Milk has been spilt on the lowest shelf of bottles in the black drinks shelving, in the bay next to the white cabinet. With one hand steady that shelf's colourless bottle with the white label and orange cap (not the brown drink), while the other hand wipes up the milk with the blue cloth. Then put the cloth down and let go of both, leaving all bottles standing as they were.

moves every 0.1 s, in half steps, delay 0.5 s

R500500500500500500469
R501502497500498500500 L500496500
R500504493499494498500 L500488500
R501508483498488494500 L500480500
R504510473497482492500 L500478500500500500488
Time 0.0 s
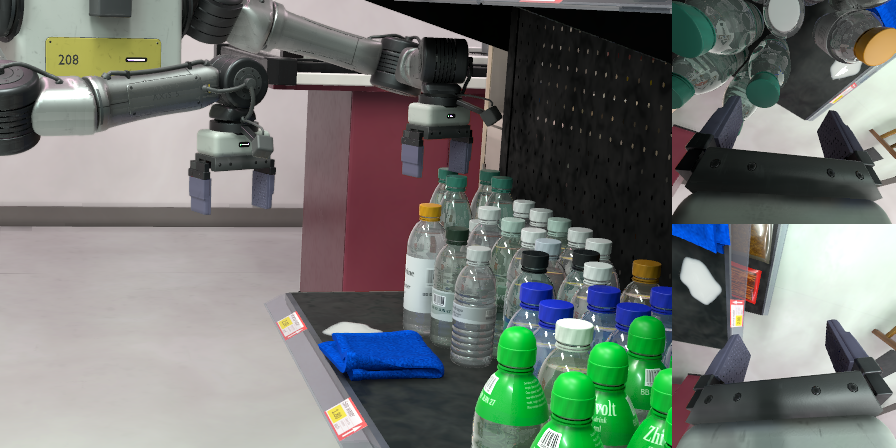C511 R466573648500600500422500437094e395535611 L545565705500600500422500437094e533527785

R504514462496478491500 L491482497497500499500
R506516453495474489500 L478488492494500494500
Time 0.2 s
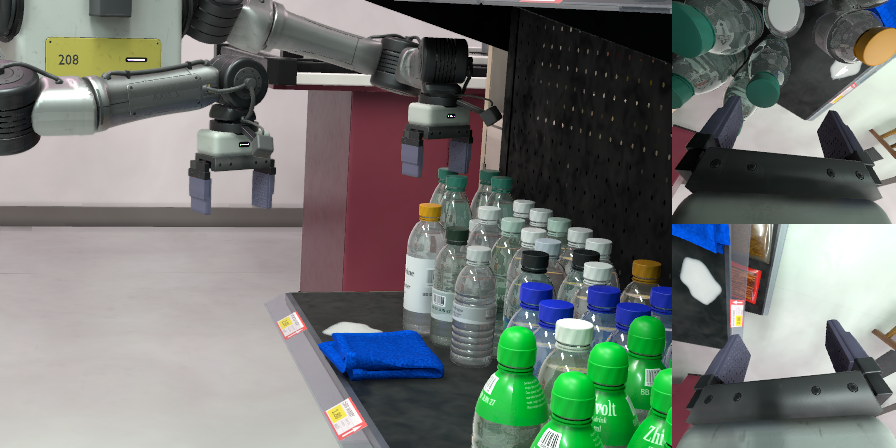C511 R467573648500600500423500436087e395535610 L545564705500600500422500437094e533527785

R504518447497472488500 L465496487485500488500
R503518446497472488500 L453506483477502484500
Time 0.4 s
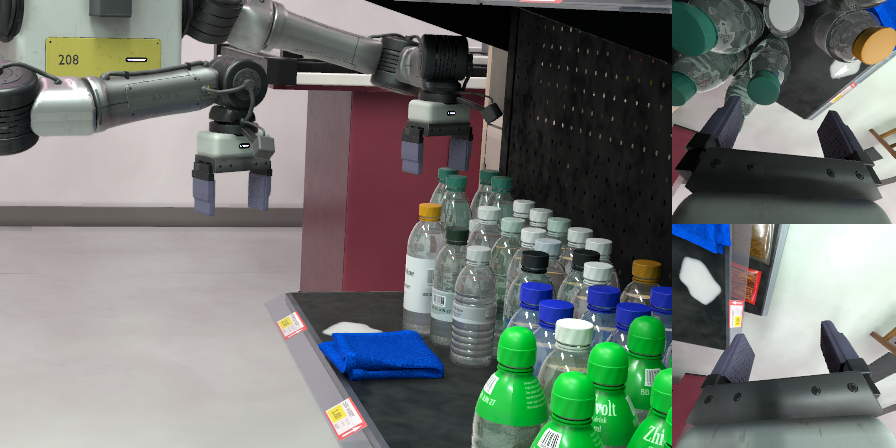C511 R467574647502600499425501433074e393535610 L545562705500600500422500437094e533526785

R503516446495472489500 L450518482473502480500
R503514446495472489500 L454530484471500478500
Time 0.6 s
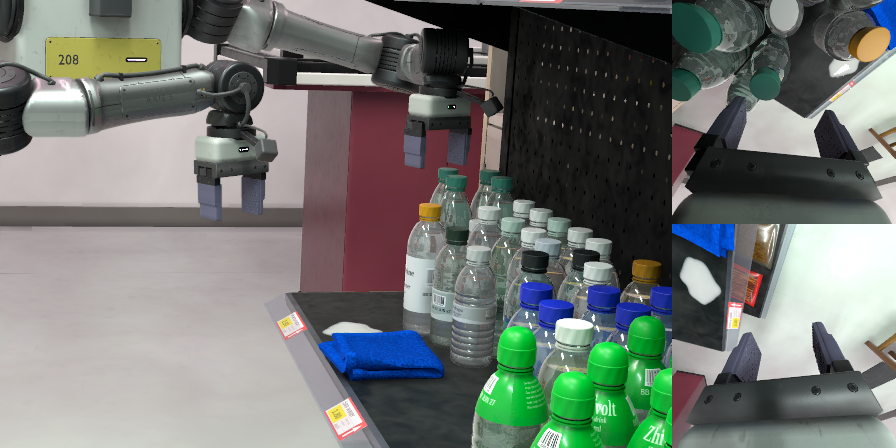C511 R467576641507600498433503426063e391535609 L543560704501600498422500437082e533525785

R505514445497472488500 L464540488471500478500
R505516445497472488500 L472546490469502477500
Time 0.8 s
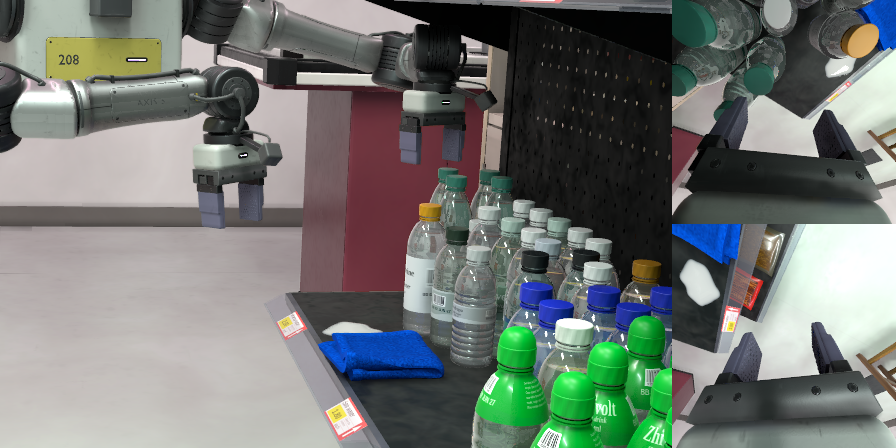C511 R468578635512599498442505419063e387535607 L539560703506599492422500437082e533525787

R506516446494474487500 L479548490469502477500
R504516447494474487500 L482550490470500476500
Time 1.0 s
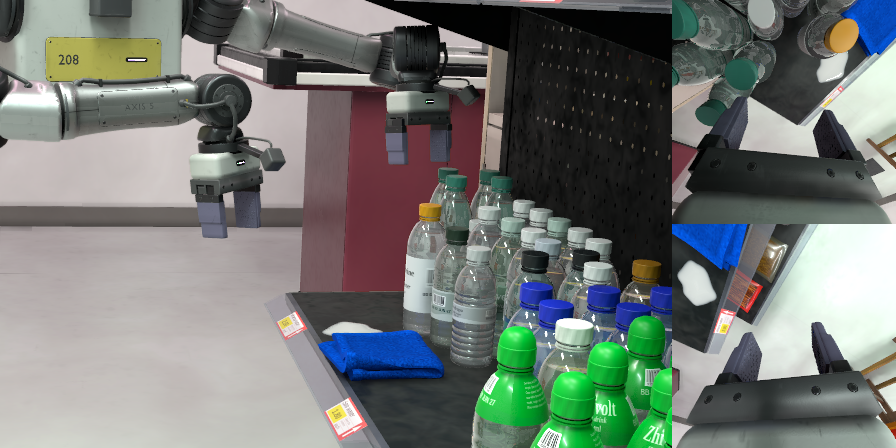C511 R468579631515599498449506414063e384535606 L535561701513598484422500438082e532526790

R504518447497472488500 L487550492470500476500
R506520446497472488500 L492550491469502477500
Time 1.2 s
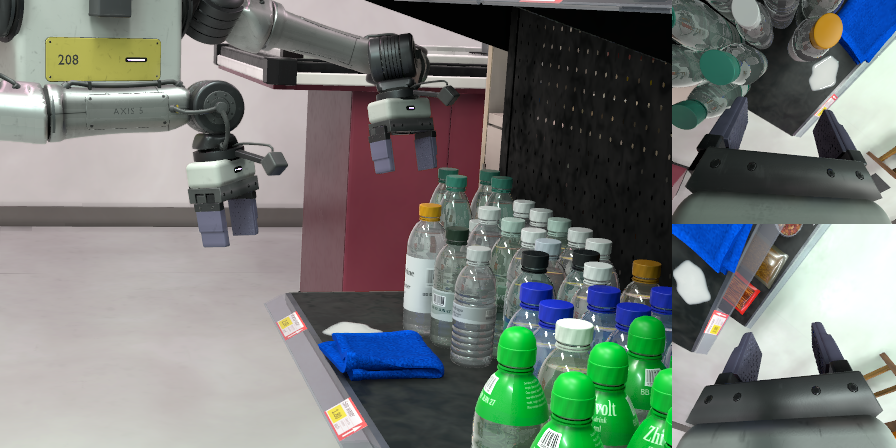C511 R469580625520598498459507409063e381535605 L531566700521594474422500438082e530527793

R508524450495472489500e489500498 L496548491469502477500
R508528454495472489500 L499548491470500476500
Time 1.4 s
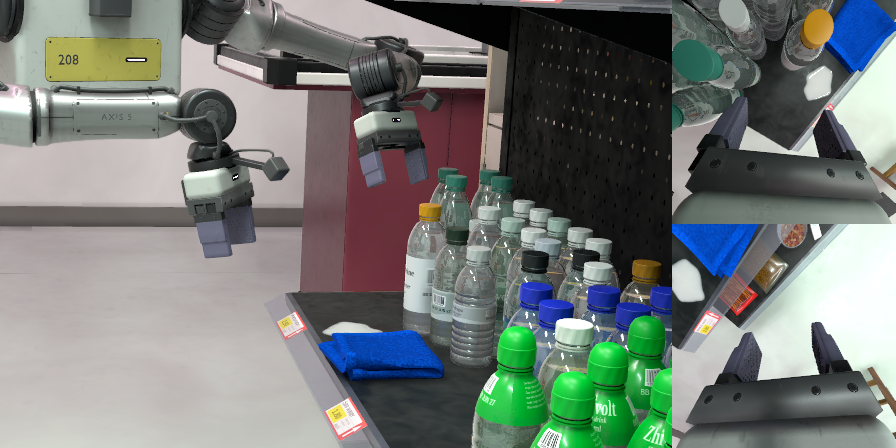C511 R470583617526597499471507404063e378535604 L528573698531586460421500438082e529529796

R510530460496472486500 L502546489470500476500
R510534467496472486500 L506544487470502476500
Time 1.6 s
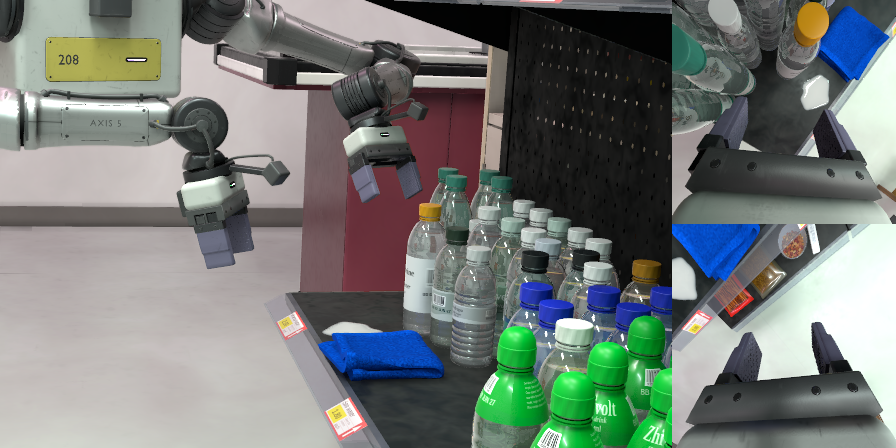C511 R470584613529596501479507402063e376536603 L527577698537581453421500438082e527531799

R512532478495474489500 L510534482470502476500
R512528490495474489500 L518520476470500476500e476546496
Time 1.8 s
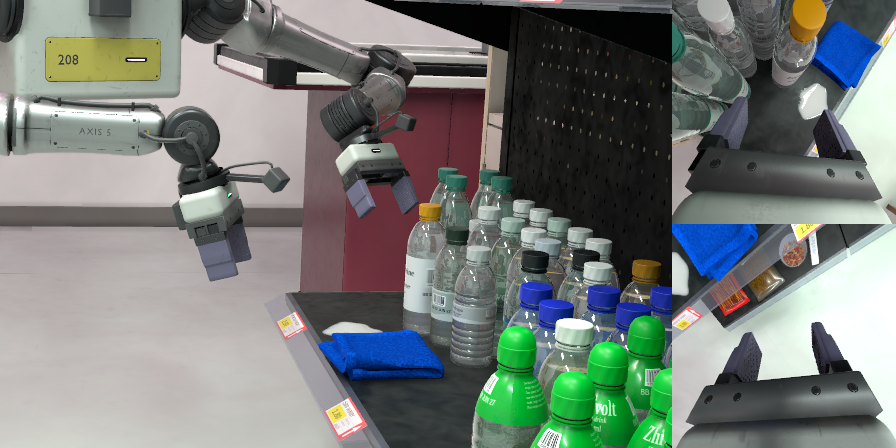C511 R471587607533594502490506401063e374536603 L526582696543571444421499439082e524535801

R509520496496478491500 L521504477474500479500
R506514498498486494500 L516494480480502484500
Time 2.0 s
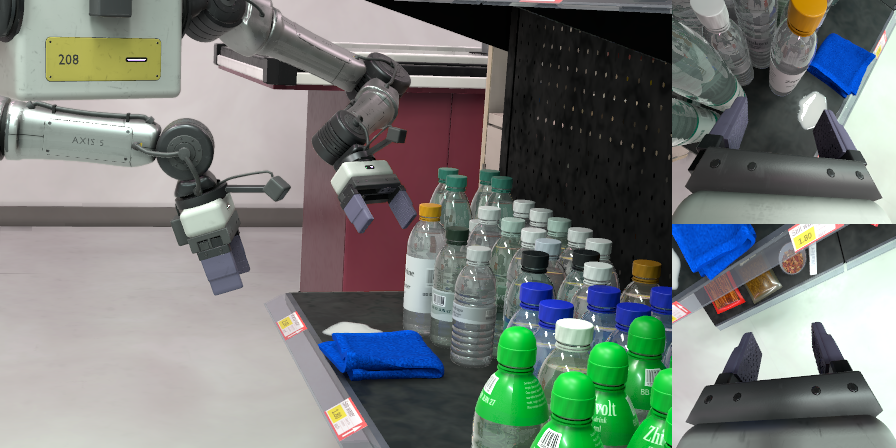C511 R472590603537593505501505400063e374537603 L526587695548560437421499439082e522540802

R503508501498492497500 L508494487489500490500
hold
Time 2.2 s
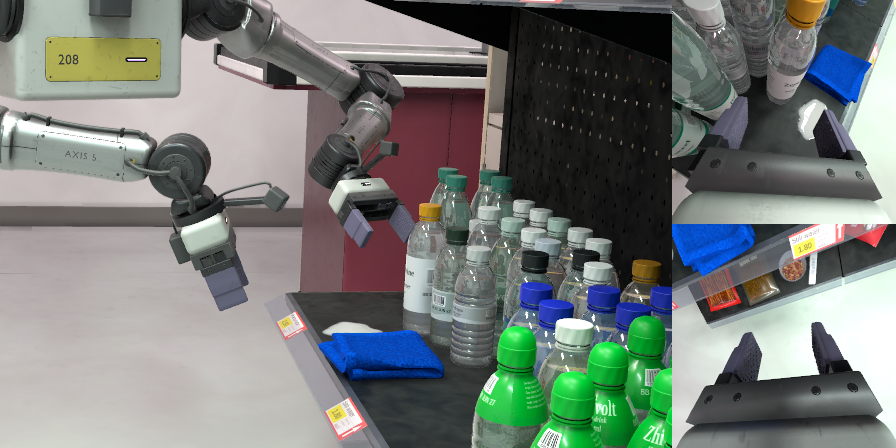C511 R473594600540591507512503401063e374539604 L527592693552548430420499440082e518546802

L500498500500500500500
hold
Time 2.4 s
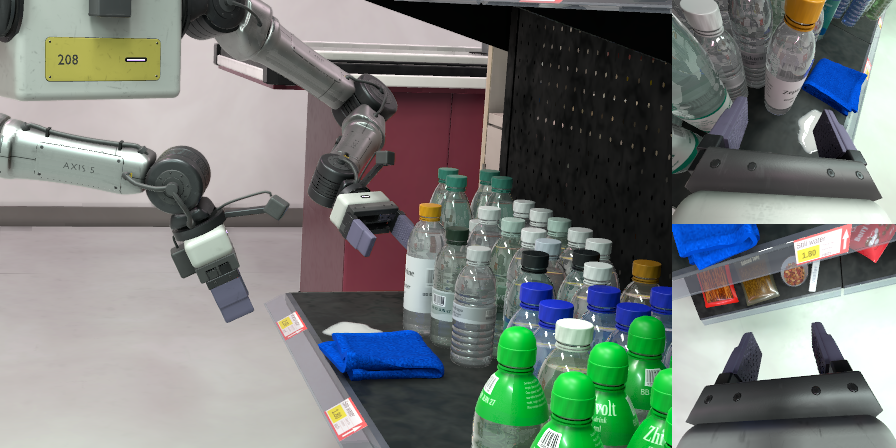C511 R474597600543590510522501402063e374541605 L530592690556535425420500440082e516550802

hold
L501500497
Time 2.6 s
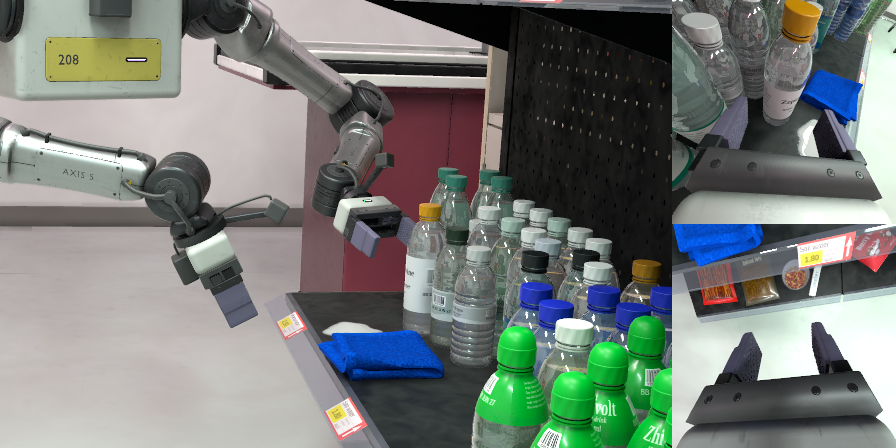C511 R474597600544589511524500403063e374541605 L531592689557531424420500440082e515552801

L498500494500502500500 B500500503
L495500489 B500500505
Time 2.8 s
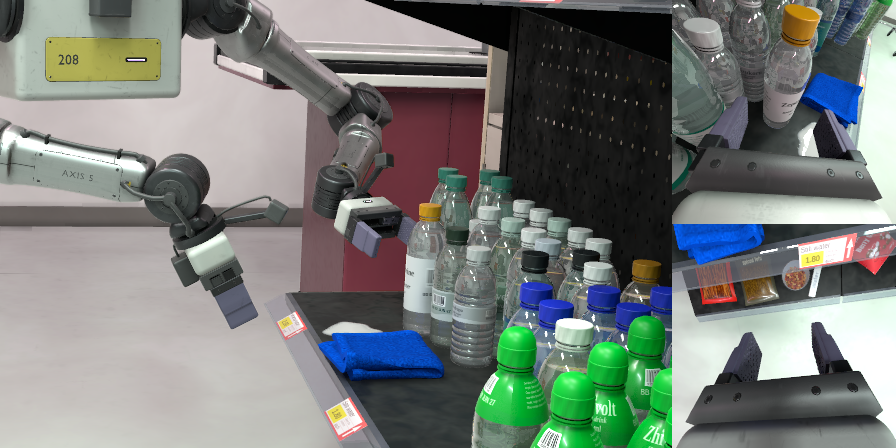C511 R474598600544589510524500403063e374541605 L530592689557531424420500440082e515552801

L495500484500502500500 B500500508
L494500480500504500500 B500500510
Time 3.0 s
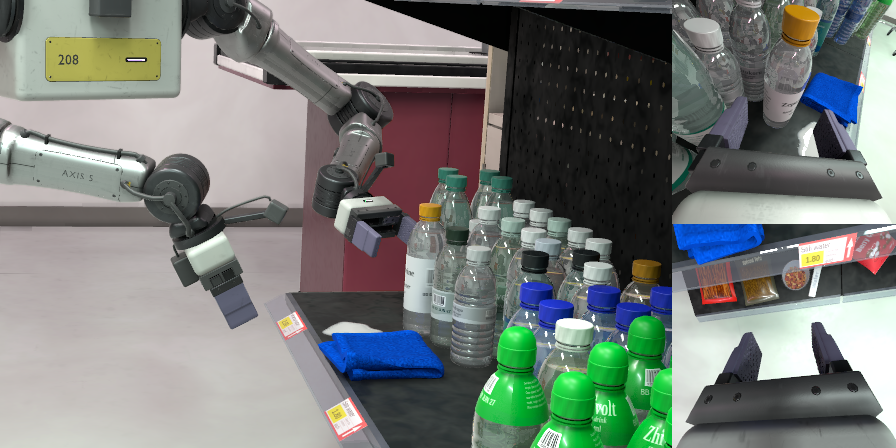C511 R474597600544589510524500403063e374541605 L531592689557531424420500440082e515552801

L493500478500506500500 B500500513
L493500474500506500500 B500500515
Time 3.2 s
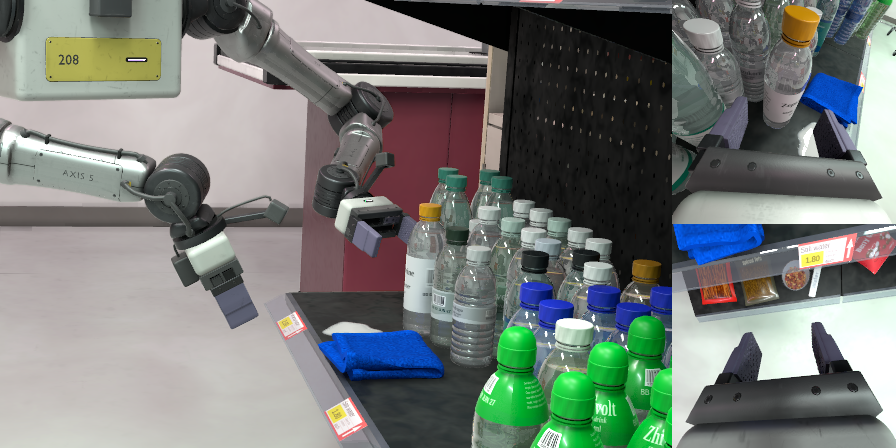C511 R475597600544589511524500403063e375541605 L531592689557531424420500440082e515552801

L489500469500506500500 B500500516
L487500465500508500500 B500500518
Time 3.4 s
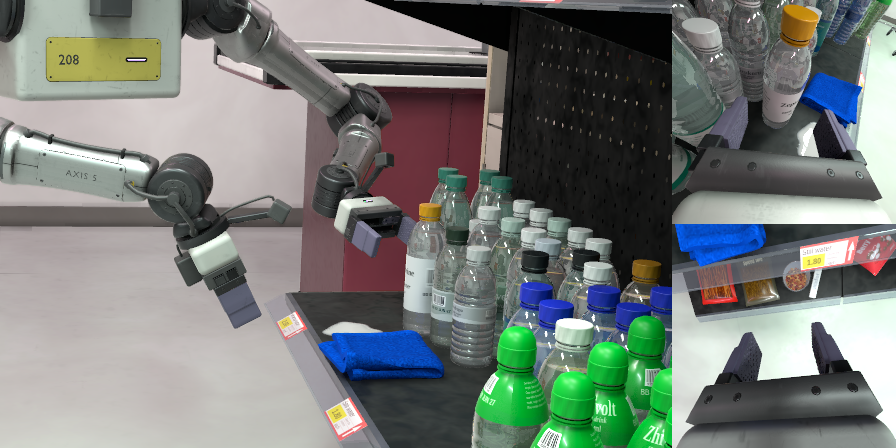C511 R476597601544589511525500403063e376541605 L530592689557531424420500440082e514553801

L486500464500508500500 B500500520
L487500461500508500500 B500500521
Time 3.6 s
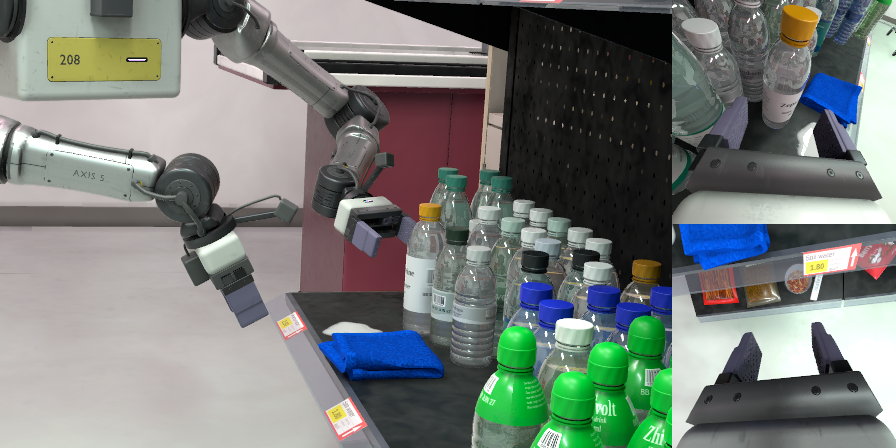C511 R479597602544589512527500404063e379541605 L530592689557531424420500440082e513554802

L487500458500508500500 B500500521
L486500457500510500500 B500500522
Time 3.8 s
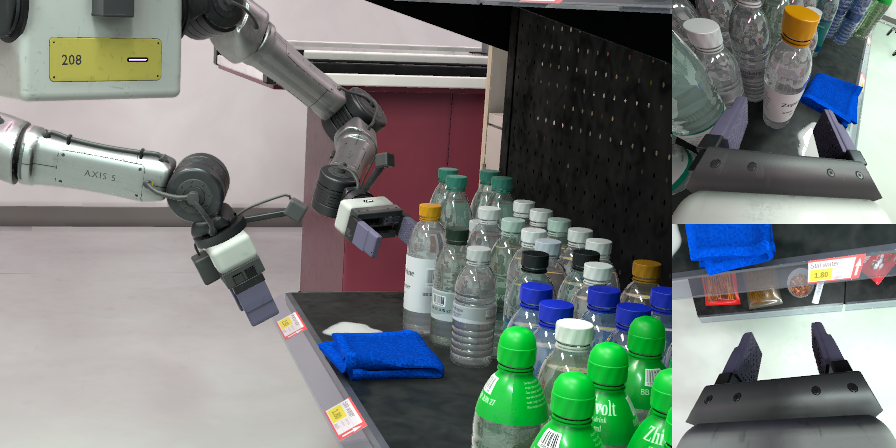C511 R482597605543589513529500404063e382541605 L531592689557531424420500440082e511556803

L483500456500510500500e510508467 B500500523
L485500458500508500500 B500500524
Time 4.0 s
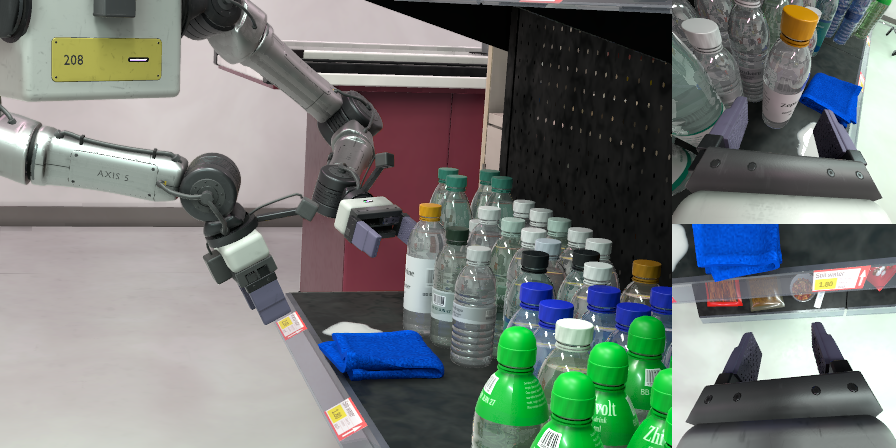C511 R487597608543589515533500406063e386541604 L530592689557531424420500440082e509557803

L486498459500508500500 B500500523
L486498459500510500500 B500500522
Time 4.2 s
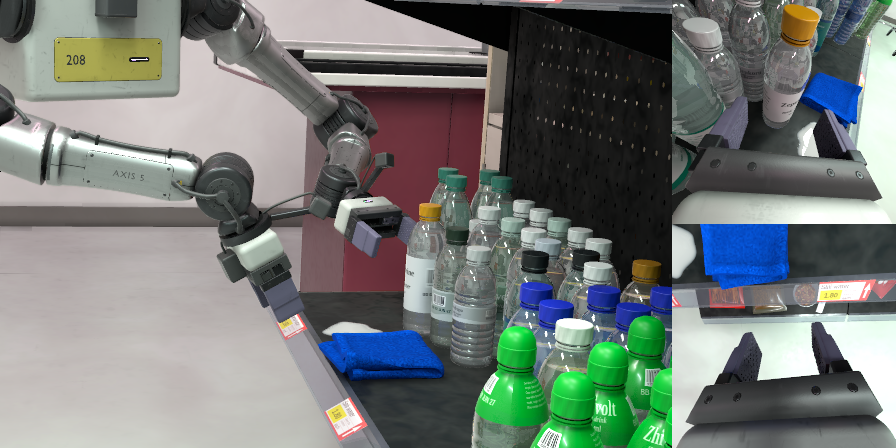C511 R490597611542589516535500406063e390541604 L531592689557531424420500440082e507559804

L486500459500510500500 B500500522
L487500461500508500500 B500500521
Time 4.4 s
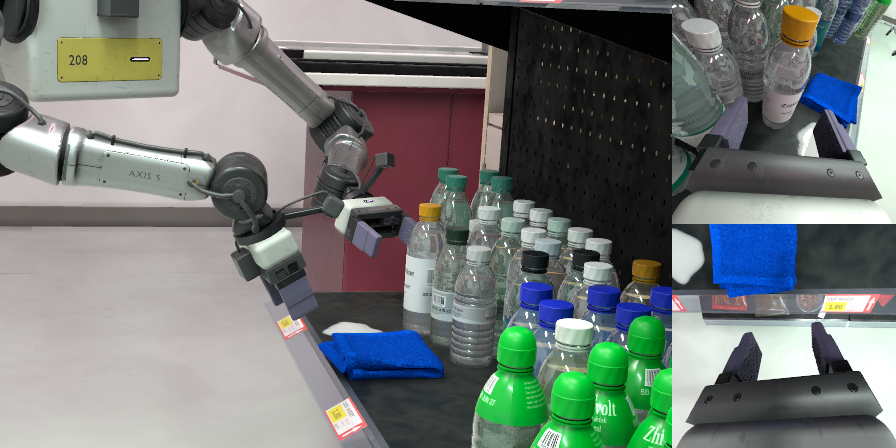C511 R495597615542589518540500408063e394541604 L531592689557531424420500440082e506560804

L486500464500508500500 B500500519
L488500467500508500500 B500500518
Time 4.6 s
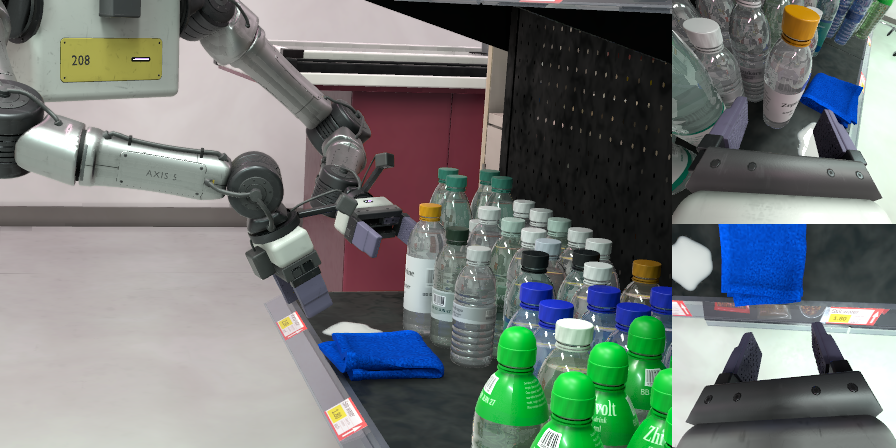C511 R499597618541589519542500409063e399541604 L531592689557531424420500440082e504562805

L490502470500506500500 B500500516
L493500474500504500500 B500500514
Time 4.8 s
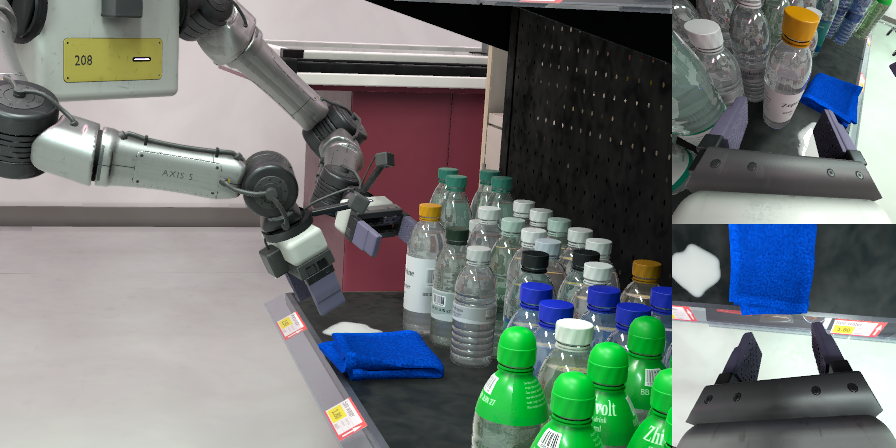C511 R502597621541589520545500411063e403541605 L531592689557531424420500440082e502563805

L492498477500504500500 B500500512
L493500481500504500500e508496487 B500500510
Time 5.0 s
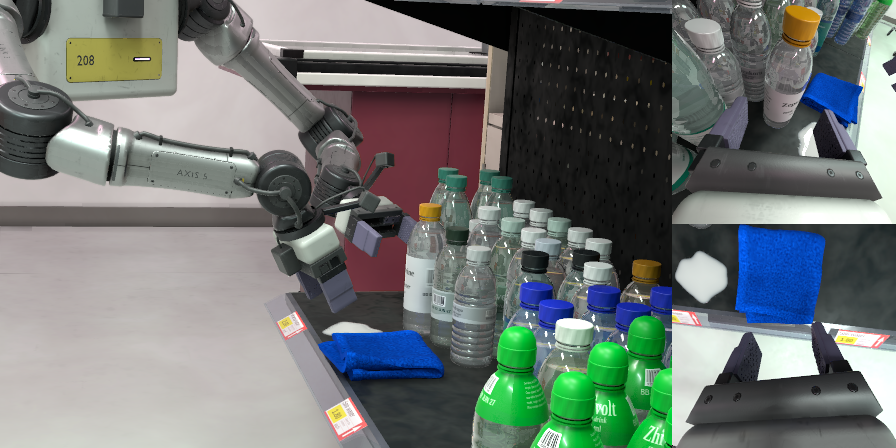C511 R506597625540589522548500412063e407541605 L531591689557531424420500440082e500564805

L494502487e508496490 B500500508
L497500492500502500500e503500493 B500500505
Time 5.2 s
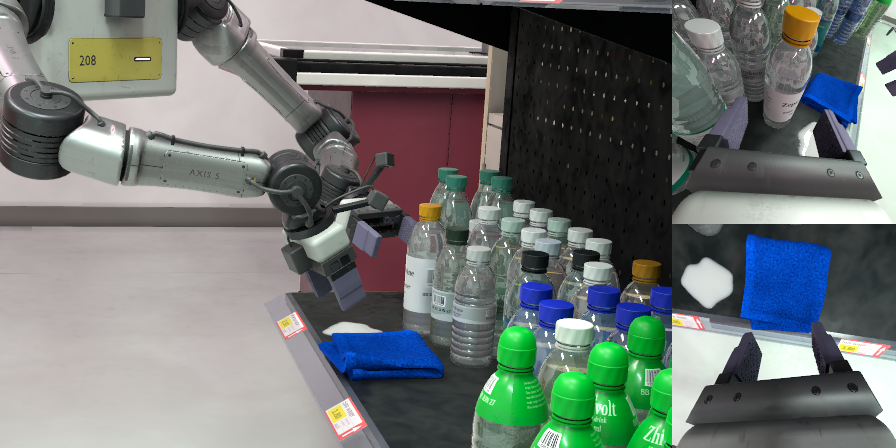C511 R509597628539589522550500414063e411541605 L531592690557531424420500440082e499565805

hold
L499500498
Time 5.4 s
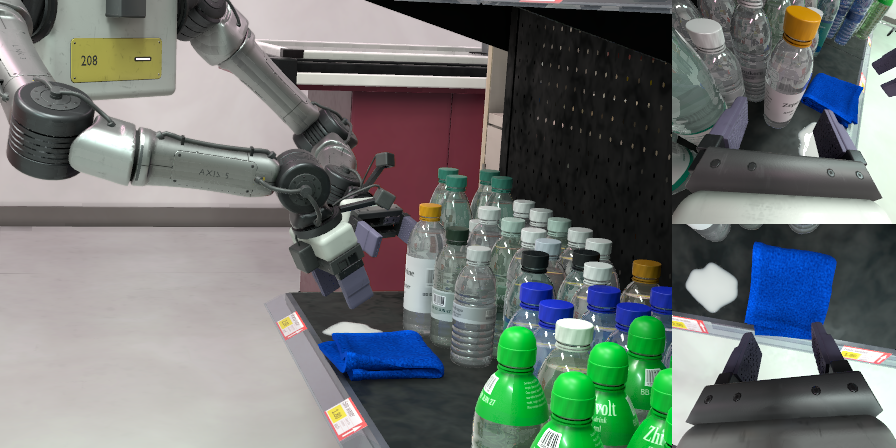C511 R510597630539589523552500414063e413541606 L531591689558531424420500440082e498565805

L499500498
hold
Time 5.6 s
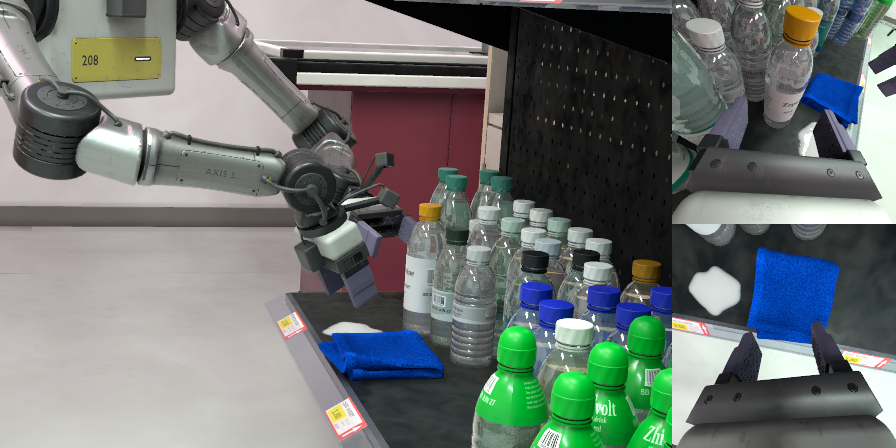C511 R512597631539589523553500415063e415541606 L531592690558531424420500439082e498565805

hold
R509508503 L508502490
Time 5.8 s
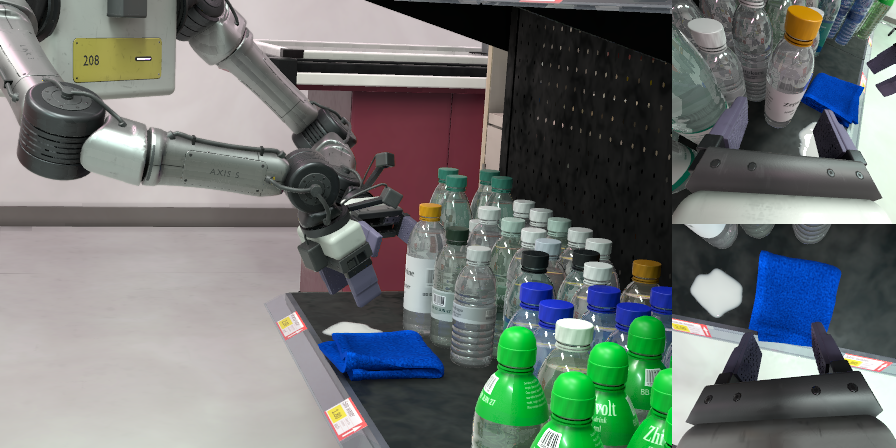C511 R512597632539589524553500415063e415541606 L531592690558531424420500440082e498565805

R519518507 L515506476
R528530510 L528508458
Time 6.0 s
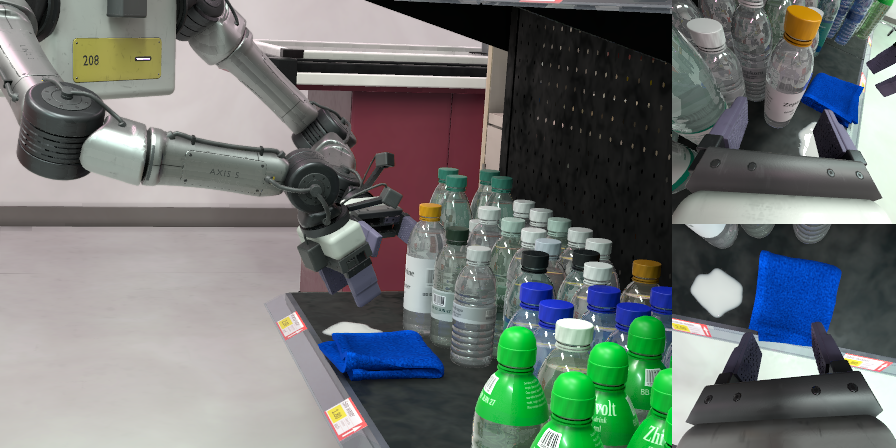C511 R512597632539589524553500415063e415541606 L531592690557531424420500440082e498565805

R535540510 L539508446
R535548510 L542506444
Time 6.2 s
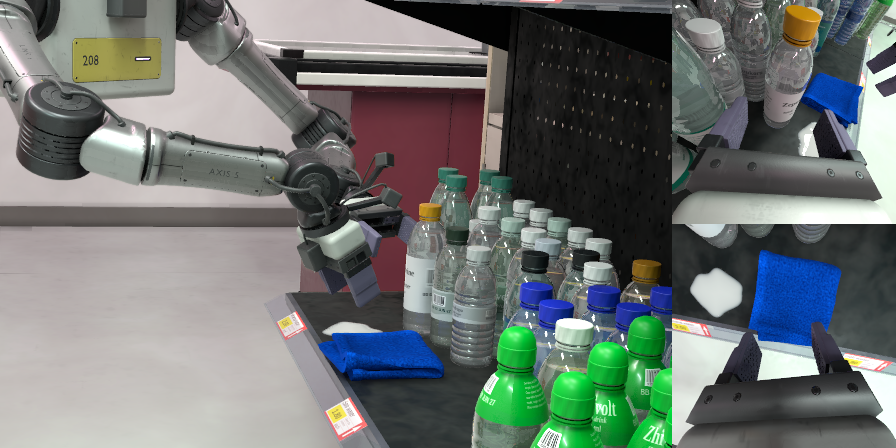C511 R512597632539589524553500415063e415541606 L531592690557531424420500440082e498565805

R528550510 L537504450500502500496
R517548508 L525502465e516492461
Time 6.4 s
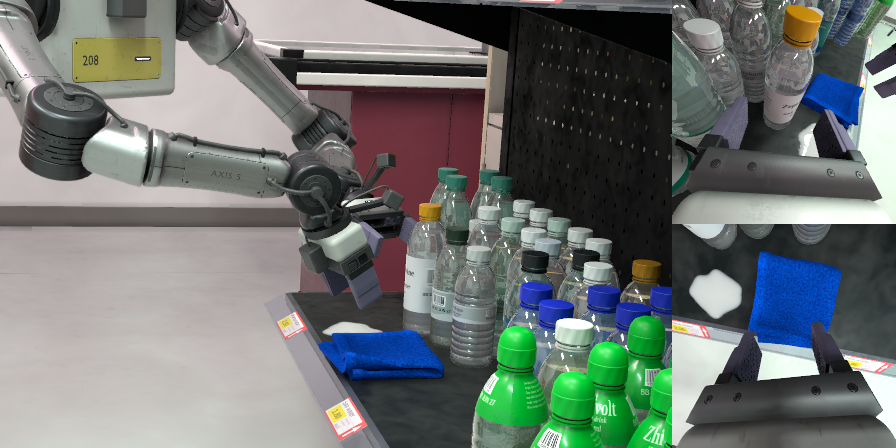C511 R515600633539589524553500415063e417542608 L533593686557531424420500440082e498566803

R509542503 L514502481
R504534502 L506500491
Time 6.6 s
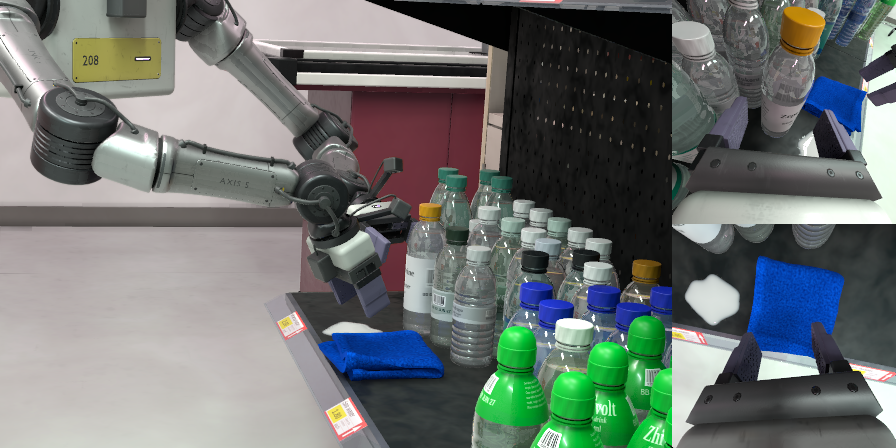C511 R519605634538589524553500415063e421544612 L538593680557531424420500440082e500567796

R501526502 L501500497500498500496
R501516502 L500500500500498500496
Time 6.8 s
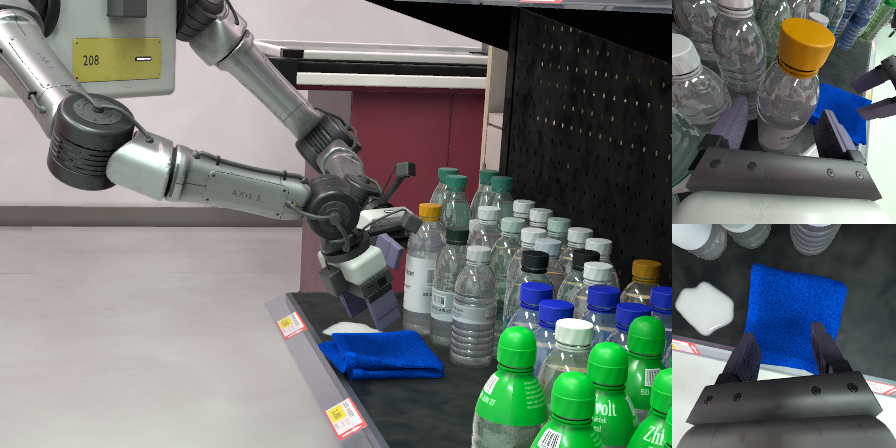C511 R522611635538589524553500415063e424547616 L542594674557531424420500440082e501567790

R502510499 L500500500500500500496
R502506499 L500500500500500500496
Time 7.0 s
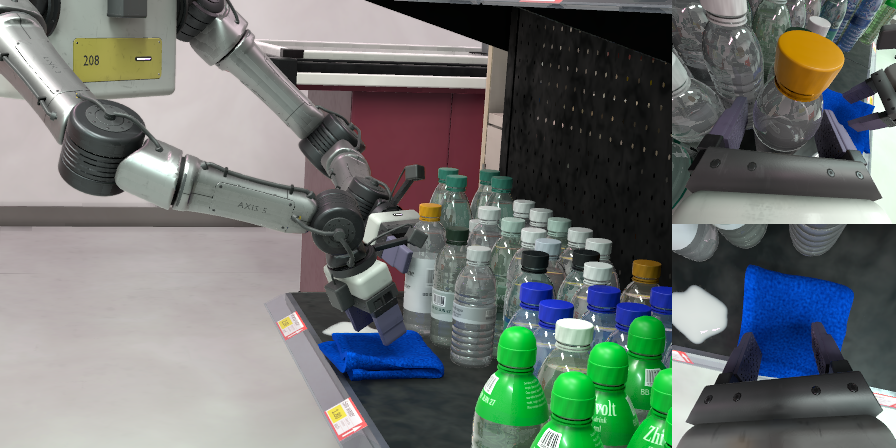C511 R522615635538589524553500415063e426549620 L543594673557531424420500440078e502566788

L501500502500500500496
L500500500500500500496
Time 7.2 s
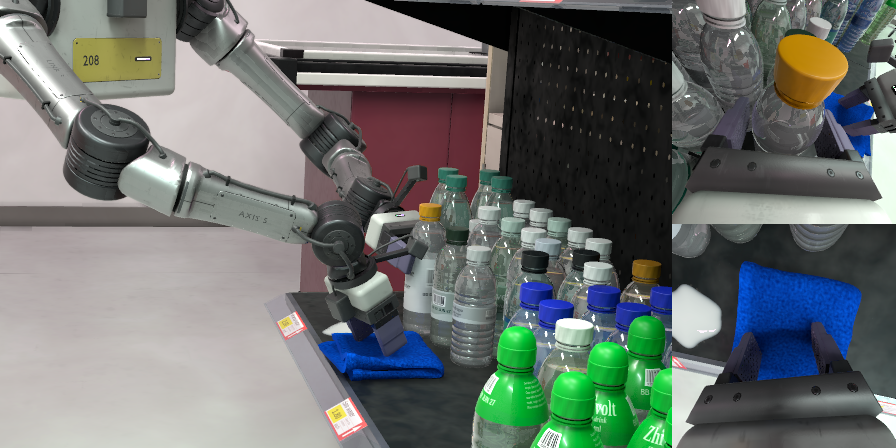C511 R522617636539589524553500415063e427550621 L543594673557531424420500440077e502566787

R498502501 L500500500500500500496
L500498500500500500496
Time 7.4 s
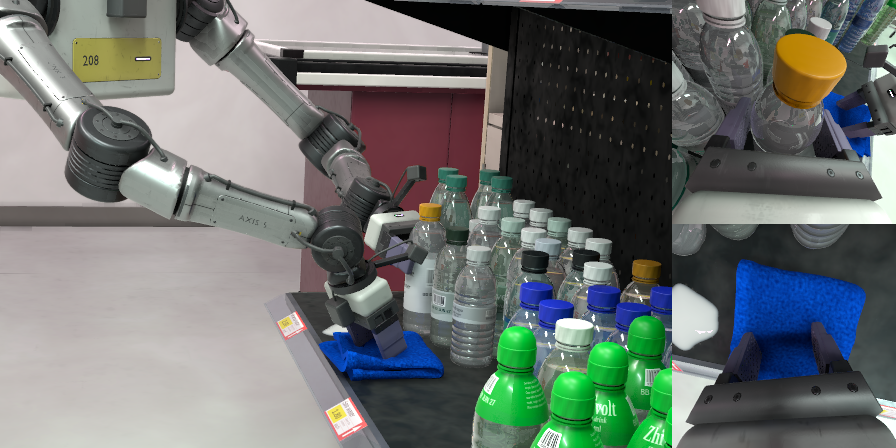C511 R523618635539589524553500415063e427551622 L543594673557531424420500440070e502566787

L498500501500500500496
R498504501
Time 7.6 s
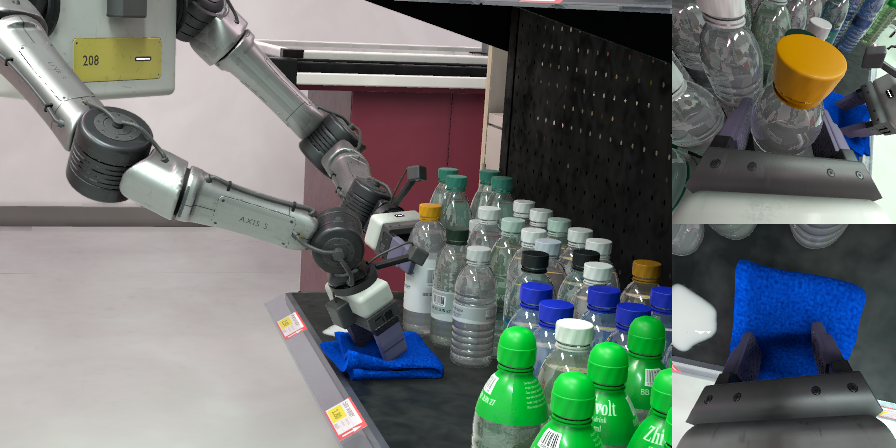C511 R523618635539589524553500415063e427551622 L543594673557531424420500440069e502566787

R498506501501500502490 L500500500500500500496
R500506500501500502490 L500500500500500500496
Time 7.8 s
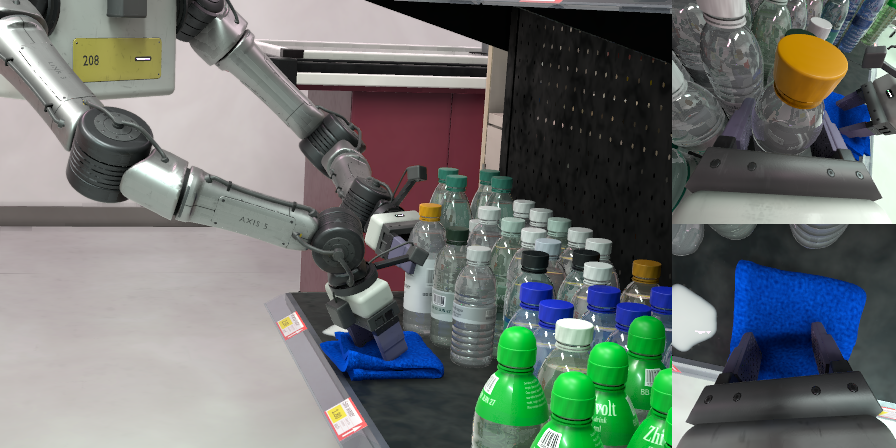C511 R523618635539589524553500415063e427551622 L543594673557531424420500440064e502566787

R500504500500500500490 L498500501500500500505
hold
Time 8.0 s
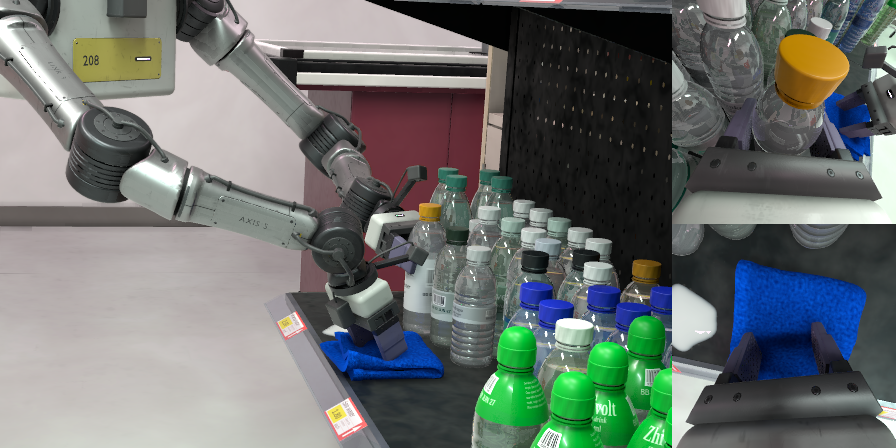C511 R523618635539589524553500415063e427551622 L543594673557531424420500440063e502566787

R497504502500500500490
R497504502500500500490 L498500501500500500505
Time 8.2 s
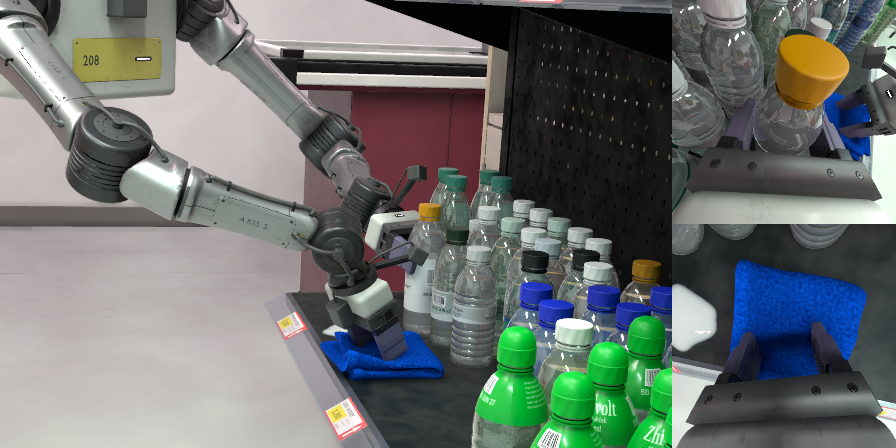C511 R523618635538589524553500415063e427551622 L543594673557531424420500440062e502566787

R498504501500500500490
R498504501500500500490
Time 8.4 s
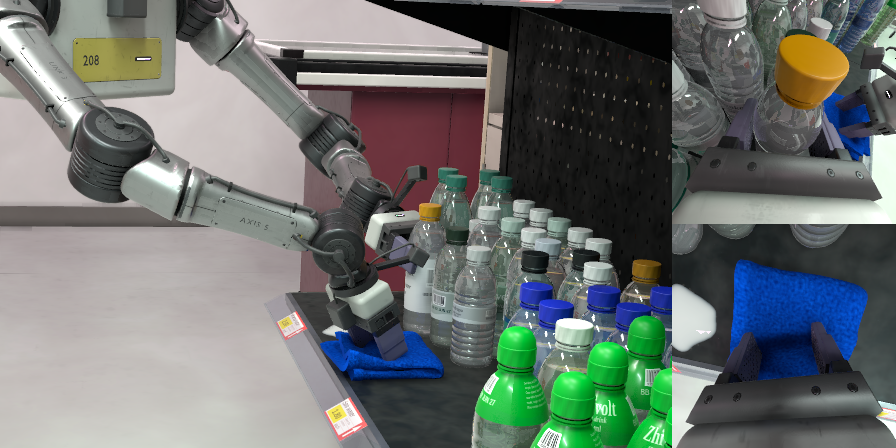C511 R523619635538589524553500415054e428551623 L543594673557531424420500440061e502566787

R498504501500500500490
R497504502500500500490
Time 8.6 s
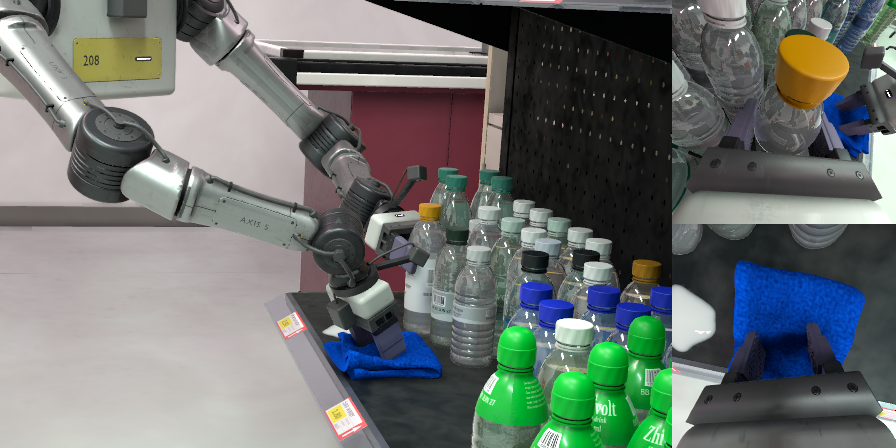C511 R523619635538589524553500415045e428551622 L543594673557531424420500440060e502566787

R497504502501500502490
R498504501501500502490
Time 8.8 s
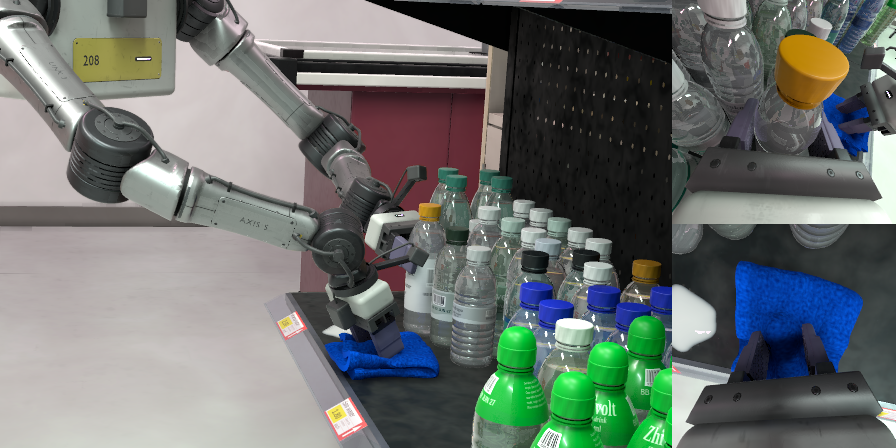C511 R523619635539589524553500415035e428551622 L543594673557530424420500440060e502566787

R498504501500500500491
R498504501500500500491
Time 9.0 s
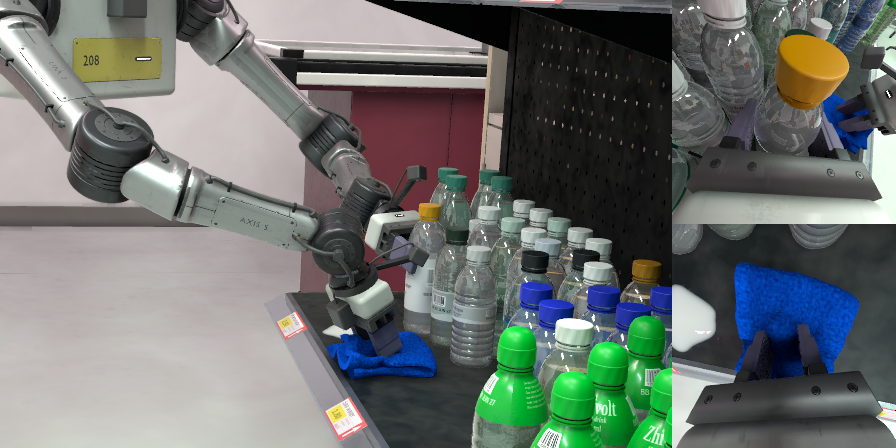C511 R523619635539589524553500415025e427551622 L543594673557531424420500440060e502566787

R497504502500500500492
R497504502500500500492
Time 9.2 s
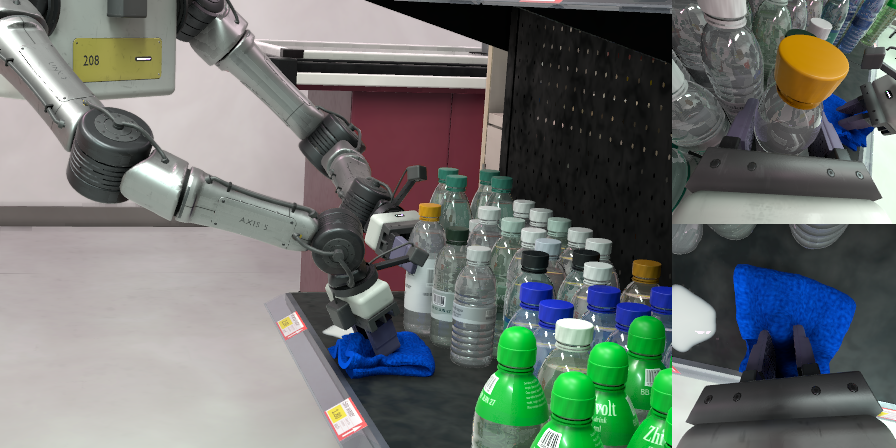C511 R523619635538589524553500415019e427551622 L543594673557531424420500440060e502566787

R498504501500500500493
R498504501
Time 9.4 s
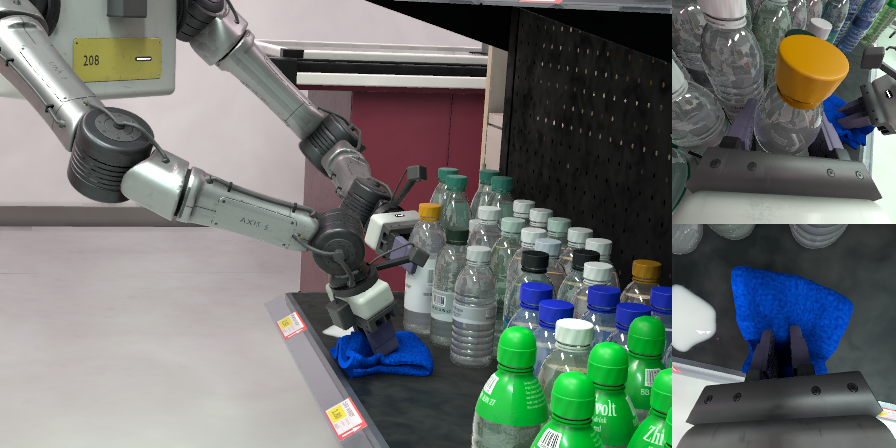C511 R523619635539589524553500415015e428551622 L543594673557531424420500440060e502566787

hold
hold
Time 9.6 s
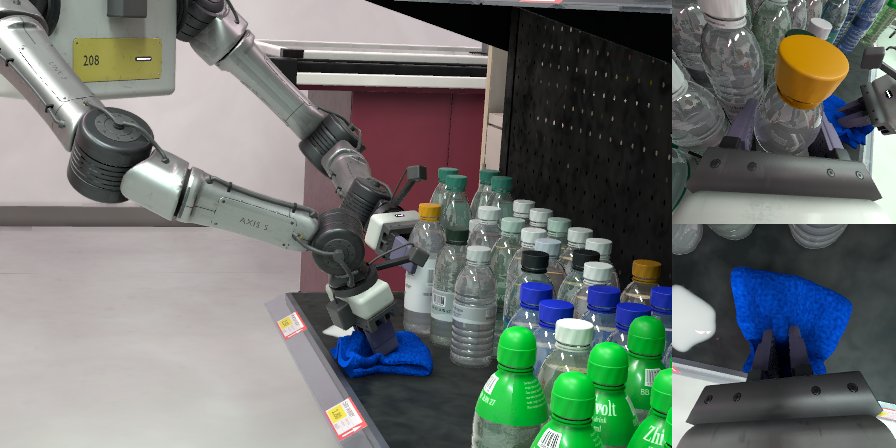C511 R523618635539589524553500415015e427551622 L543594673557531424420500440060e502566787

hold
hold
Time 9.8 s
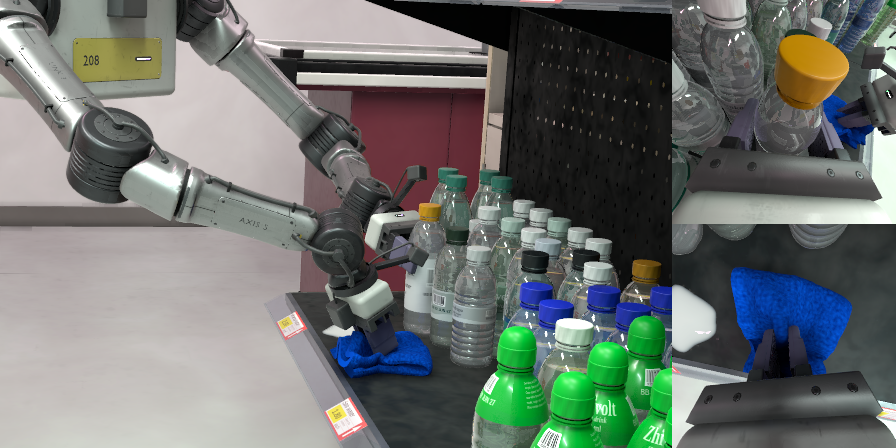C511 R523619635539589524553500415014e427551622 L543594673557531424420500440060e502566787

hold
hold
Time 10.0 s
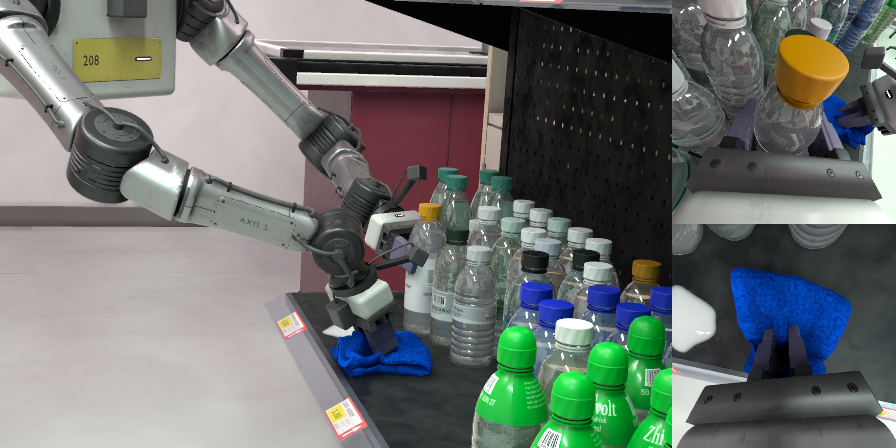C511 R523618635539589524553500415014e427551622 L543594673557531424420500440060e502566787

R497506509
R494506520
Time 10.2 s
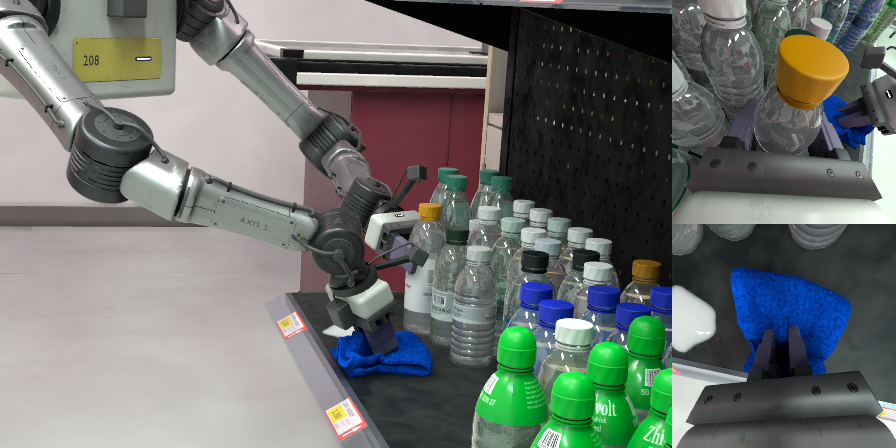C511 R523618635539589524553500415015e427551622 L543594673557531424420500440060e502566787

R493506540
R490506559e498502501
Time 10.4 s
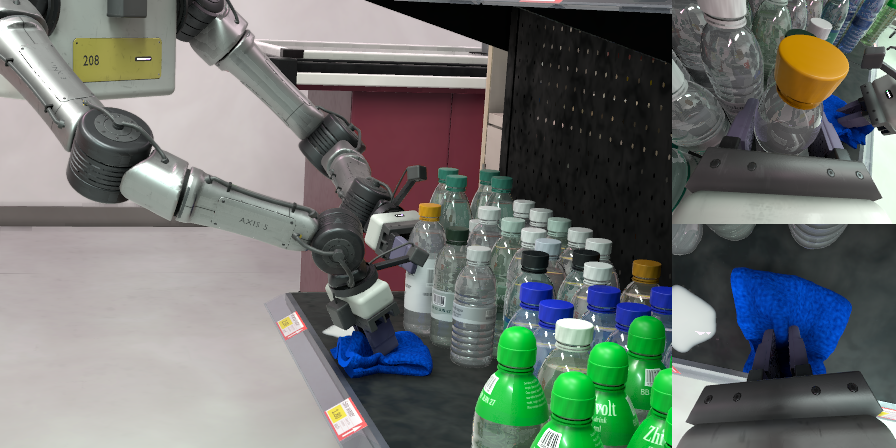C511 R523618635539589524553500415015e427551622 L543594673557531424420500440060e502566787

R489506571
R488506574
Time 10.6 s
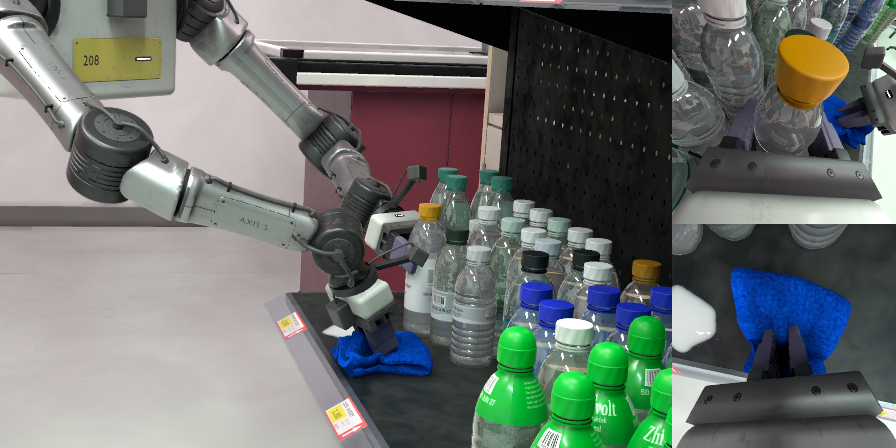C511 R523619636539589524553500415015e427551622 L543594673557531424420500440060e502566787

R488506577
R486506578
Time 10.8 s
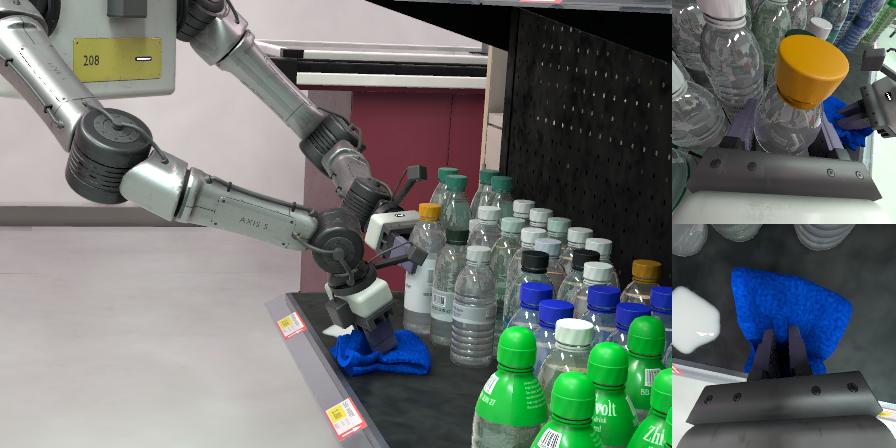C511 R522619641539589523552499415015e427552622 L543594673557531424420500440060e502566787

R483506577
R482506576
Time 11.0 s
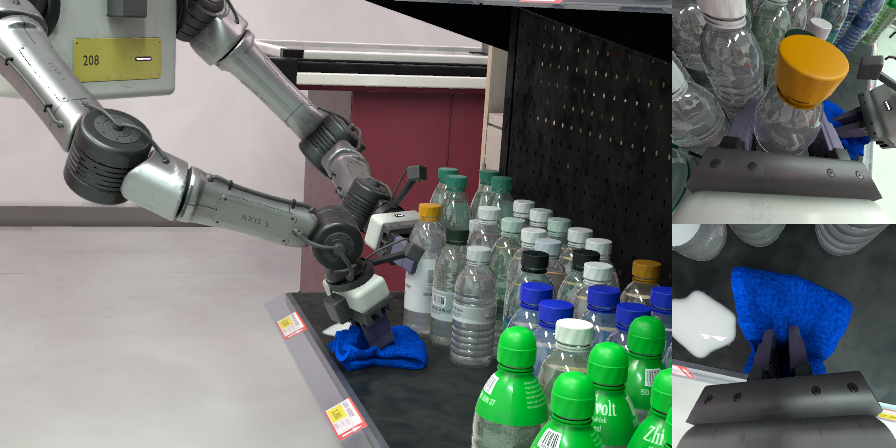C511 R521619646539589523552499415015e427552622 L543594673557531424420500440060e502566787

R482506576
R483506577
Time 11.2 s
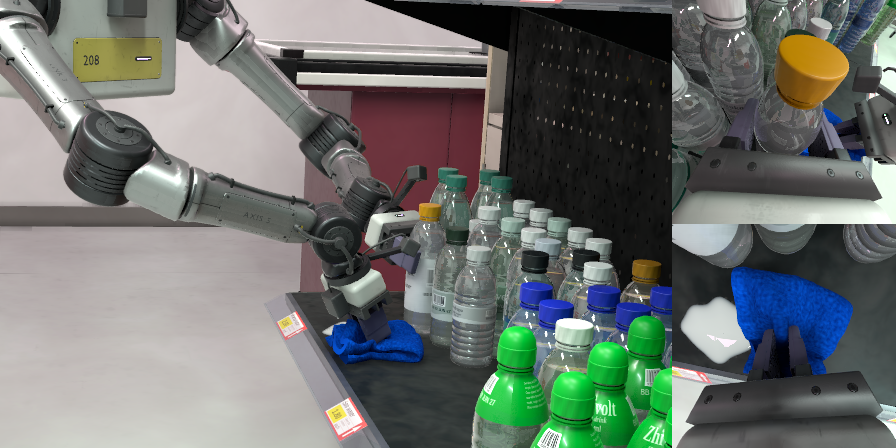C511 R521619654539589523552499415015e427553623 L543594673557531424420500440060e502566787

R481506577
R480506575e510510522
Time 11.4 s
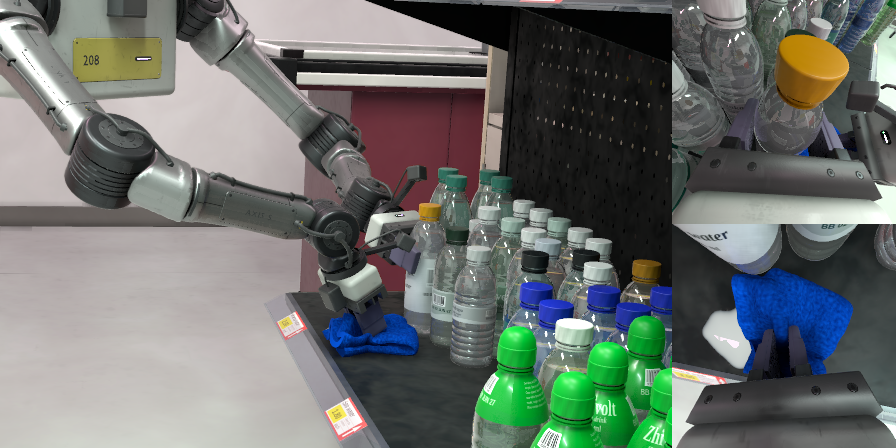C511 R519619662539589523552499415015e427554625 L543594673557531424420500440060e502566787

R479506571
R478506562
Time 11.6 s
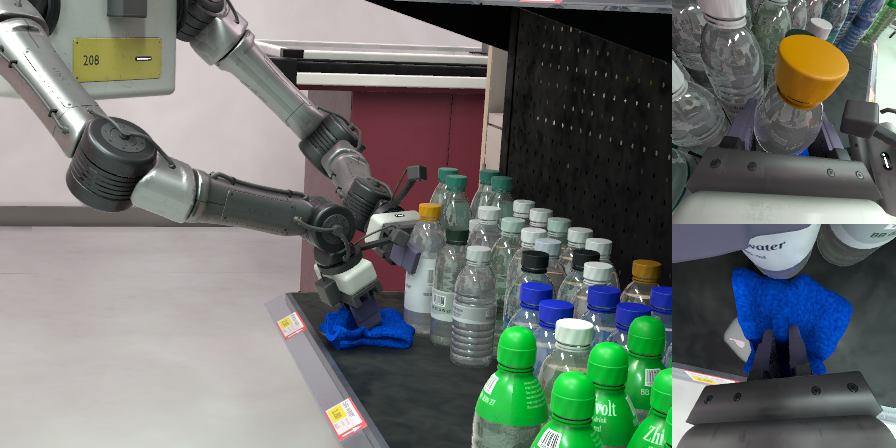C511 R517619672539589523552499415015e427555627 L543594673557531424420500440060e502566787

R472506542
R469506522
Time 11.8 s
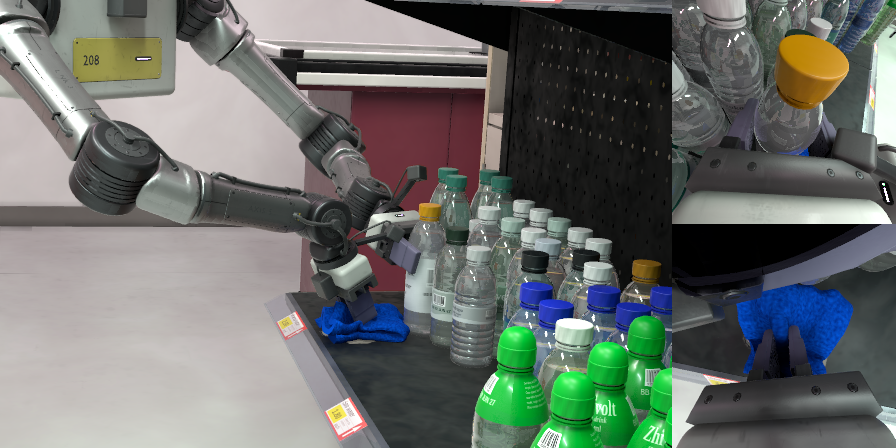C511 R515619679539589523552499415015e428557629 L543594673557531424420500440060e502566787

R473506496
R483506473
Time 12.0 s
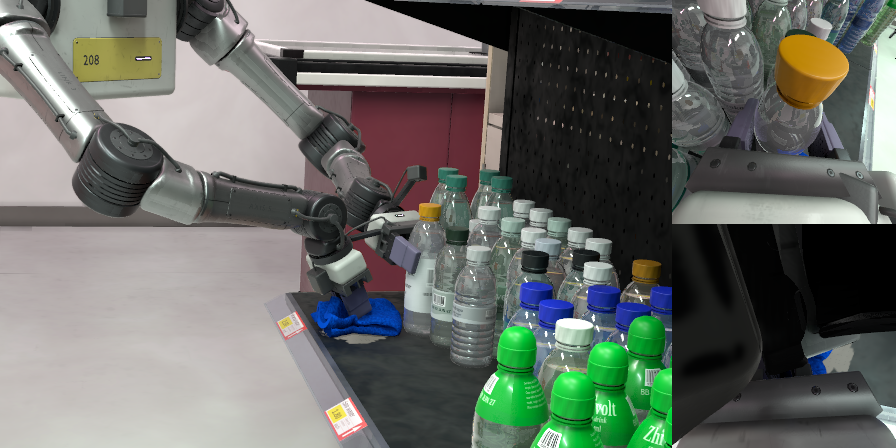C511 R514619685539589523553499415015e429558631 L543594673557531424420500440060e502566787

R496506453
R506506439 L499500498
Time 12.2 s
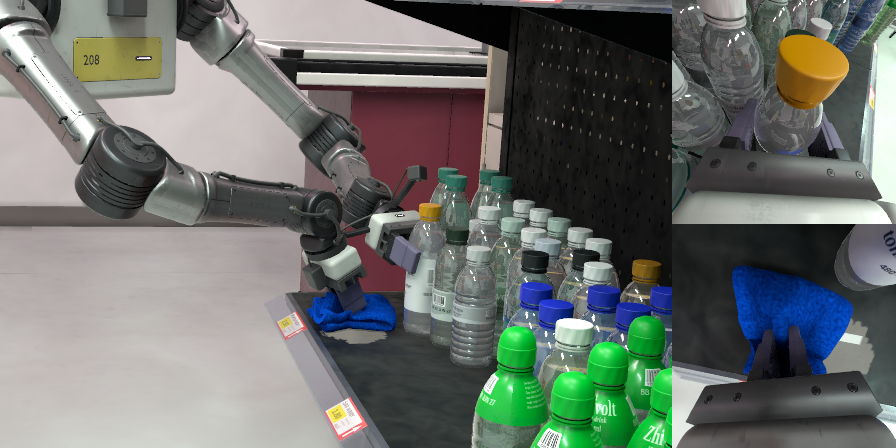C511 R512619689539589523552499415015e429559632 L543594673557531424420500440060e502566787

R511506429
R513504425
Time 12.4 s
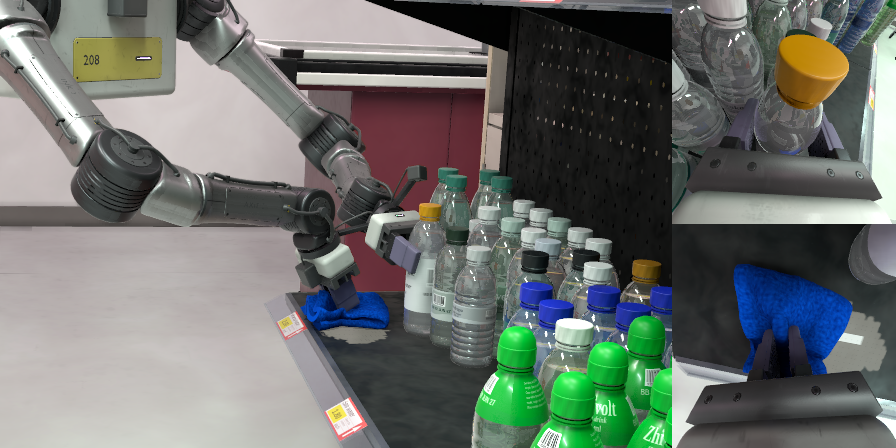C511 R509619690539589524553499415015e427560631 L543594673557531424420500440060e502566787

R513506420
R514506422
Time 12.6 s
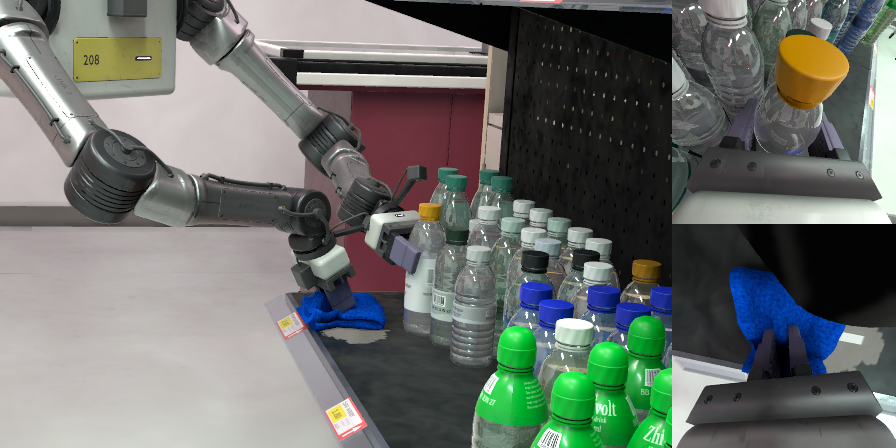C511 R509619684539589524553500415015e426559628 L543594673557530424420500440060e502566787

R514506422
R514506422
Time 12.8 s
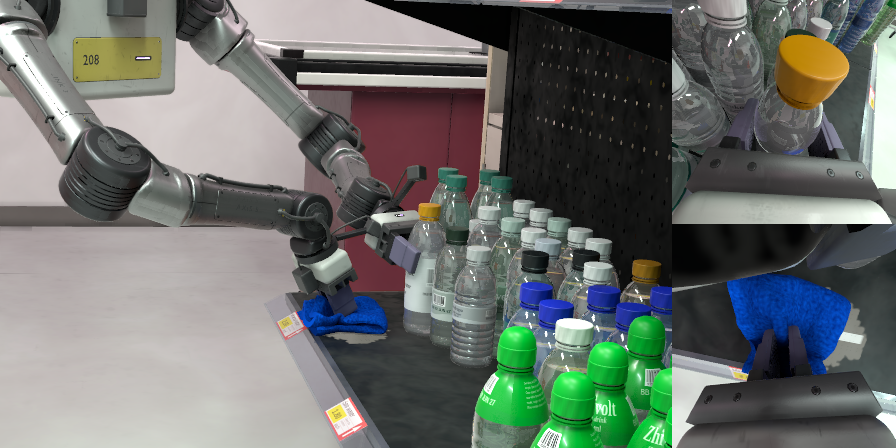C511 R510619679539589524553500415015e424557626 L543594673557531424420500440060e502566787

R516506425
R517506427
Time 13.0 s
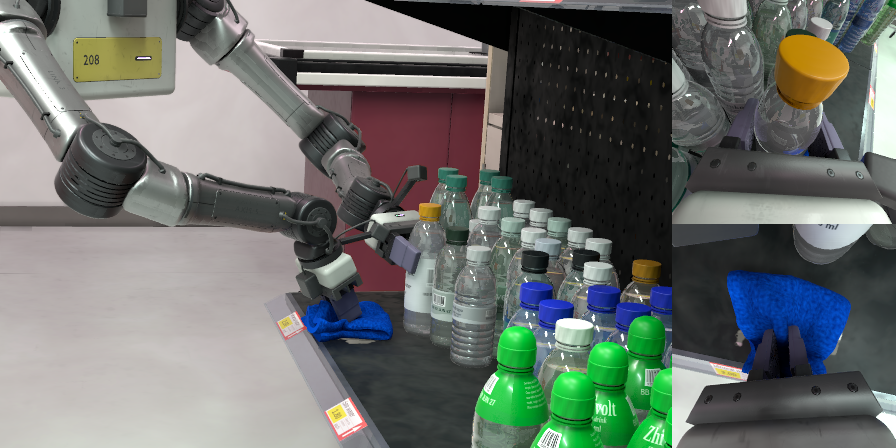C511 R512619669539589524553500415015e424556623 L543594673557531424420500440060e502566787

R520506428
R524506430e517486504
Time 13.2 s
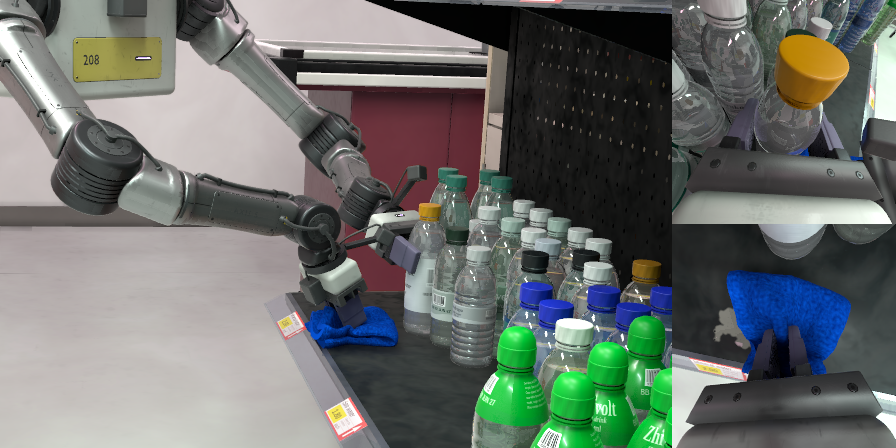C511 R513619663539589524553500415015e423554621 L543594673557531424420500440060e502566787

R522504438
R520504446
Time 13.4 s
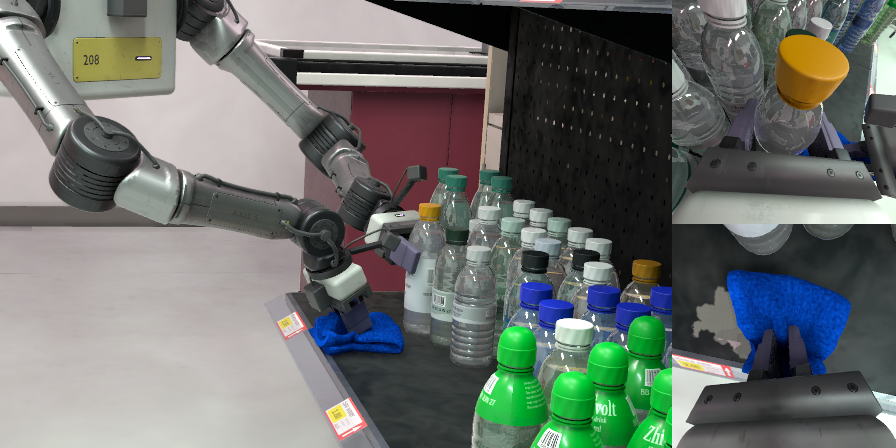C511 R515619655539589524553500415015e423553620 L543594673557531424420500440060e502566787

R512506464
R506506477
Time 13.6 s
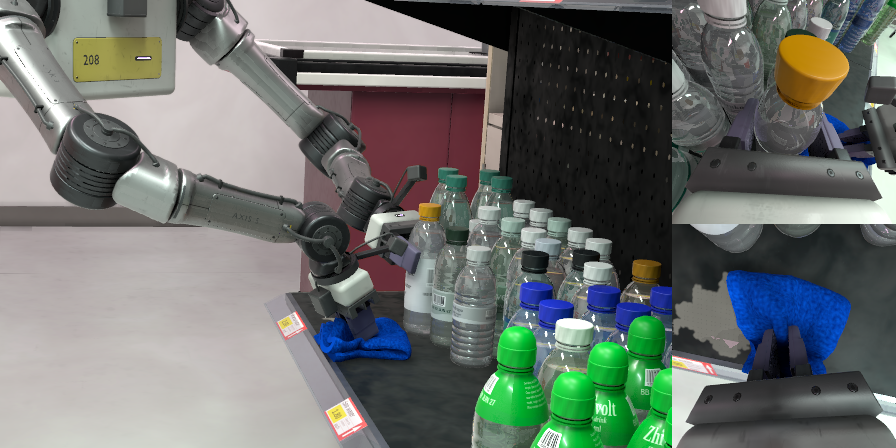C511 R518619646539589524553500415015e424552620 L543594673557531424420500440060e502566787

R503506486
hold
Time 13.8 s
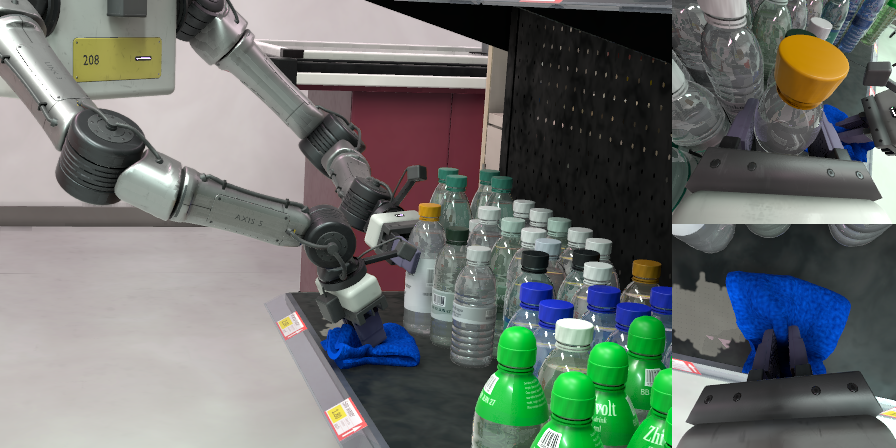C511 R521619640539589524553500415015e426551620 L543594673557531424420500440060e502566787

hold
hold
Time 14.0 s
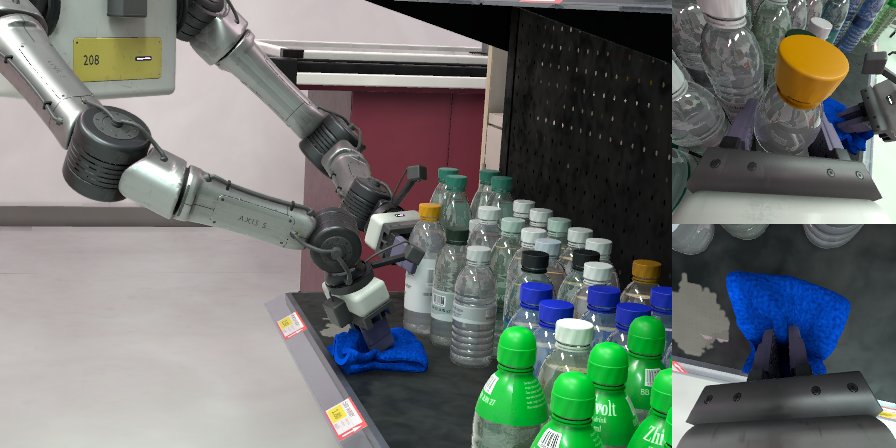C511 R522619637539589524553500415015e427550622 L543594673557531424420500440060e502566787

R498502497500500500540 L500500500500500500522
R498500497500498500540
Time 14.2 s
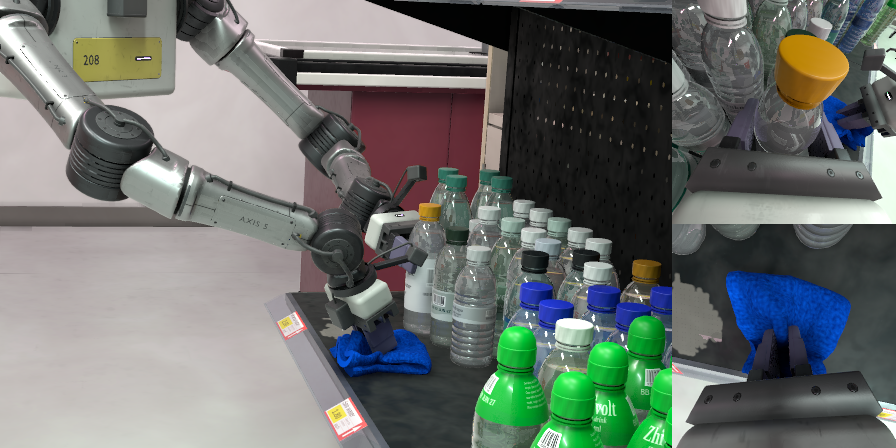C511 R523619636539589524553500415015e428550622 L543594673557531424420500440060e502566787

R499500498498498501540
R499502498498500501540
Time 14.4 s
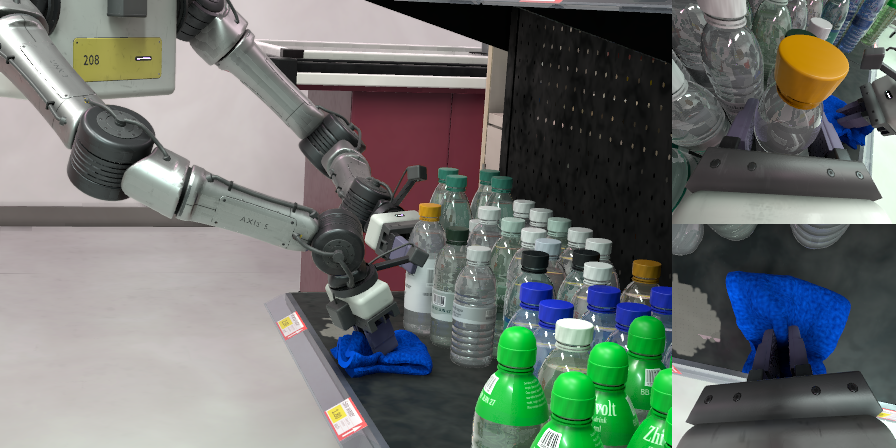C511 R523619636539589524553500415015e428550622 L543594673557531424420500440060e502566787

R499502498500500500540
R498502501500500500534
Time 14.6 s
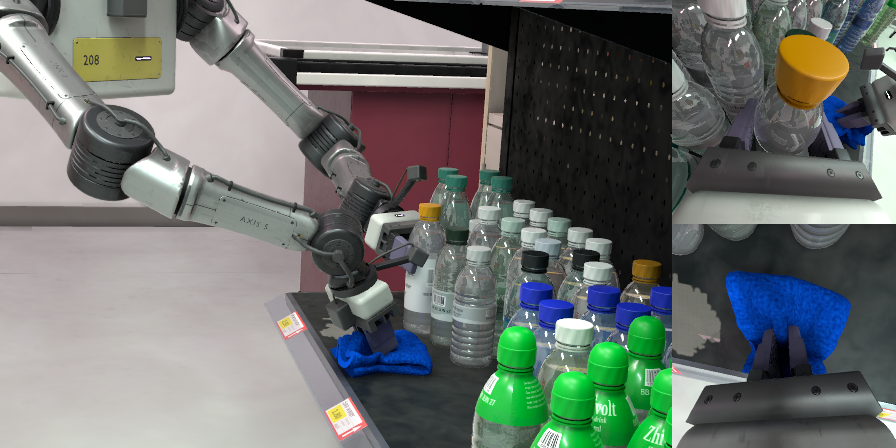C511 R523619636539589524552500415015e428550622 L543594673557531424420500440060e502566787

hold
L498500501
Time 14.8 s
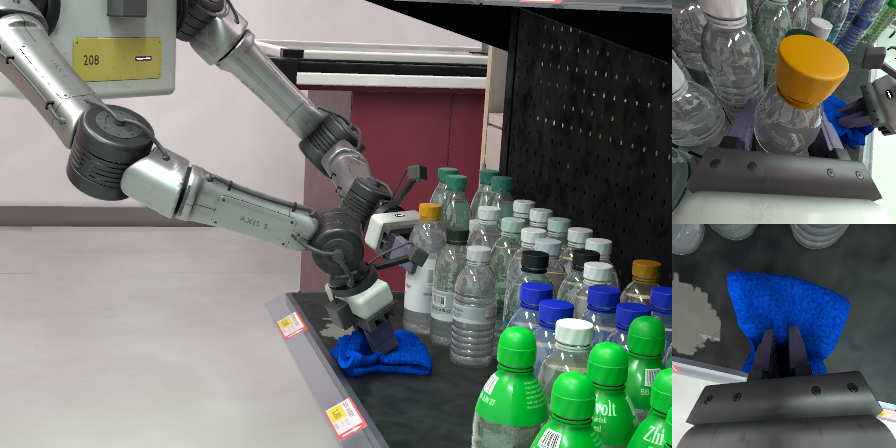C511 R523618636538589524553500415019e428550622 L543594673557531424420500440063e502566787

hold
hold
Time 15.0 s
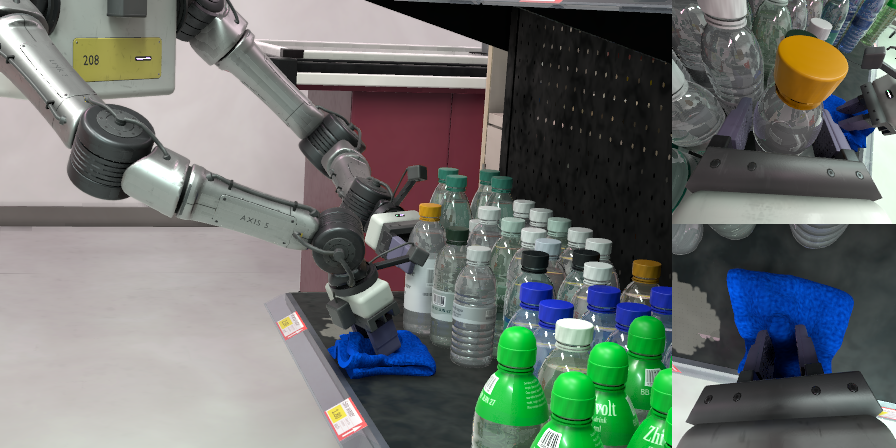C511 R523618635538589524553500415038e428550622 L543594673557531424420500440081e502566787

R500490500500500500531 L492500510
R497476499 L484498523
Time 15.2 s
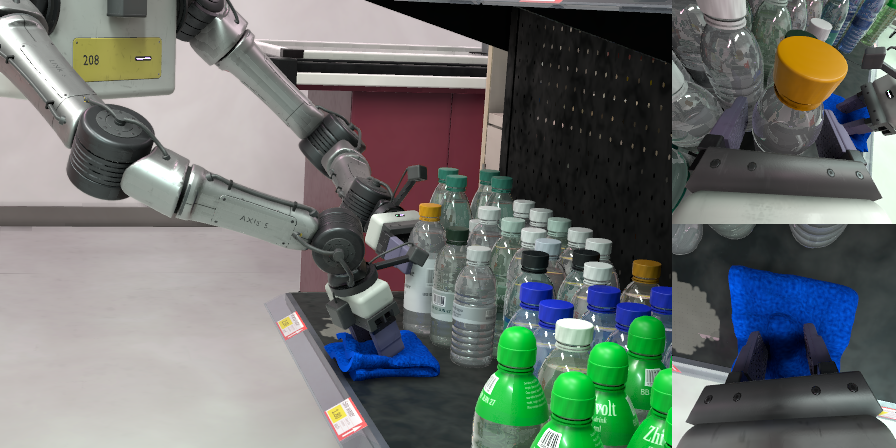C511 R523618635538589524553500415056e428550622 L543594673557531424420500440082e502566787

R490452499 L469496544
R481434496 L455494560
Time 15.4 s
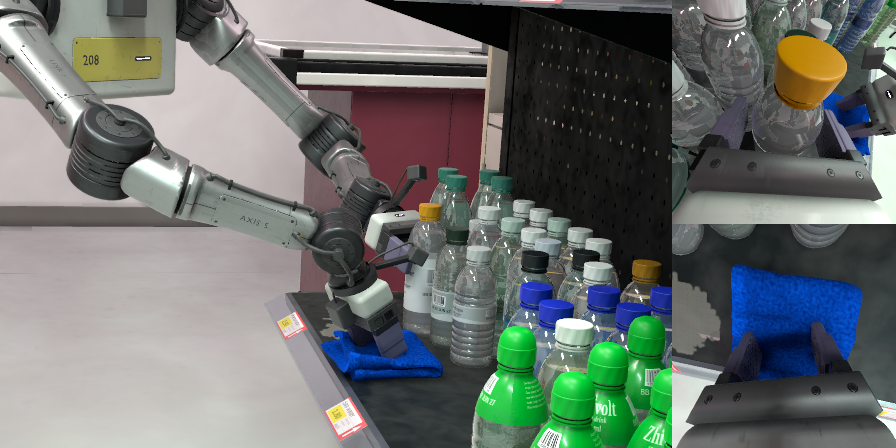C511 R523618635538589524553500415063e428550622 L543594673557531424420500440082e502566787

R467424493 L446492571e486492574
R451426491e454462439 L442490573
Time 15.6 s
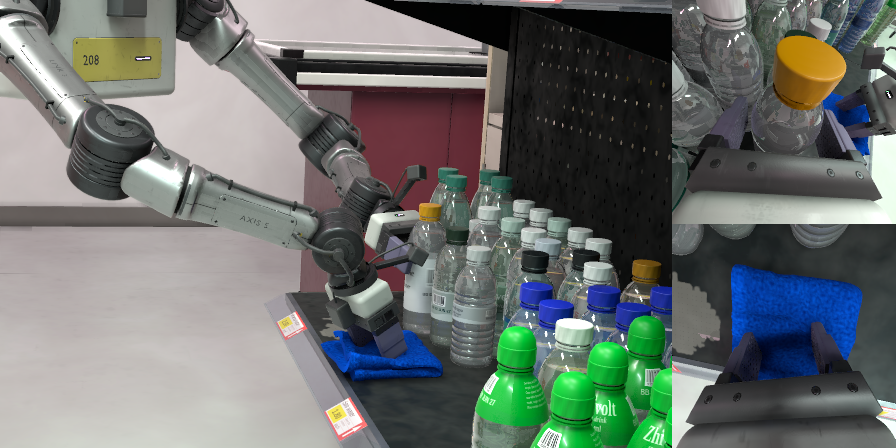C511 R523618635538589524553500415071e428550621 L542594673557531424420500440082e502566788

R443436489 L446490571
R443448489 L451492565500502500512
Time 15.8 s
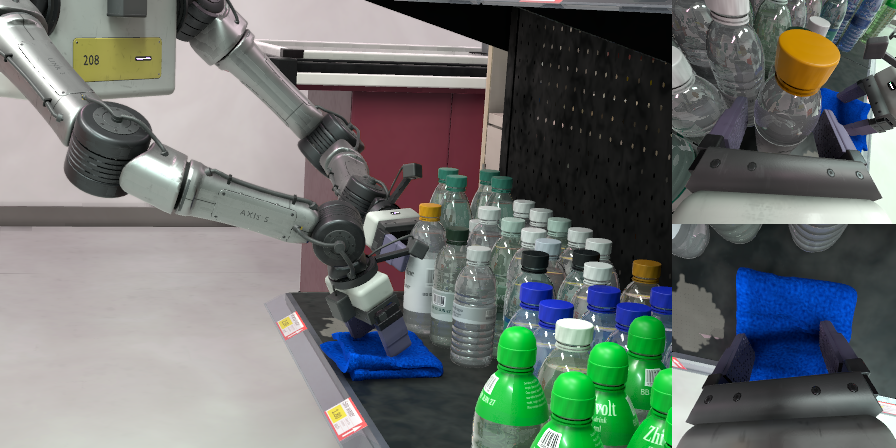C511 R521611635539589524553500415093e426548618 L538593680557531424420500440082e501566793

R456466490 L466494546
R472480494 L481496529500500500500
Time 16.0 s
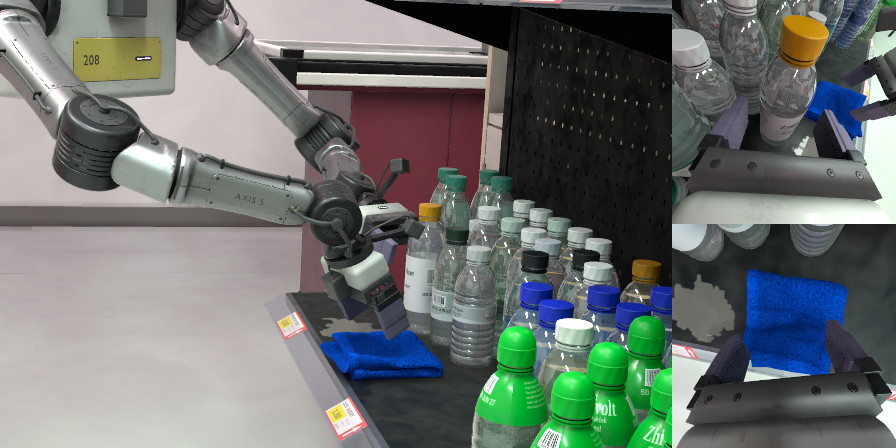C511 R519604635539589523553500415094e422544612 L533592686557531424420500440082e499566801

R489492498 L493498512
hold
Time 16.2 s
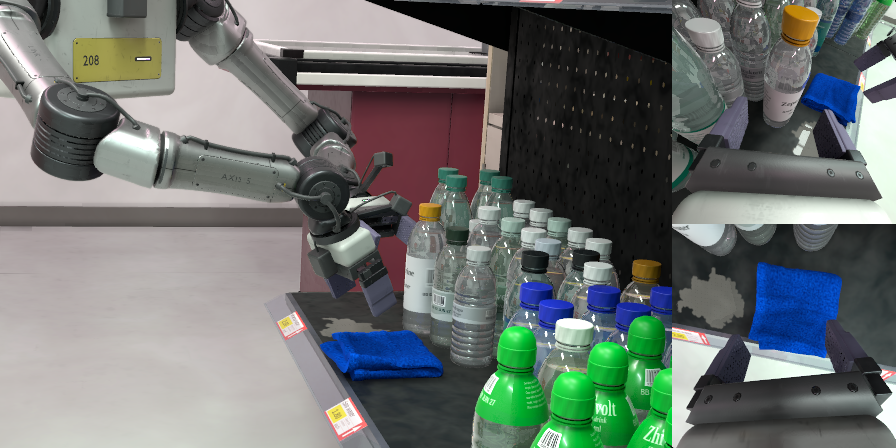C511 R512597633539589523553499415094e416540606 L527591694557531424420500440082e497564809

hold
hold
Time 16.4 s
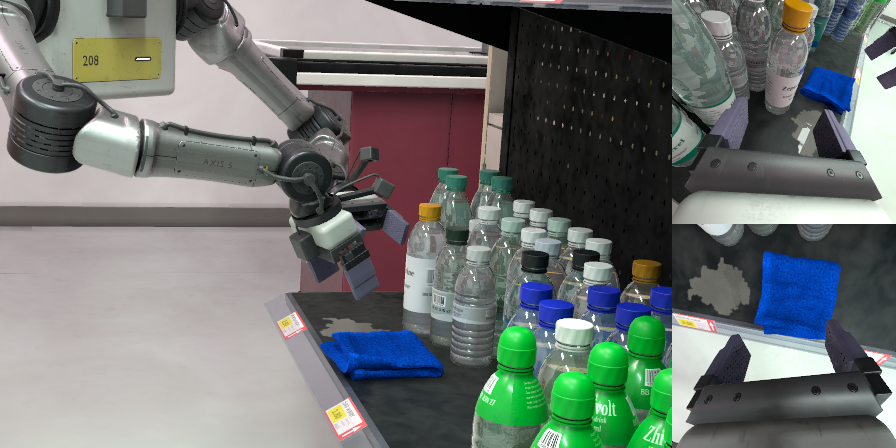C511 R506592632539589523553500415094e411538602 L522590700557531424420500440082e494563815

hold
hold
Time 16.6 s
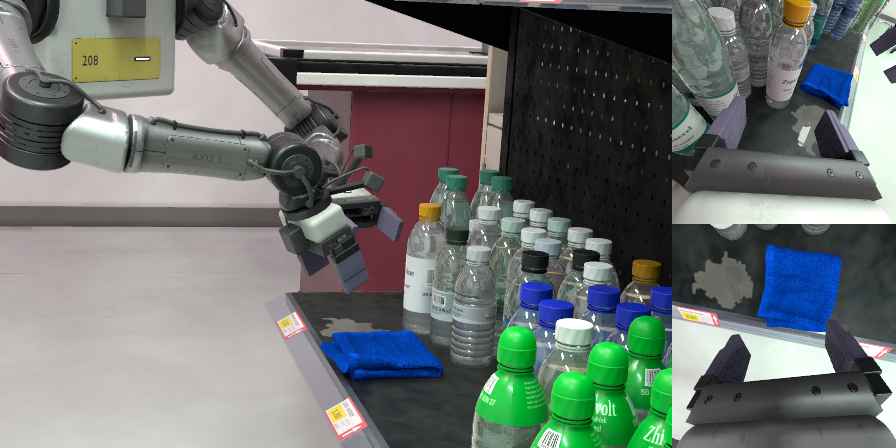C511 R505592632539589524553500415094e409538601 L522590701557531424420500440094e494563817

hold
hold
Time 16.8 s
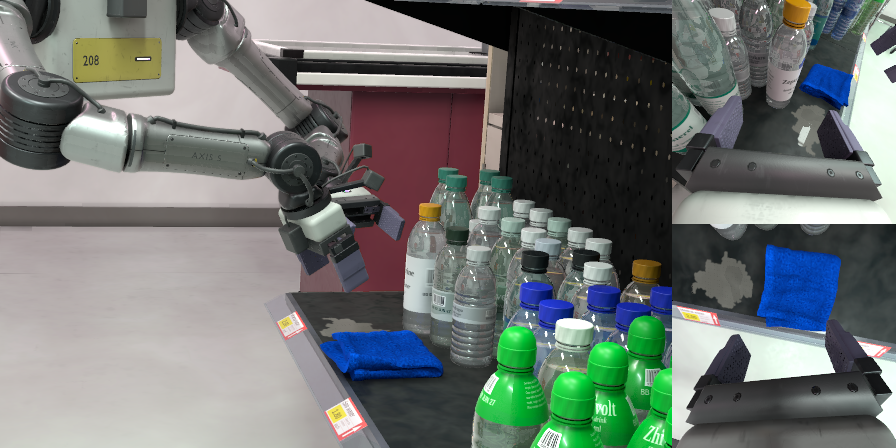C511 R506592632539589524553500415094e409538601 L522590701557531424420500440094e494563817

hold
hold
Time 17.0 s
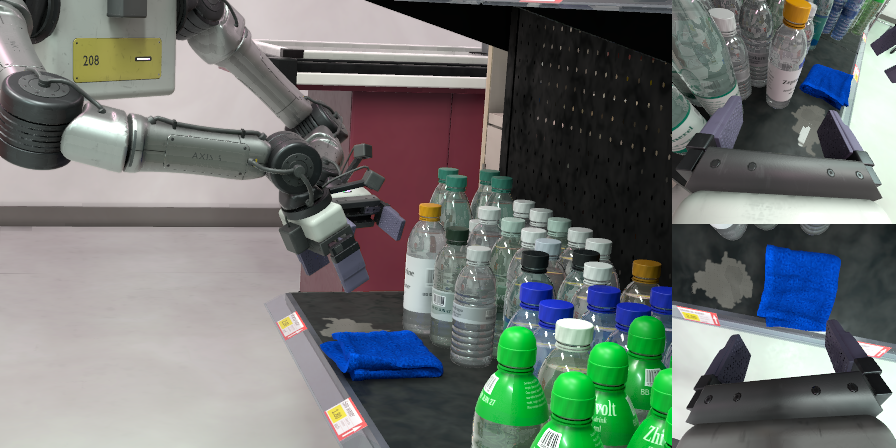C511 R505592632538589524553500415094e409538601 L522590701557531424420500440094e494563817

hold
hold
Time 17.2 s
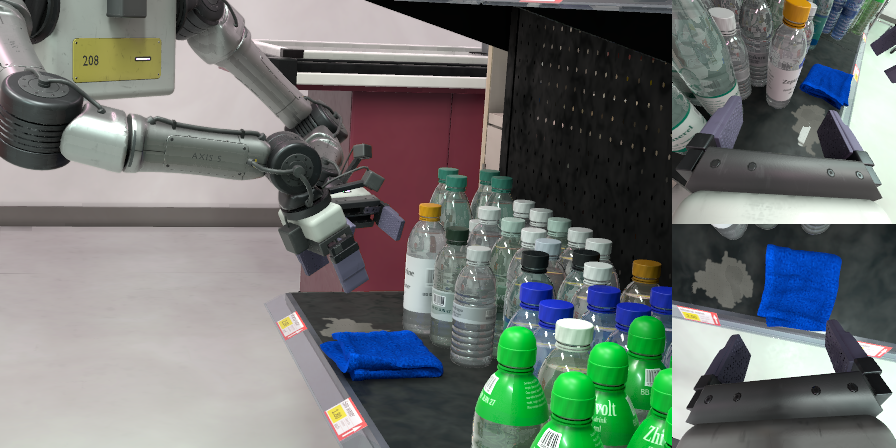C511 R505592632538589524553500415094e409538601 L522590701557531424420500440094e494563817

hold
hold
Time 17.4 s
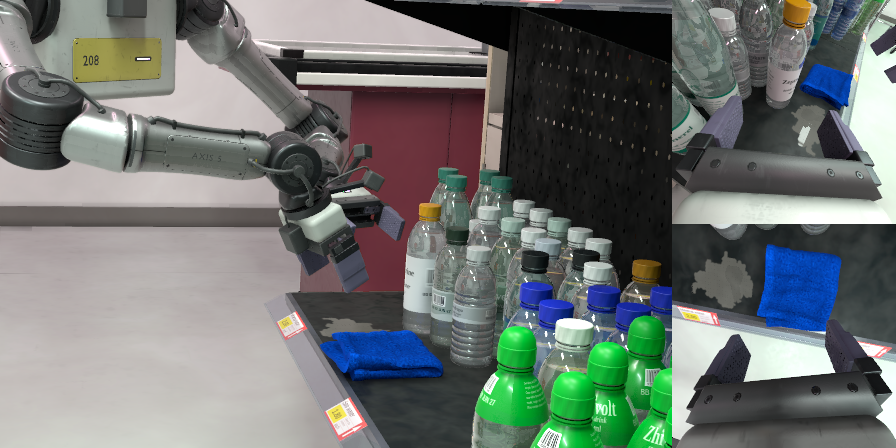C511 R505592632538589524553500415094e409538601 L522590701557531424420500440094e494563817

hold
hold
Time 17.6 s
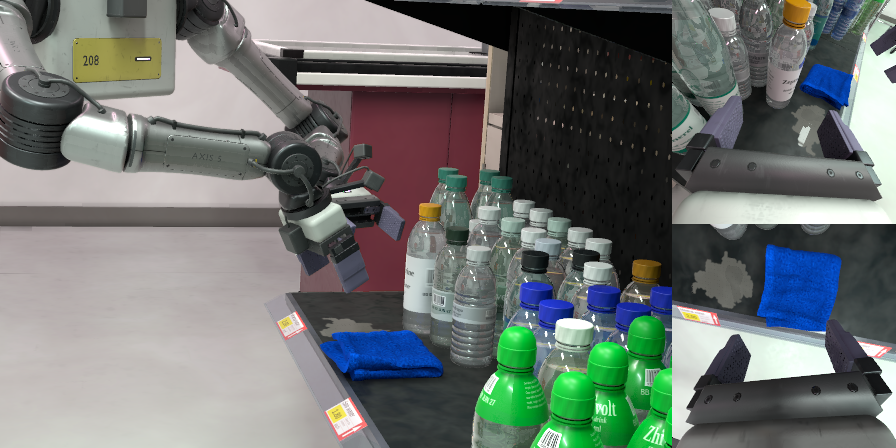C511 R505592632538589524553500415094e409538601 L522590701557531424420500440094e494563817

hold
hold
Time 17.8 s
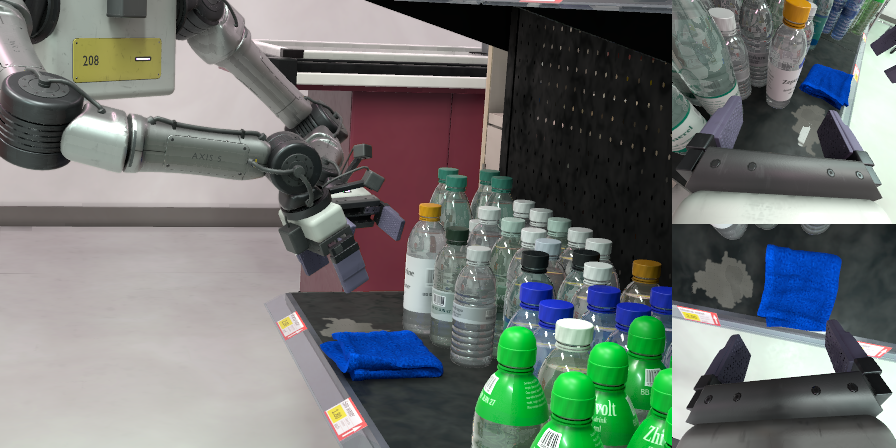C511 R505592632538589524553500415094e409538601 L522590701557531424420500440094e494563817

hold
hold
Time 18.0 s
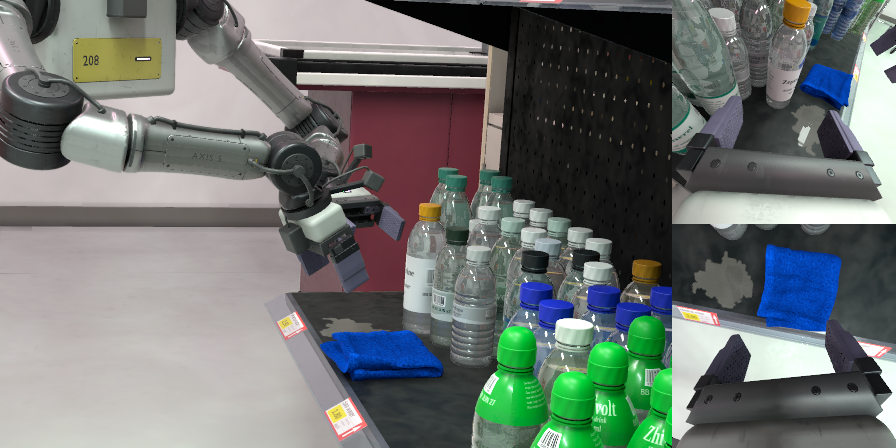C511 R505592632538589524553500415094e409538601 L522590701557531424420500440094e494563817

hold
hold
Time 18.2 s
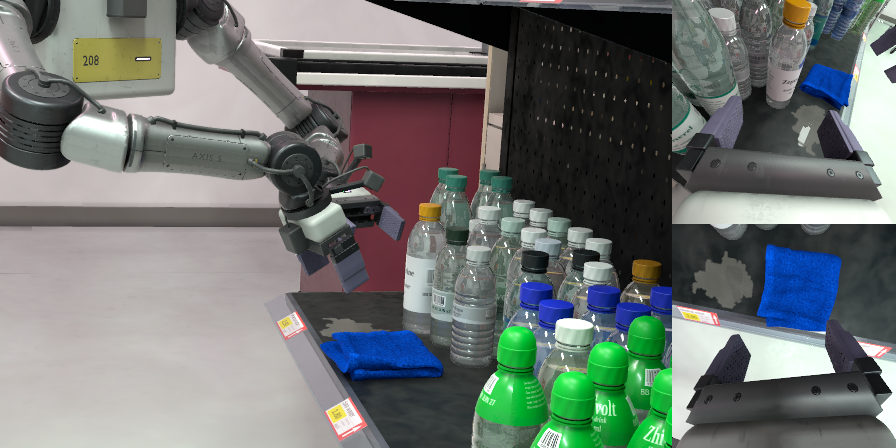C511 R505592632538589524553500415094e409538601 L522590701557531424420500440094e494563817

hold
hold
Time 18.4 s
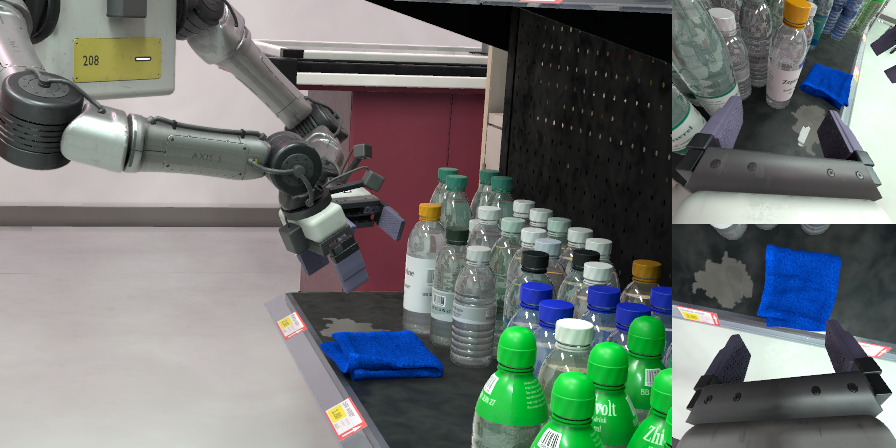C511 R505592632538589524553500415094e409538601 L522590701557531424420500440094e494563817

done
